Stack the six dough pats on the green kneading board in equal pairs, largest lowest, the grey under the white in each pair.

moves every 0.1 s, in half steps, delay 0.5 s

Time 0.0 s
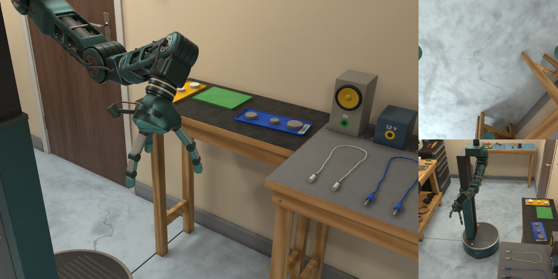C527 R475621451500600500559500580148t500416653i573542653m427542653e439582508

hold
B500500496
B500500486
B500500472
R498500498 B500500458
R497500497 B500500447
B500500437
B500500430
R498500500 B500500425
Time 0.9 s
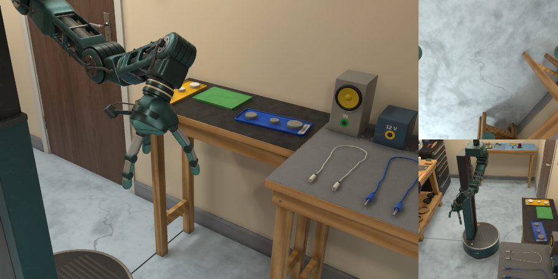C527 R472621448500600500562500578148t500416653i573542653m427542653e437582505

B500500424
B500500424
B500500427
B500500434
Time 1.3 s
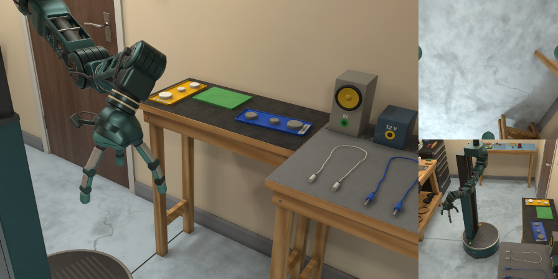C527 R453621430500600500575500566148t500416653i573542653m427542653e429582493

B500500443
B500500454
R502498502 B500500466
B500500479
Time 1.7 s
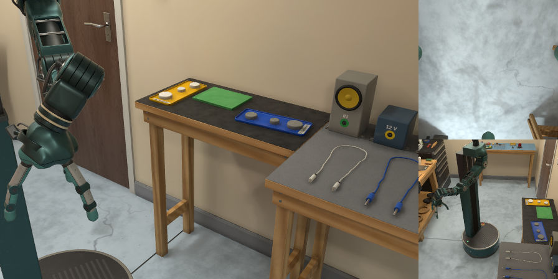C527 R425621414500600500588500547148t500416653i573542653m427542653e416582481

B501500492
R504500501 B508500499
B520500501
B533500501
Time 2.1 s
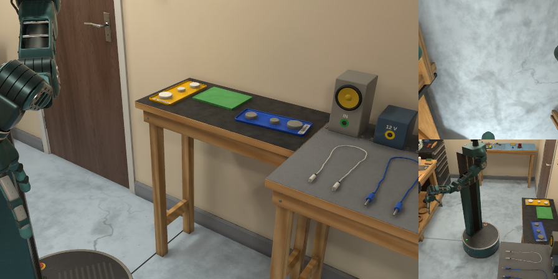C527 R406621407500600500594500534148t500416653i573542653m427542653e406582474

B544500500
B553500500
B560500499
B564500499
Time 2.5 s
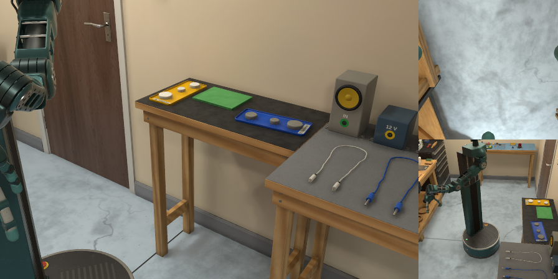C527 R408621408501600500594499533148t500416653i573542653m427542653e409582475

B565500499
B564500499
B561500499
R498500500 B555500499
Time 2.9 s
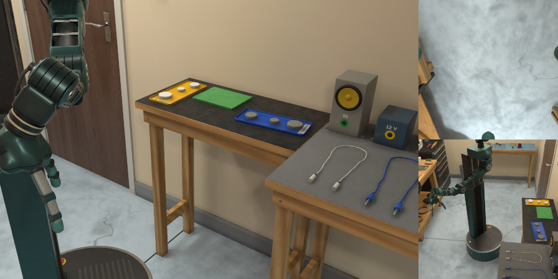C527 R428621415500600500594500533148t500416653i573542653m427542653e429582482

B546500499
B535500499
B523500500
B511500500
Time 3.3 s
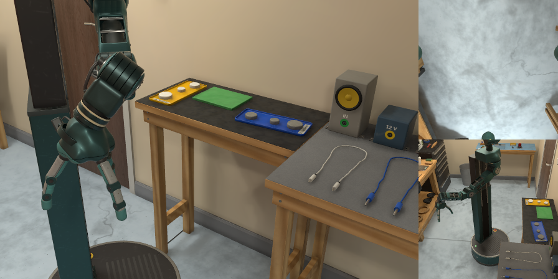C527 R453621424500600500595500533148t500416653i573542653m427542653e455582491

hold
hold
hold
hold
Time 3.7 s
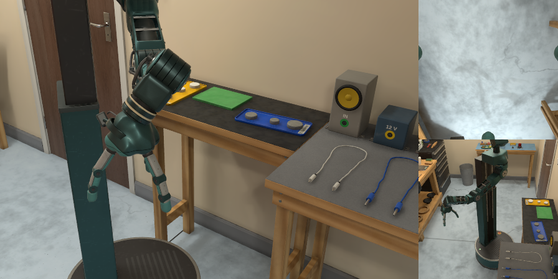C527 R469621429500600500595500532148t500416653i573542653m427542653e470582496

hold
R524504505500492500500t500504500i496498500m504498500
R542508507502486500500t500510500i492495500m508495500
R555510511502480500500t500512500i490494500m510494500
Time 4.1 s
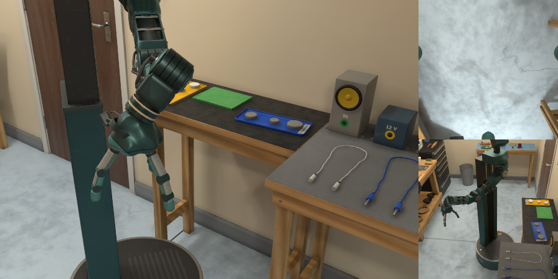C527 R468621429500600500595500532148t500416653i573542653m427542653e470582496

R565510515502478498500t500510500i491495500m509495500
R572514519503476497500t500507500i491495500m509495500
R576516523503474497500t500505500i491495500m509495500
R582516528503470497500t500505500i491495500m509495500
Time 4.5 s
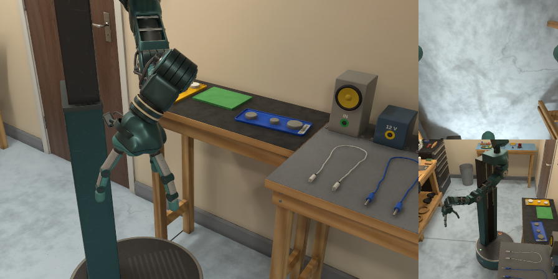C527 R473622430500600501593500537142t500420653i569540653m431540653e472583497

R586516531503468497500t500506500i491495500m509495500
R590516536504466499500t500507500i490495500m510494500
R595520543504466499500t500508500i490494500m510494500
R596520547502464498500t500508500i490494500m510494500
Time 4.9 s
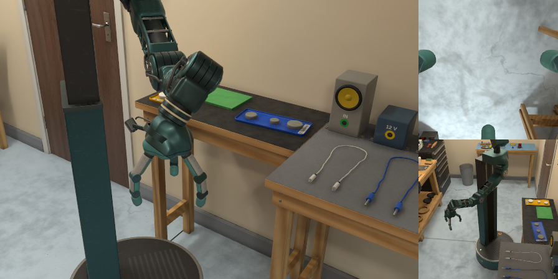C527 R488625433501600503585497553117t500432653i557533653m443533653e479585500

R599518552502462498500t500508500i491495500m509495500
R599520561503460497500t500508500i496497500m504497500
R600520565503458497500t500508500i497498500m503498500
R597522571504458499500t500510500
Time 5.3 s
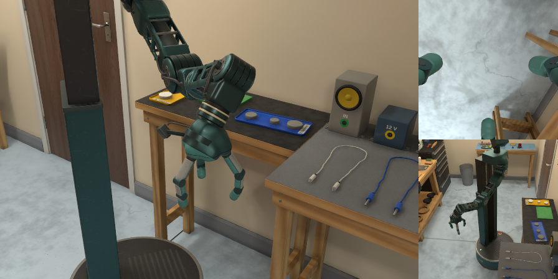C527 R509629442501600506567495574091t500441653i545526653m455526653e488589506

R596520578502458500500t500502500i494496499m506496499
R594520584502456498500t500501500i499499500m501499500
R591520589503456497500t500502499i499499499m501499499
R587520594503456497500t500504500i502501500m498501500
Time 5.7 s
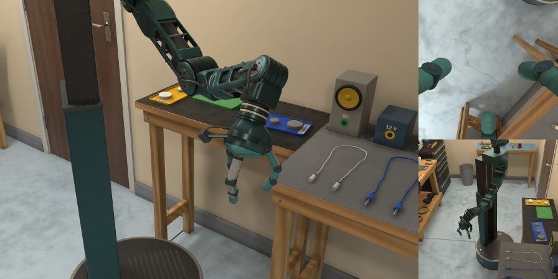C527 R528633453500600508545493589077t500450653i539522653m461522653e497593515

R584522599502454498500
R579520604502454498500
R574520609502454500500
R568520610502454500500
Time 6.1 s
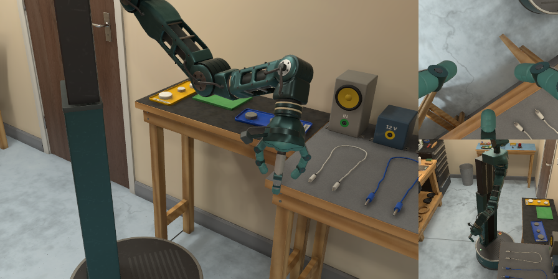C527 R548637471498600510515491598069t500454653i536521652m464521652e505597525

R563520613502454498500
R558518617500456498500
R552518618500456498500
R543518618502456498500
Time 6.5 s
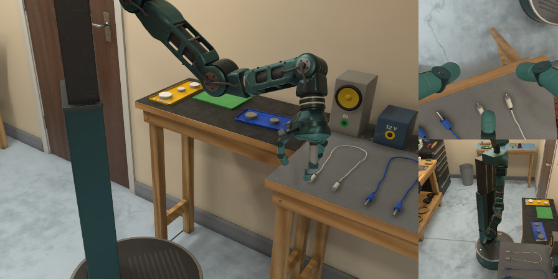C527 R565642493495599510481490598069t500457653i537521652m463521652e510601537

R538518619501456496500
R531516618499458496500
R527516617499458496500
R520516614500460498500
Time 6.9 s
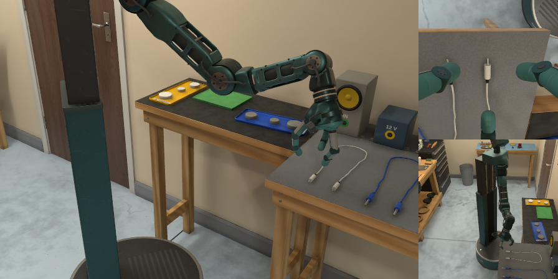C527 R579646520493599507446490584069t500457653i537521652m463521652e514605550

R514514612502460498500
R509514609501462496500
R504512605501464496500
R499512602499464496500
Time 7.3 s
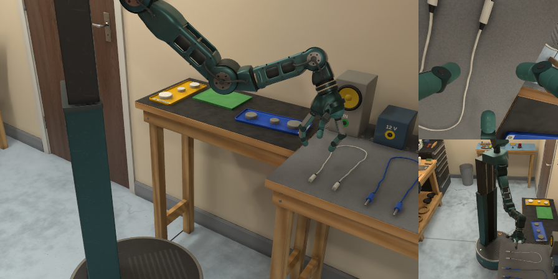C527 R585649542493600504425492565069t500457653i537521652m463521652e513609563

R499510598499466496500
R495512591499468496500
R492510586502470498500
R488508580502472498500
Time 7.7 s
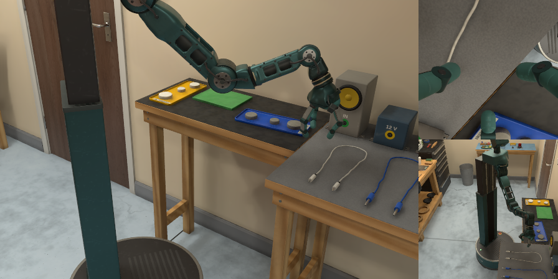C527 R587653566494600502409494542069t500457653i537521652m463521652e511612573

R487508574501476496500
R486508568501478496500
R486506560500478498500
R487504552500480498500
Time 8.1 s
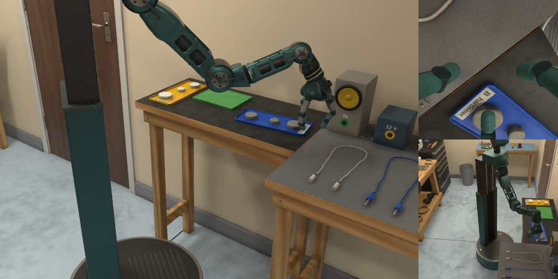C527 R587655585496600500402496519069t500457653i537521652m463521652e508615581

R489504543502484498500
R493502526
R498500509500498500500
hold
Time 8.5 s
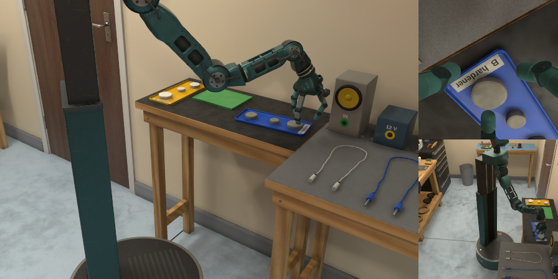C527 R584656600499600500400499501069t500457653i537521652m463521652e505616586

R500500500
R498502500
R491514498500502500500
R483528497500506500500
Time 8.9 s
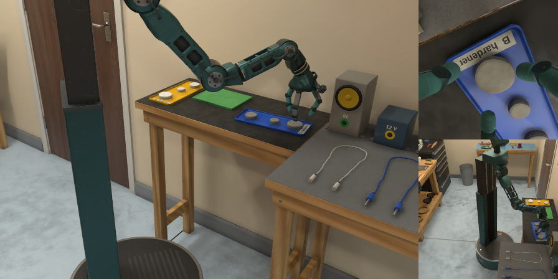C527 R582657606500600500400500494069t500457653i537521652m463521652e504617588

R485540497
R494542499
R500534500500502500500
R500522500
hold
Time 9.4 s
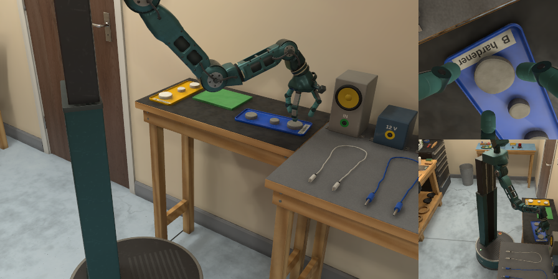C527 R581659606500600500400500495069t500457653i537521652m463521652e502619588

hold
hold
Rt500506500i496498500m504498500
hold
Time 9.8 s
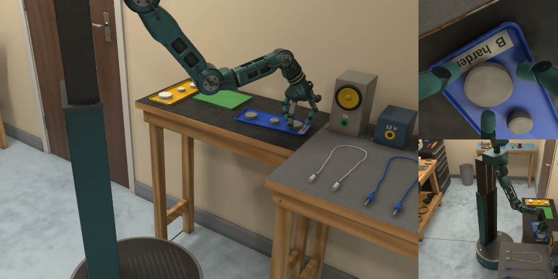C527 R580666606499600500400499497069t500457653i537521652m463521652e500620588

Rt500506500i496498500m504498500
Rt500504500i496498500m504498500
Rt500503499i497498499m503498499
Rt500503499i497498499m503498499
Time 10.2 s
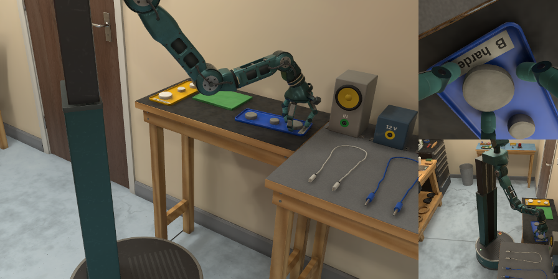C527 R580667606500600500400500497067t500458653i537521652m463521652e500620588

R500498500t500503499m503498499
R500490500i498499500
R500476500
R500458500m502499500
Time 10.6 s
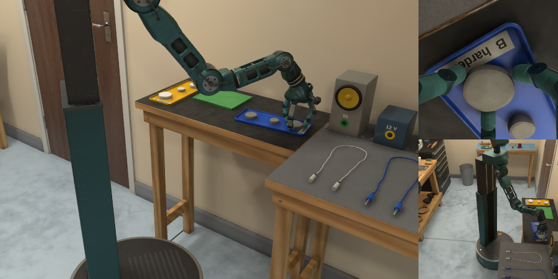C527 R580667606500600500400500497056t500465653i532518652m468518652e500620588

R500460500
hold
R500496500t500502500
hold
Ri498499500m502499500
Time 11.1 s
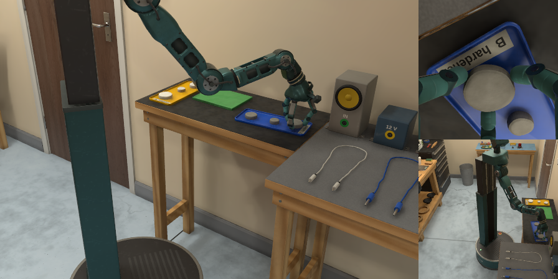C527 R580664606500600500400500497054t500466652i531518652m469518652e500620588

R490498510500498500500t500502500
R473492528500492500500m503498500
R451490549500486500500m502499500
R433490568500482500500
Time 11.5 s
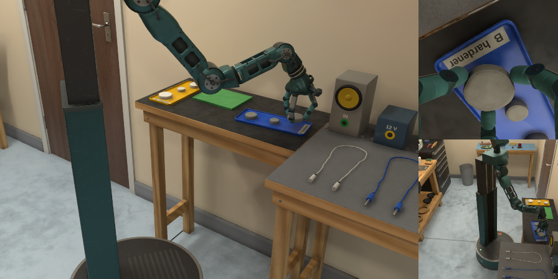C527 R580660606500600500400500497053t500466652i531518652m469518652e501619588

R425492577500480500500
R423492580500478500500
R425494579500478502500
R425496579500478502500
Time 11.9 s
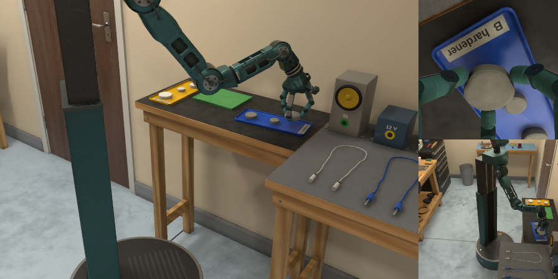C527 R574658611500600500400500492052t500467653i530518652m470518653e497621590

R423498580500480502500
R423500580500480502500
R423500580500478500500
R423502578500478500500
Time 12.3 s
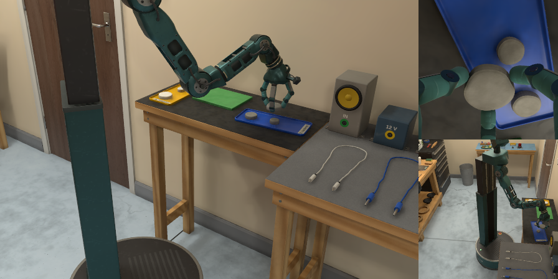C527 R558657628500600500403500477052t500467653i530517652m469518653e488625595

R423504578502480502500
R425506579502480502500
R425508579500478502500
R427512579500478500500
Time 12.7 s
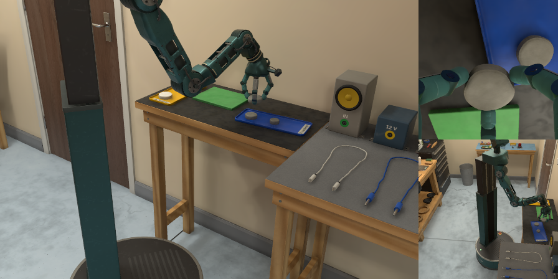C527 R542656645500600499408500462052t500467653i530517652m469518653e481627600

R437520567500482500500
R454528545502488502500
R476528523502492502500
R491524508
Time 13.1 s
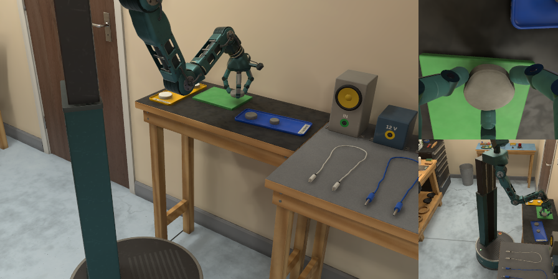C527 R526658662500600500415500448052t500467653i530517652m469518653e475627605

R498516500
R500508500
R500502500
hold
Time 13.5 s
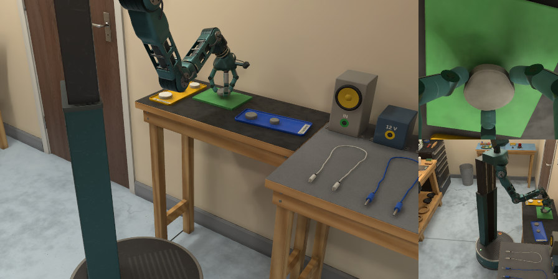C527 R516663673500600500420500439052t500467653i530517652m469518653e471627608

hold
Rt500500499i500500499m501500500
Rt500496500i503502500m498501500
Rt500492500i506503500m495503500
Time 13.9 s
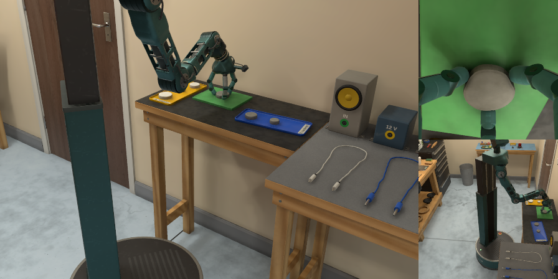C527 R515665673500600500421500439052t500467653i530517652m470518653e470627608

Rt500491501i506504501m494504500
Rt500494500
Rt500497500m496502500
Ri502501500
Ri503501500
hold
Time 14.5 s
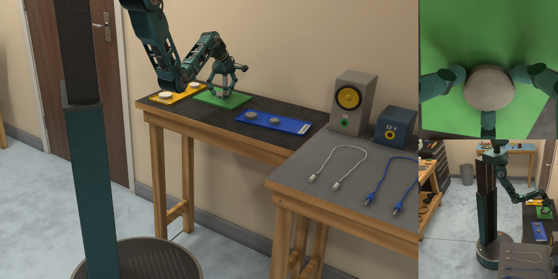C527 R515665673500600500421500439062t500460653i534520652m466520653e470627607

hold
R500480500i502501500
R494460499500496500500
R469454500500488500500i500500499
R439462501500480500500i499500500
R414472500500474500500
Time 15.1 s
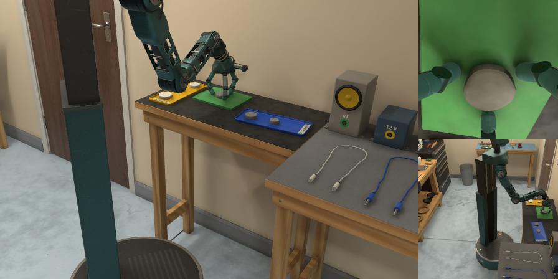C527 R515665673500600500421500439069t500458653i537521652m463522653e470627607

R398480499498470500500
R392490501498468500500
R392496501500470500500
R392502501500470502500
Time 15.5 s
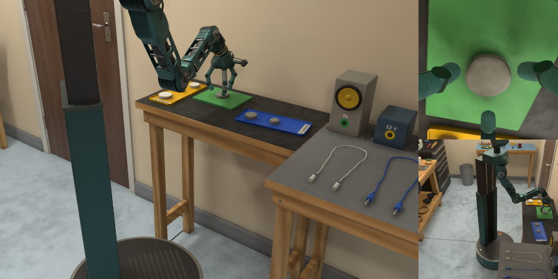C527 R511658673500600500424500435070t500457653i538522652m463522653e469627608

R392506501500468502500
R392512501500468502500
R398520499498470502500
R418526501500474502500
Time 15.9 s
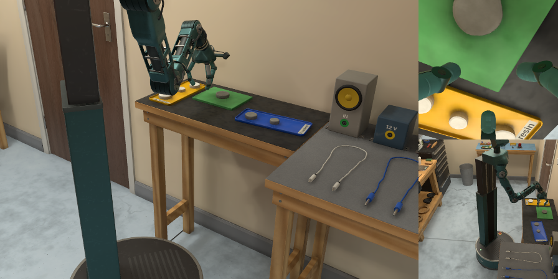C527 R490654673501600500440500420069t500457653i537522652m463522653e460630604

R443532500500480500500
R469522500
R490508500500496502500
hold
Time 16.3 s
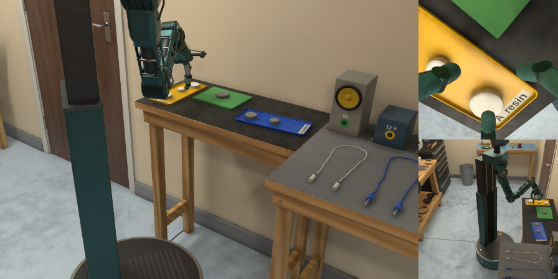C527 R467656673500600500460500408069t500457653i537522652m463522653e453632600

hold
R502516500
R500530498
R500530498
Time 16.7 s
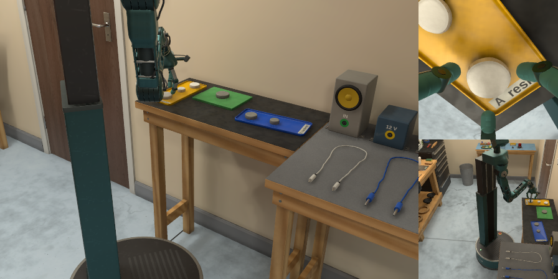C527 R456661674501600500471500404069t500457653i537522652m463522653e451633598

R500522500
R500514500
hold
hold
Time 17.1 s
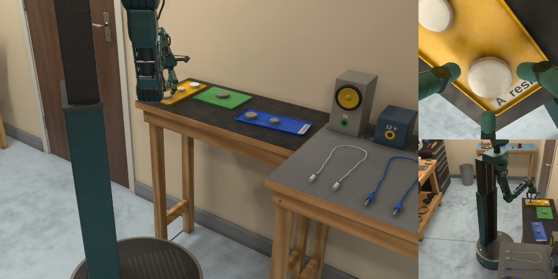C527 R456664674500600500472500404069t500457653i537522652m463522653e451634596

Rt500503500i498499500m503499500
Rt500505500i496498500m504497500
Rt500505500
Rt500505500i496498500m505497500
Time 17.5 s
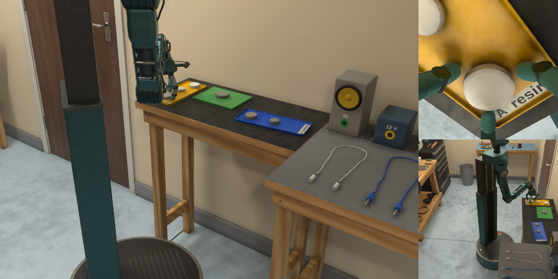C527 R456667674500600500472500404069t500457653i537522652m463522653e451634595

Rt500504500i496498500m504497500
Rt500501500i499499500m502499500
Rt500503499i497498499m503498499
R502494500t500503499i497498499m503498499
R502484500
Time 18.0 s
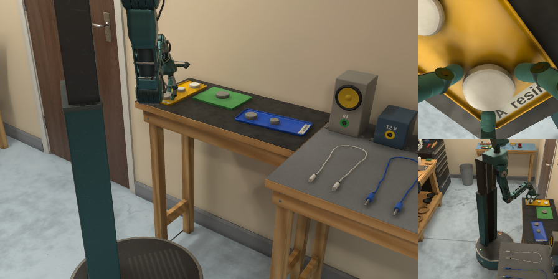C527 R456667673500600500472500404061t500462653i534520652m466520653e451634595

R500466500
R500456500
R500468500
Rt500502500
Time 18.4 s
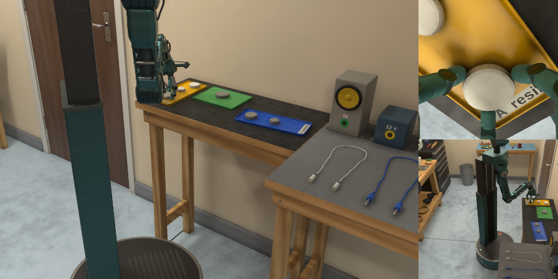C527 R456667673500600500472500404055t500465652i532518652m469518652e451634595

hold
hold
R525494501500510500500m503498500
R551486499500520500500t500502500
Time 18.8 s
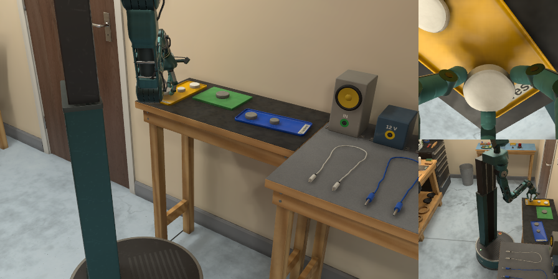C527 R456660673500600501472500404054t500466652i531518652m469518652e451633598

R574484501500528500500i498499500
R588484500500534500500
R596486500500536500500
R596488500498536498500
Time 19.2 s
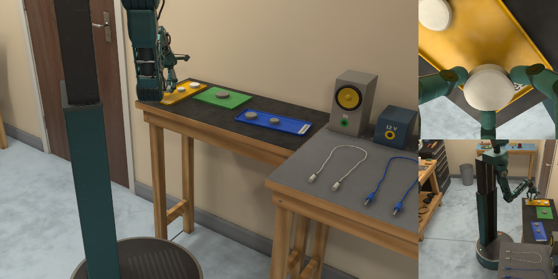C527 R456659673500600500471500404053t500466652i531518652m469518652e452633598

R594490500498536498500
R596492500500538498500
R596496498500536500500m501499500
R596498500500536500500
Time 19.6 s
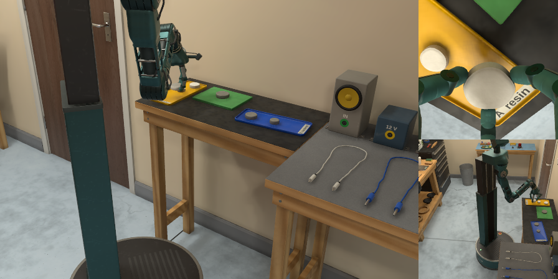C527 R473656673499600501451500413052t500467653i530518652m470517653e456632602

R594504500500536498500
R588512500502534498500
R563522499502526498500
R536528498500516498500
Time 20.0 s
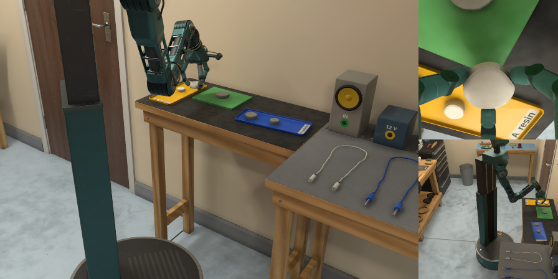C527 R496654673499600500427499431051t500467653i530517652m471517653e464629607

R514526499500508498500
R502520500i499500500
R498510500
R498504500
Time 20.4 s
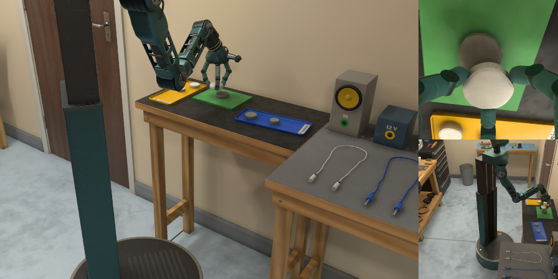C527 R513656673499600500414499449052t500467653i530517652m470517653e471626611

hold
hold
hold
hold
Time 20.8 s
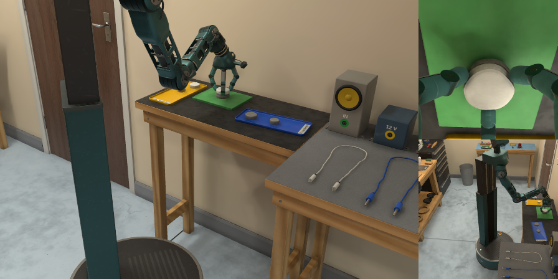C527 R516661673500600500411500454052t500467653i530517652m470517653e471626610

Rt500499500i501501500m499501500
Rt500494500i504502500m495503500
Rt500491500i506504500m493504500
Rt500492500
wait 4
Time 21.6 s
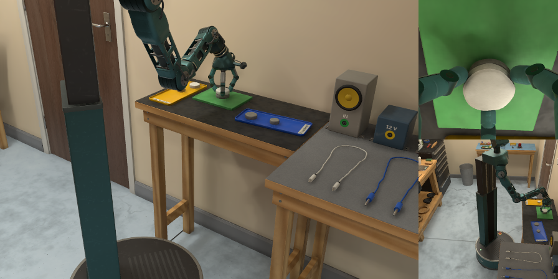C527 R515661673500600500411500454057t500464653i532519652m468518653e471626610

hold
R500478500
R503458495500502500500
R513456477500512500500
R526466451500524500500
R540478430500532500500
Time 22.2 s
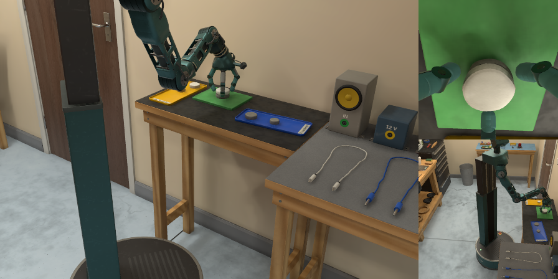C527 R515661673500600500411500454068t500457653i537521652m464521653e471626610

R548488416498534500500
R550498410498536500500
R550502410500536500500
R549508412500536500500
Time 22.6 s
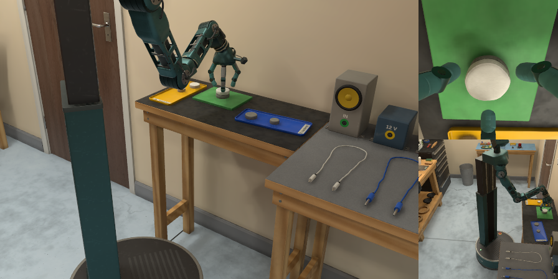C527 R517654670500600500409500459068t500457653i537521652m464521653e472626610

R549514412498536500500
R547520412498538500500
R546526417498536500500
R537532435498530500500
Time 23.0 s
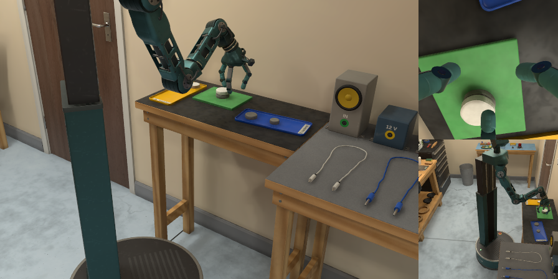C527 R528652650500600501401500487068t500457653i537521652m464521653e475628603

R525536456500524498500
R514522479500514498500
R503508493
R500500500
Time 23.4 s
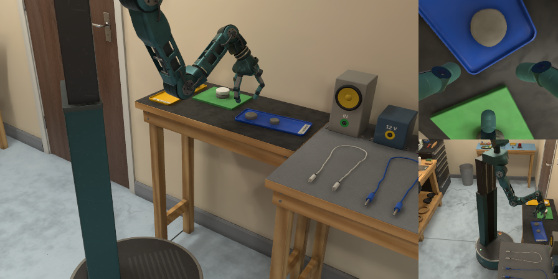C527 R537655633500600500401499511068t500457653i537521652m464521653e477630596

hold
R500502500t500503500i498499500m503498500
R498510498t500505500i496498500m505497500
R496520499t500505500
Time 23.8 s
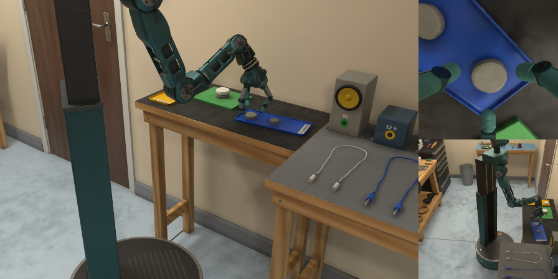C527 R542661625500600500403499525068t500457653i537521652m464521653e477630593

R498524498t500502499i498499500m502499499
R500520500t500506499i494496499m507496498
R500516500t500501500i499499500m502499500
R500512500t500504499i495497499m505497499
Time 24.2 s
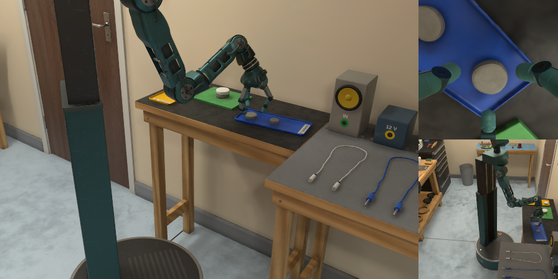C527 R542661625500600500403500525066t500459653i536521652m465520653e477630593

R500508500t500498501i501501501m497502501
R500502500
Rt500498501
hold
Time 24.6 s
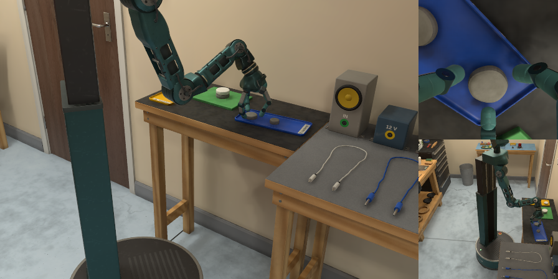C527 R541665625500600500403500525054t500464652i531518652m470517652e475631592

Rt500504500i497498500m503498500
Rt500506500i495497500m505497500
Rt500506500
Rt500502499i498499499m502499499
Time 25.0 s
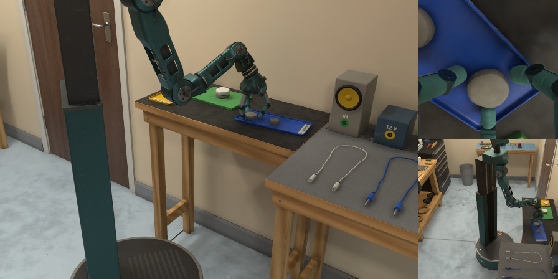C527 R541667625500600500403500525055t500463653i531518653m469518652e475631592

Rt500503499i497498499m503498499
Rm502499499
Rm502499500
R500494500
R500484500
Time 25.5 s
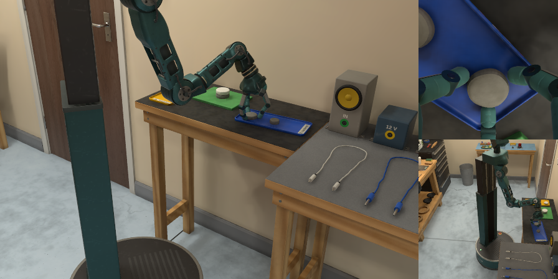C527 R541667625500600500403500525046t500469653i527516653m472516653e475631592

R500466500
R500456500
R500468500
hold
hold
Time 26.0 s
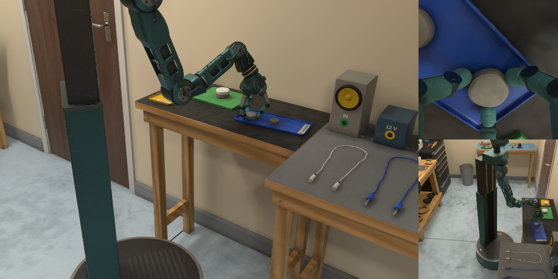C527 R541666625500600500403500525043t500471652i526515652m474515652e475631592

hold
R489492523500498500500
R475484546500494500500
R462478570500492500500
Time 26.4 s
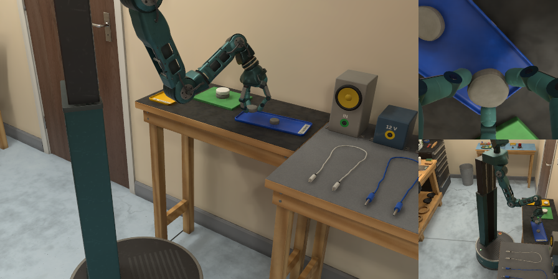C527 R541659625500600500403500525043t500471652i526515652m474515652e477630593

R455476585500492500500
R450476592500490500500
R450480592500490500500
R448484593500490502500
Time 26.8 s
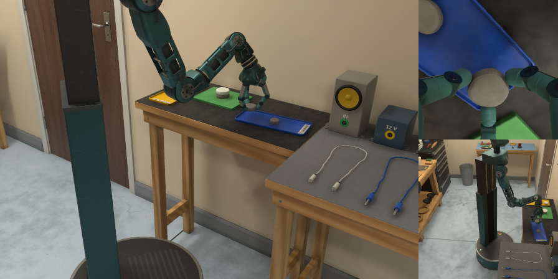C527 R539658629500600500403500523043t500471652i526515652m474515652e477630595

R448486593500492502500
R450492592500492500500
R453500588502490500500
R463514567502492500500
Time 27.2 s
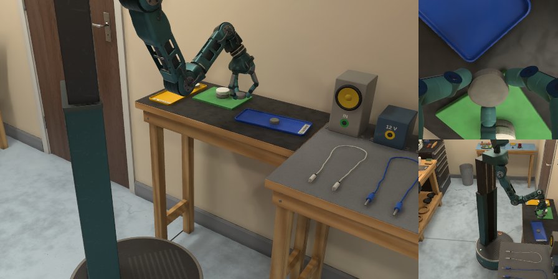C527 R527653651500600500401500516043t500471652i526515652m474515652e476627605

R478526540
R491528516500498502500
R499520504
R500510500
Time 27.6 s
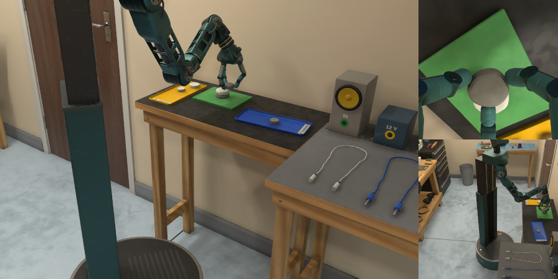C527 R518651668500600499400500510043t500471652i525515652m474515652e473622616

R500504500
hold
hold
hold
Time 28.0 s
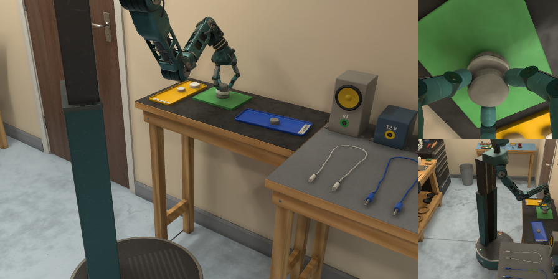C527 R515657673499600500400499508043t500471652i525515652m474515652e472621618

Rt500497500i502501500m498501500
Rt500493500i506503500m495503500
Rt500492500i507504500m494503500
hold
hold
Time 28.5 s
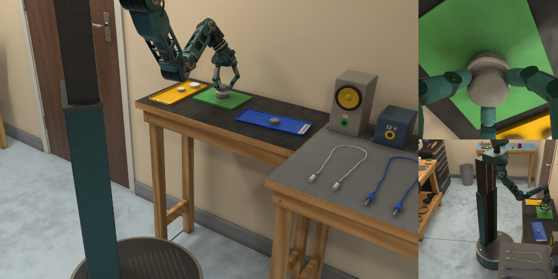C527 R515657673499600500400499508043t500471652i525515652m474515652e472621618

hold
hold
R500478500
R497460503500498500500
R480458523500496500500
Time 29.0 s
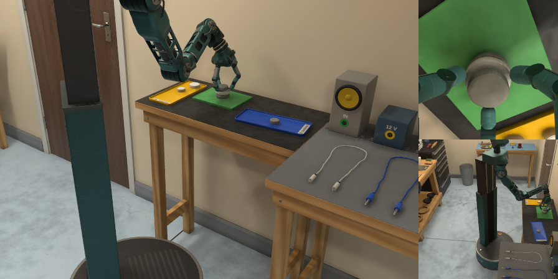C527 R515657673499600500400499508057t500463652i532519652m468518652e472621618

R462470543500494500500
R444486561500492500500
R431500572500490500500
R428512577500488500500
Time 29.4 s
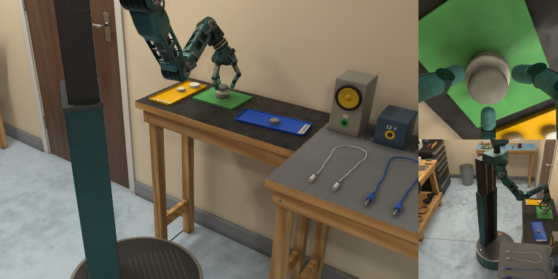C527 R515653673499600500400499507058t500462652i533519652m468518652e472620619

R430520574500488500500
R431530572502490500500
R435536569502490500500
R450540554502492500500
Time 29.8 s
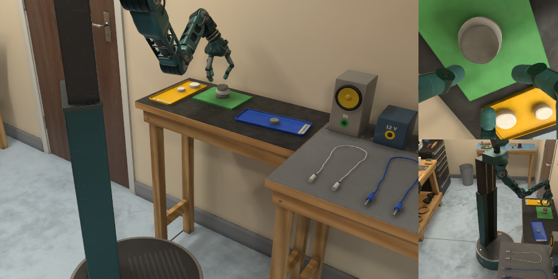C527 R502650687500600500400500501058t500462652i533519652m468518652e468616627

R467540536502494502500
R485526515500496502500
R497508505
R502500500
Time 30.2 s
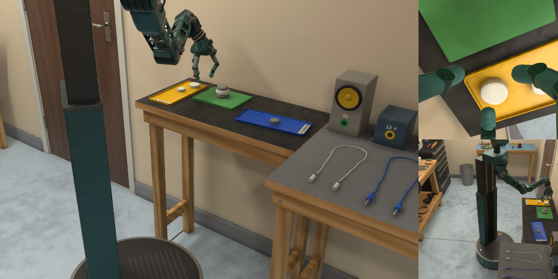C527 R490655701500600499400500493058t500462652i533519652m468518652e461609636

R502500500502500500500
hold
R500502500
R500514498
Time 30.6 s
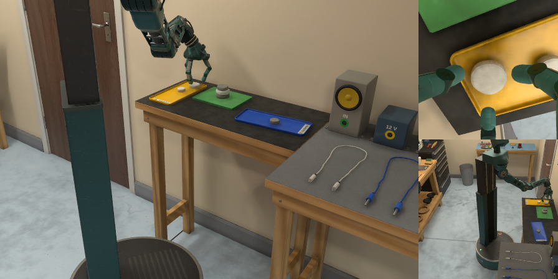C527 R485661706499600499400499490058t500462652i533519652m468518652e460606639

R499528496
R499530496
R500524498
hold
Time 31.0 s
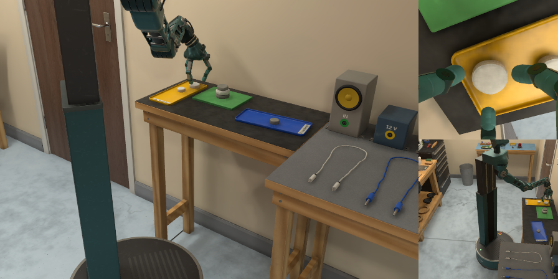C527 R485661706500600500400500490058t500462652i533519652m468518652e460606638

R500504500
hold
hold
Rt500502500i498499500m502499500
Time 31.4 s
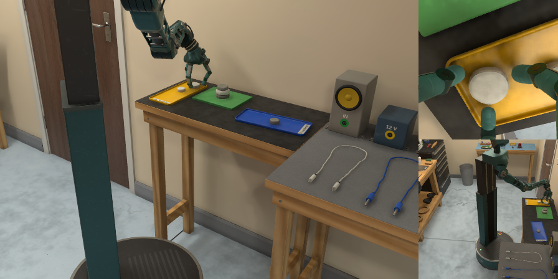C527 R485666705500600500400500490058t500462652i533519652m468518652e459607638

Rt500504500i496498500m504498500
hold
Rt500504500i496498500m504498500
Rt500504500i497498500m503498500
Rt500499500i500500501m501500500
Rt500501500i499499500m502499499
Rt500501500i499499500m501499500
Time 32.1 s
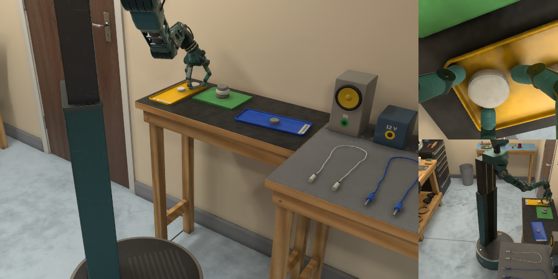C527 R485667705500600500400500490053t500465652i530518652m470517652e459607638

Rt500501500i498499499m502499499
Rm502499500
Rt500501500i498499500
Rt500501500
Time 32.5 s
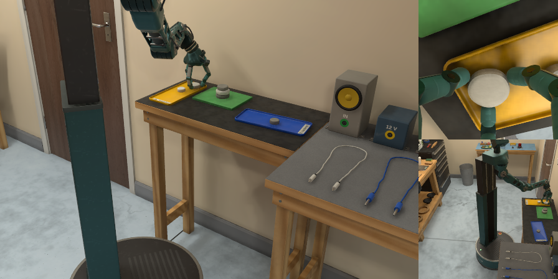C527 R485667705500600500400500490048t500467652i528516653m473516652e459607638

hold
R502494500m502499500
R502484500t500501500
R500468500i498499499
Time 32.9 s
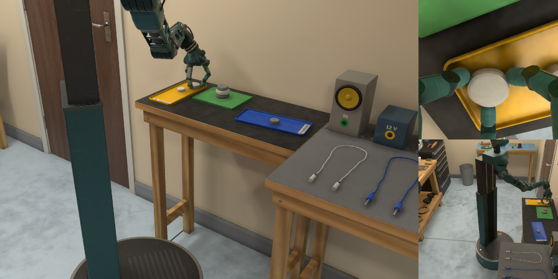C527 R485667705500600500400500490045t500469652i527515652m474515652e459607638

R500458500
R500468500t500501500m502499499
hold
hold
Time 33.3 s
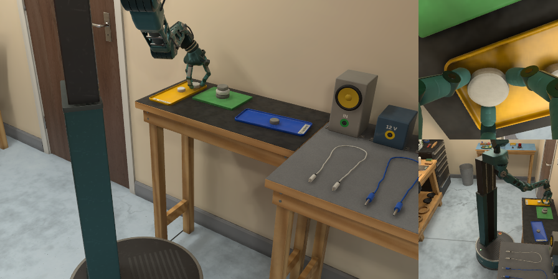C527 R485665705500600500400500490044t500469652i526515652m475515652e460607638

R500500500
R502496498
R513480485500502500500
R530464467500506500500
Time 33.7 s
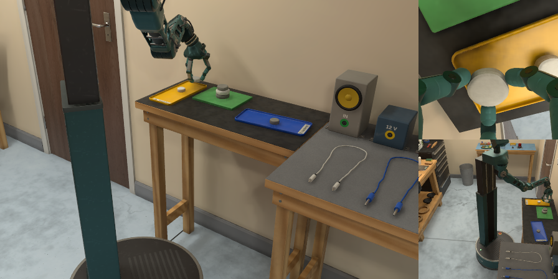C527 R485659705500600500400500490042t500470652i526515652m475514652e460607638

R548454449500510500500
R563456433500510500500
R574464423498510500500
R575472421498512500500
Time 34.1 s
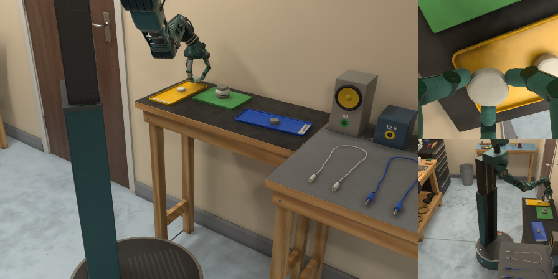C527 R486658704500600500400500491042t500470652i526515652m475514652e460608637

R575484421498512500500
R572496423500512500500
R556514439500510500500
R537528461
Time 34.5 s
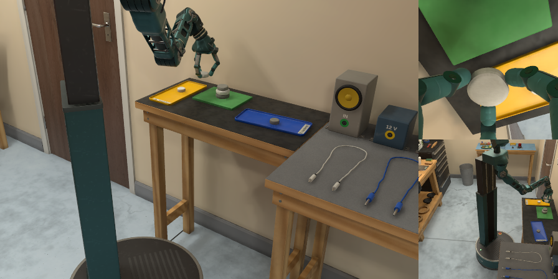C527 R499649691500600500400500498042t500470652i525515652m475514652e466614630

R517532482498502498500
R505524495
R498514500
R498504502
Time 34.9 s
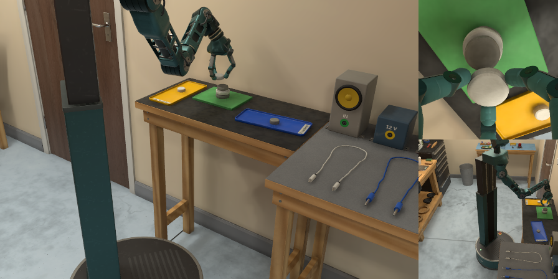C527 R513648675499600501400499507042t500470652i525515652m475514652e472619621

hold
hold
Rm500500501
Rt500497500i503501500m497502500
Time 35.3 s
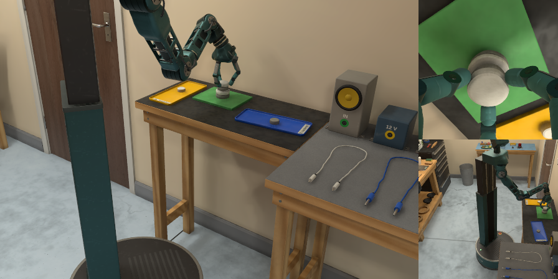C527 R515653673500600500400500508042t500470652i525515652m475514652e472621619

R500500500t500494500i506503500m493504500
Rt500493500i507504501m493504500
hold
hold
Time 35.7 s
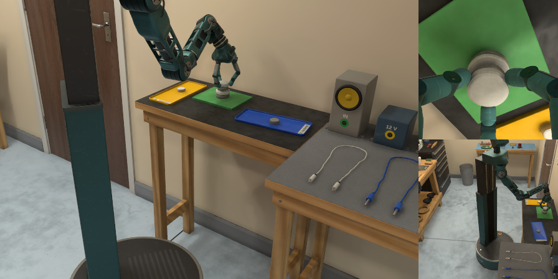C527 R515653673500600500400500508042t500470652i525515652m475514652e472621619

hold
hold
R500480500
R503462497
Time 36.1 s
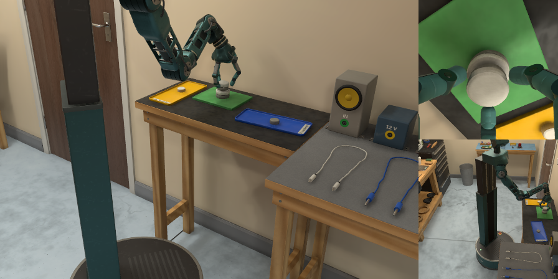C527 R515653673500600500400500507056t500463652i531518652m469518652e472621619

R515460483
R530472461
R548486439
R559496424
R564504419
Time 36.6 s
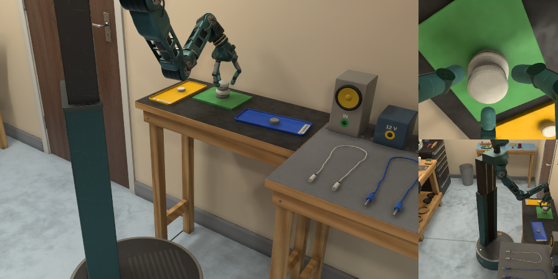C527 R516649673500600500400500507058t500462652i532519653m468518652e473620620

R564510419
R564512419
R564514419
R563516421
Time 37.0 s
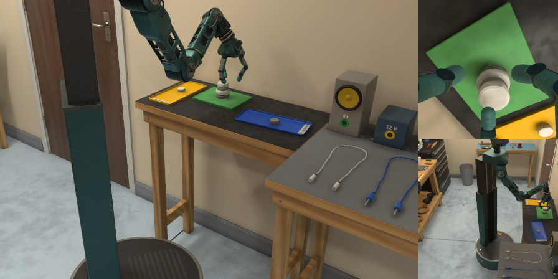C527 R525645661500600500400500508058t500462652i532519653m468518652e477622615

R563520419
R563522421
R563526421
R561530424
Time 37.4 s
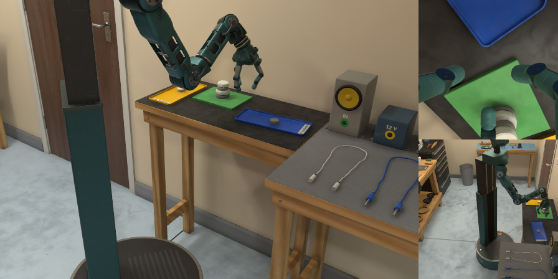C527 R540648642500600500400500507058t500462652i532519653m468518652e482625605

R558532426
R545536443
R530534461
R516522480
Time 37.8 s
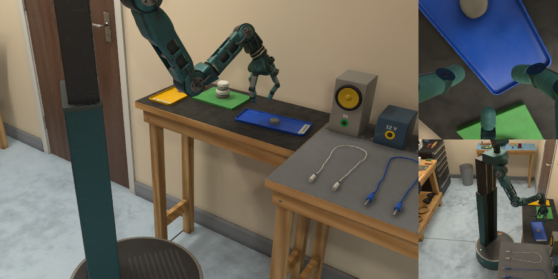C527 R552652627500600500400500507058t500462652i532519653m468518652e486626596

hold
hold
hold
hold
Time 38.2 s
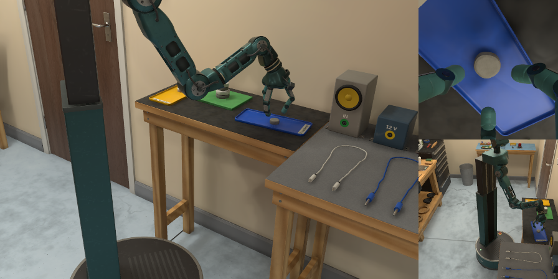C527 R562660614499600500400499508058t500462652i532519653m468518652e488626590

R498510498t500502500i497498500m502499500
R496520499t500504500i496497500m504498500
R498524500t500504500
R500520500t500501500i498499499m502499500
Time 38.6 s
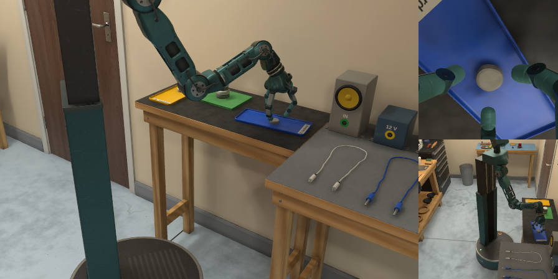C527 R562661614500600500400500507058t500462652i532519653m468518652e488626590

R500518500t500505499i493496498m506497499
R500512500t500501500i498499500m501499500
R498506500t500504499i495497499m505497499
Rt500499501i503502501m498501501
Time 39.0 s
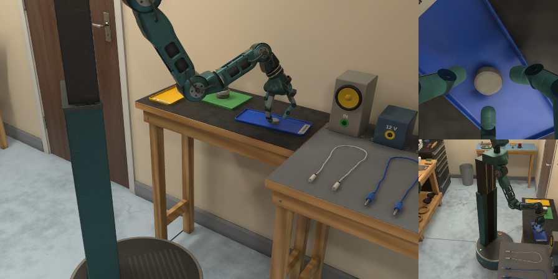C527 R562665613500600500400500508050t500466652i529517653m471517652e487627590

R500500500
hold
Rt500502500i498499500m502499500
Rt500505500i496498500m505497500
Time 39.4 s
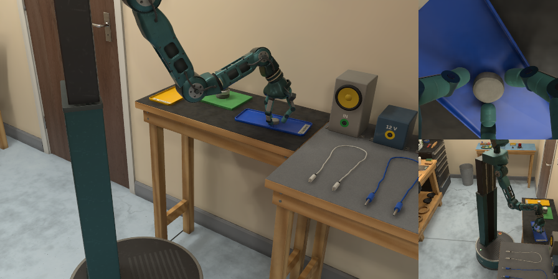C527 R562667613500600500400500507044t500468652i525515652m474515652e486627589

Rt500505500
Rt500505500i496498500m504497500
Rt500502499i499499499m502499499
Rt500502499i498499499m502499499
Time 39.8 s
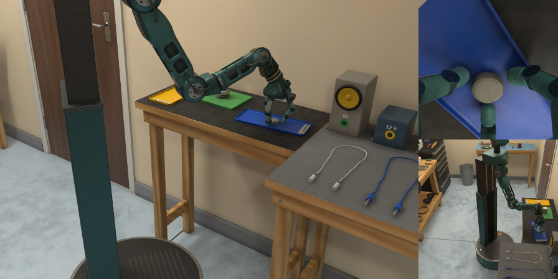C527 R562667613500600500400500507047t500468653i527516652m473516653e486627589

Rt500501500i499500500
hold
hold
R500494500
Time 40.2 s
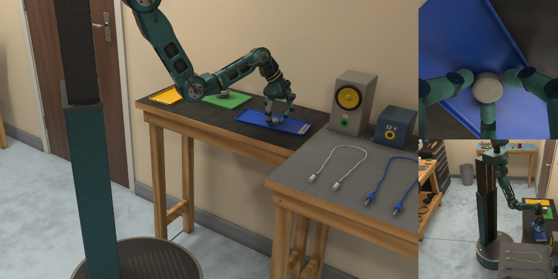C527 R562667613500600500400500507036t500474652i523513652m478513652e486627589

R500484500m501499500
R500468500t500501500
R500458500i499499500
R500468500
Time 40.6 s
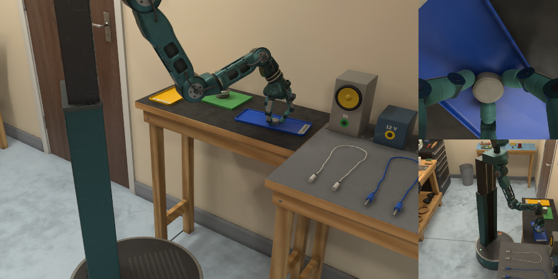C527 R562667613500600500400500507034t500474652i522513652m479512652e486627589

Rm502499500
Rt500501500
hold
R498498502i499499500
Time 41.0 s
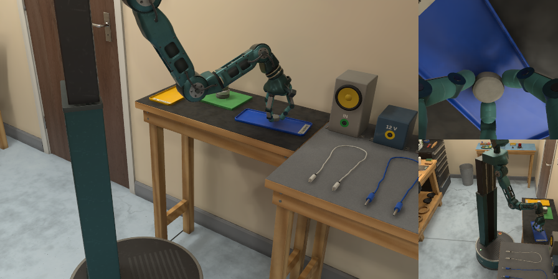C527 R562660613500600500400500507033t500475653i522513652m479512652e488627590

R485488517t500502499
R471476537
R455468559
R444466573
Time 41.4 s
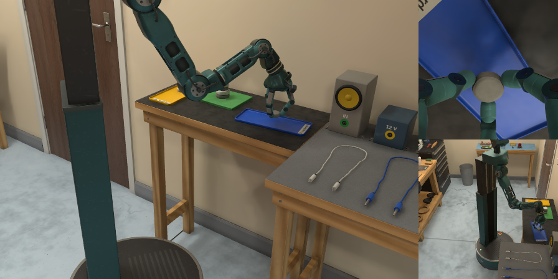C527 R562659613500600500400500507032t500475653i522513652m480512652e488626590

R437466581
R436470581
R436474581
R436476581
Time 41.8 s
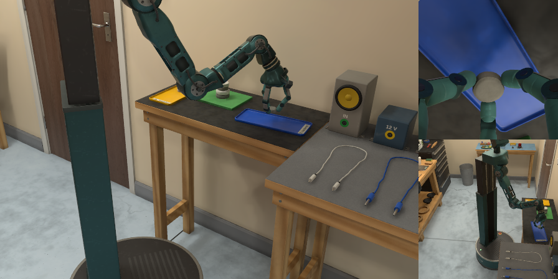C527 R557655621500600500400500507031t500476652i522512652m480512652e487626593

R436478581
R436480581i499499499
R434484584
R434486584
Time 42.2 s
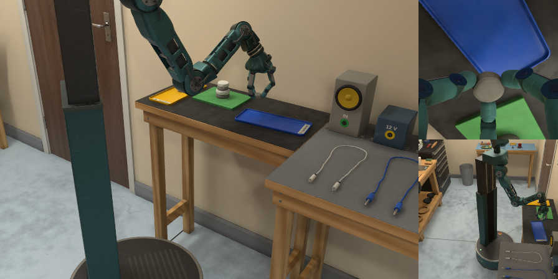C527 R543649638500600500400500508031t500476652i522512652m480512652e483625602

R436494581
R441500576
R457512556
R473522534
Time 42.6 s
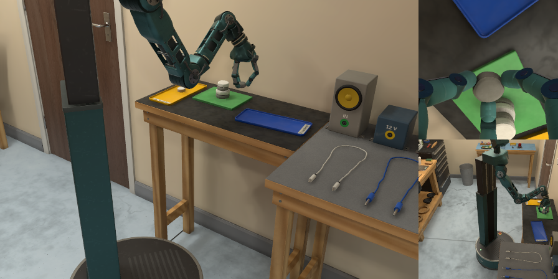C527 R529644656500600500400500508031t500476652i521512652m480512652e479622612

R489524515
R497520505
R500512500
hold
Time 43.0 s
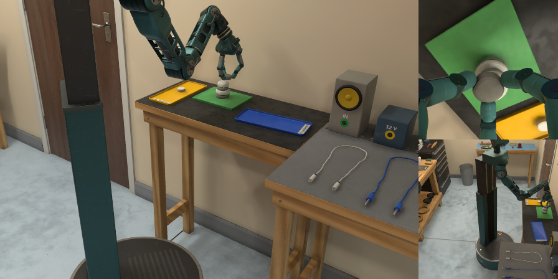C527 R516645672500600499400500508031t500476652i521512652m480512652e474619621

hold
hold
Rt500499500i501501500m499500500
Rt500495500i504503500m495503500
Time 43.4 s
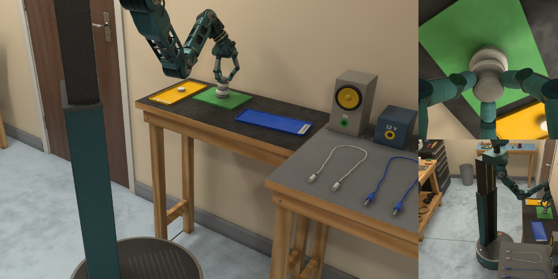C527 R515649673500600500400500508031t500476652i521512652m480512652e473619621

Rt500492500i506504500m493504500
Ri506503500m493504500
Ri504502500
Ri502501500m498501500
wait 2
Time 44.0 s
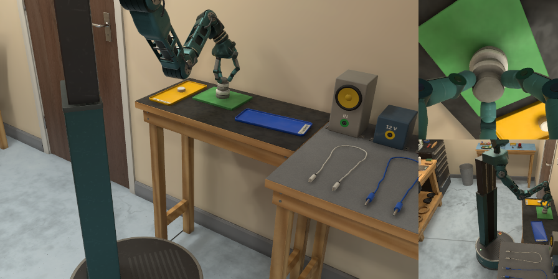C527 R516649673500600500400500508036t500474652i523513652m478513652e473619620

R500480500
R494462501
R474458512
R449468521
R427484530
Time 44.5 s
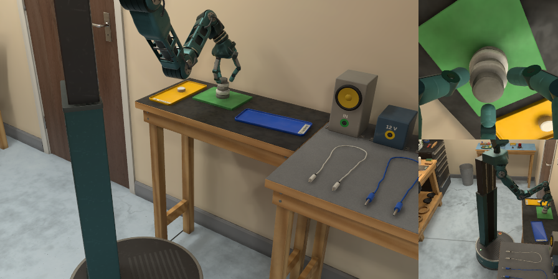C527 R516649673500600500400500508047t500468652i528516652m472516652e473619620

R414500537
R408512540
R408520538
R412530537
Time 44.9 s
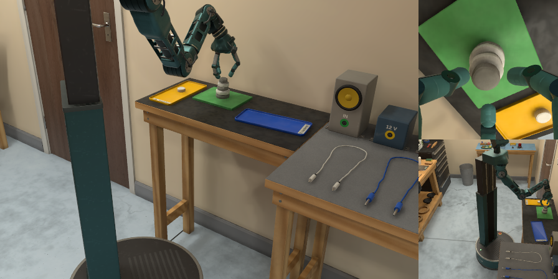C527 R512642675500600500400500507047t500468652i528516652m472516652e471617624

R415538534
R421552533
R433560529
R453562518
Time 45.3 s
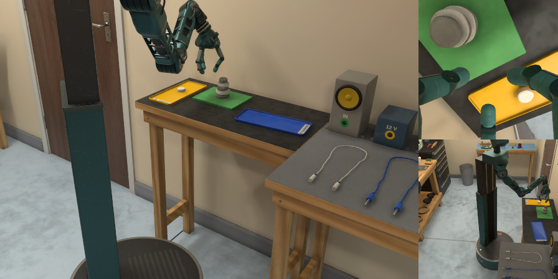C527 R494642682500600500400500508047t500468652i528516652m472516652e462616628

R475554509
R493532504
R498510500
hold
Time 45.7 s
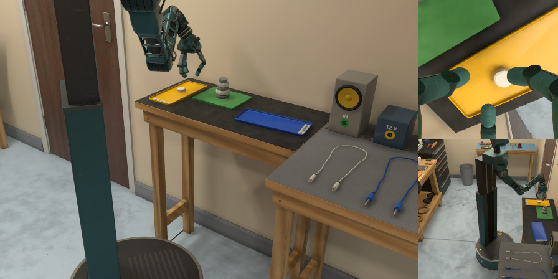C527 R476652690500600499400500507047t500468652i528516652m472516652e454616629

hold
R500514498
R500530498
R500532498
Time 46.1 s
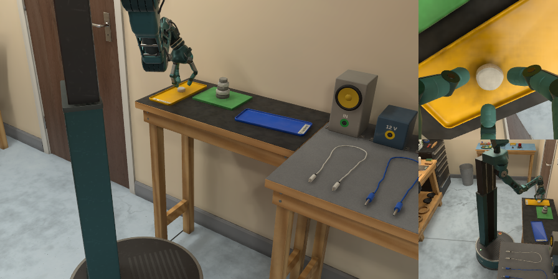C527 R471661692500600500400500508047t500468652i528516652m472516652e452616629

R498522498
R498512500
R500504500
hold
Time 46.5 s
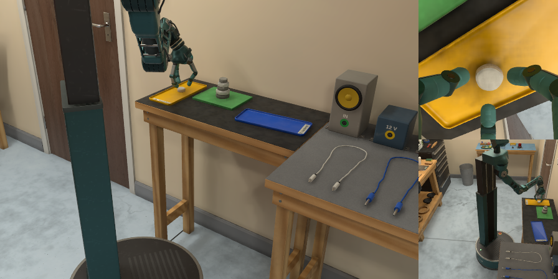C527 R471663692500600500400500507047t500468652i528516652m472516652e452617628

hold
Rt500504500i497498500m504498500
hold
Rm504498500
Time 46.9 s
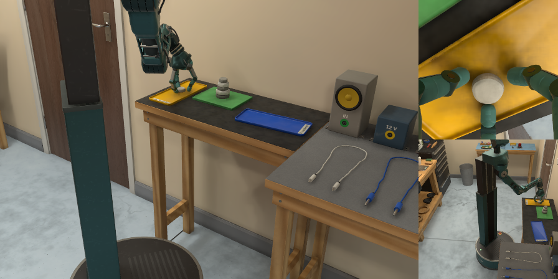C527 R471667692500600500400500507047t500468652i528516652m472516652e452618627

Rt500504501i497498501m504498500
Ri497498501
Rt500503500
Ri498499499m503499499
Rt500502499i498499499m503498499
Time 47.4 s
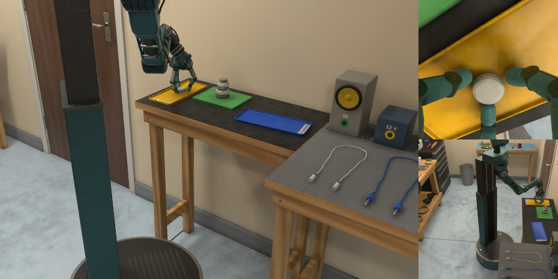C527 R471667692500600500400500508040t500472652i525514652m476514652e452618627

R500496500
R500490500
R500476500
R500460500
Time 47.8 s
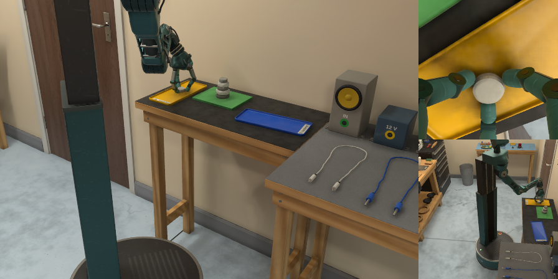C527 R471667692500600500400500508034t500475652i522513652m478513652e452618627

R500460500
R500478500
hold
hold
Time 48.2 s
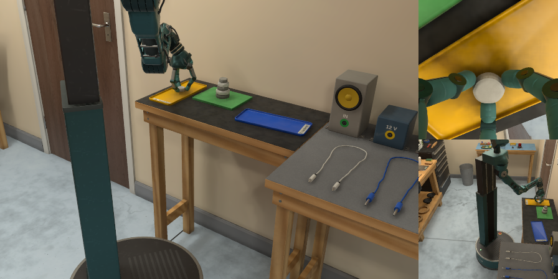C527 R471665691500600500400500508033t500476652i522513652m479512652e452617628

R511478496
R526454488500498500500
R549436479
R567434471500496500500
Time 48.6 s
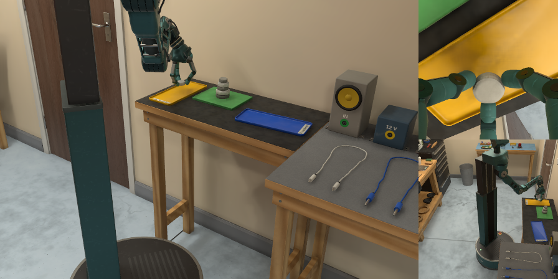C527 R471659692500600500400500507032t500476652i522513652m479512652e452617629

R581440466
R589450465500496500500
R592462462
R594474462498496500500
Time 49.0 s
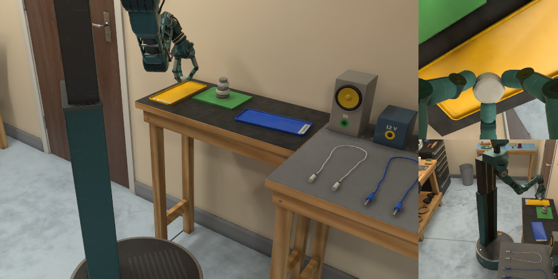C527 R476651689500600500400500507032t500476652i522513652m480512652e455617629

R596488459498496500500
R594498462500496498500
R571516470
R543530483500498500500
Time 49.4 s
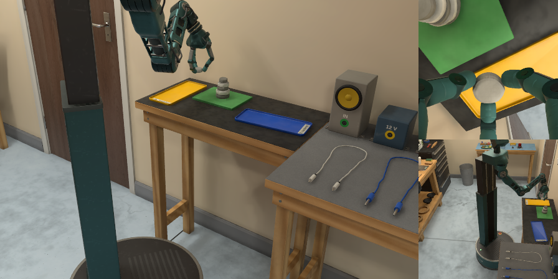C527 R495640682500600500400500504032t500476652i522513652m480512652e464617627

R519530492
R504522499
R500512500
hold
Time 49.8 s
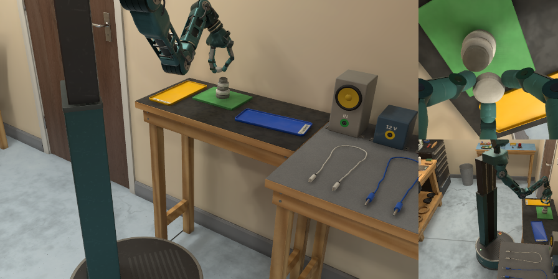C527 R513640674500600500400500501032t500476652i522513652m480512652e473617623

hold
hold
Rt500499500i501501500m499501500
Rt500495500i504502500m495503500
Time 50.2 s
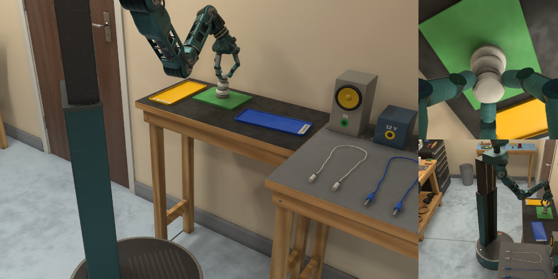C527 R515645673499600500400499501032t500476652i522513652m480512652e474619621

Rt500493500i506503500m493504500
Rt500494500
hold
hold
Rt500499500
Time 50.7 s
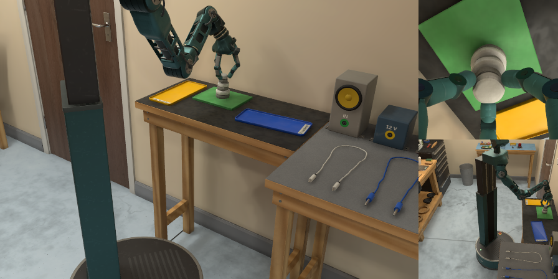C527 R516645673499600500400500501033t500475652i522513652m479512652e474619621

hold
hold
R500478500t500494500i505503500m494503500
R502456498t500488500i510506500m489506500
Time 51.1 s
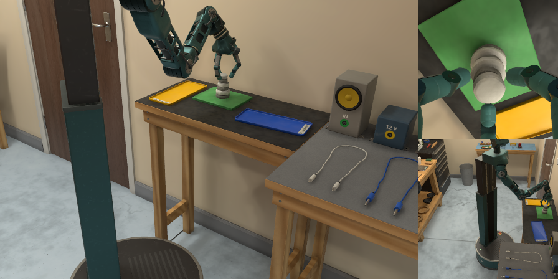C527 R516645673500600500400500501047t500468652i528516652m473516652e474619621

R510434490t500484500i514508500m485508500
R520426477t500482500i516509500m484509500
R537434461502500500500t500482500i517510500m484509500
R550450446t500482500i517510500m484509500
R558466436500500498500t500482500i517510500m483510500
R558478435t500484500i516509500m483510500
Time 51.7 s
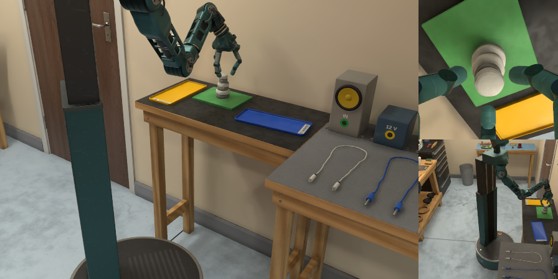C527 R516639673500600500400500501062t500460652i534519652m466520652e475616623

R549488444t500482500i516509500m484510500
R536494458t500487500i512507500m488507500
R520498477t500492500
R507500492500500500500t500497500
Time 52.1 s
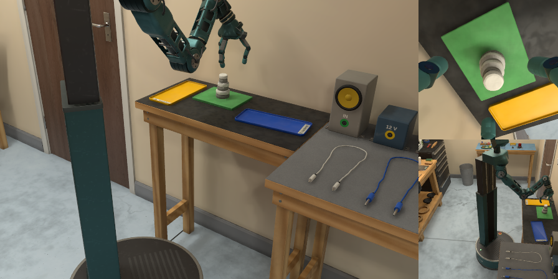C527 R524626664500600501400500501107t500438652i553531653m447530652e483614622

hold
hold
hold
hold
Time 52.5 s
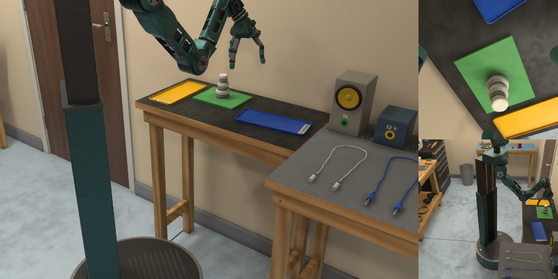C527 R534623653501600501400501501148t500417653i572542653m428542652e488615618

hold
hold
hold
hold
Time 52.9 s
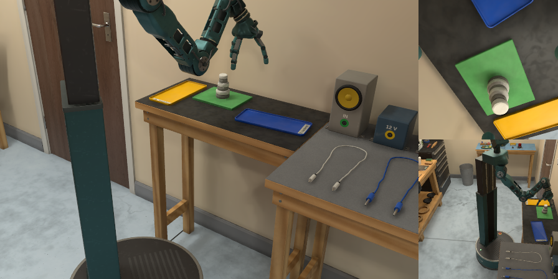C527 R534623653501600501400501501148t500415653i573542653m427542653e488615618

hold
hold
hold
hold
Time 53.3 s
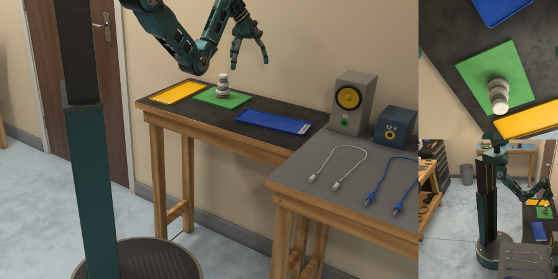C527 R534623653501600501400501501148t500415653i573542653m427542653e488615618

hold
hold
hold
hold
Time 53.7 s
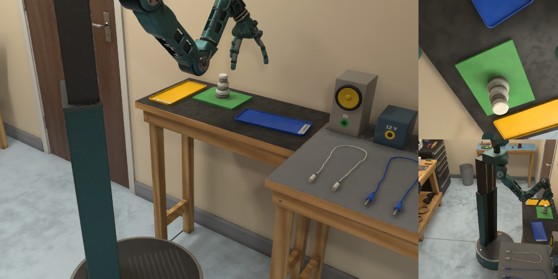C527 R534623653501600501400501501148t500415653i573542653m427542653e488615618

done
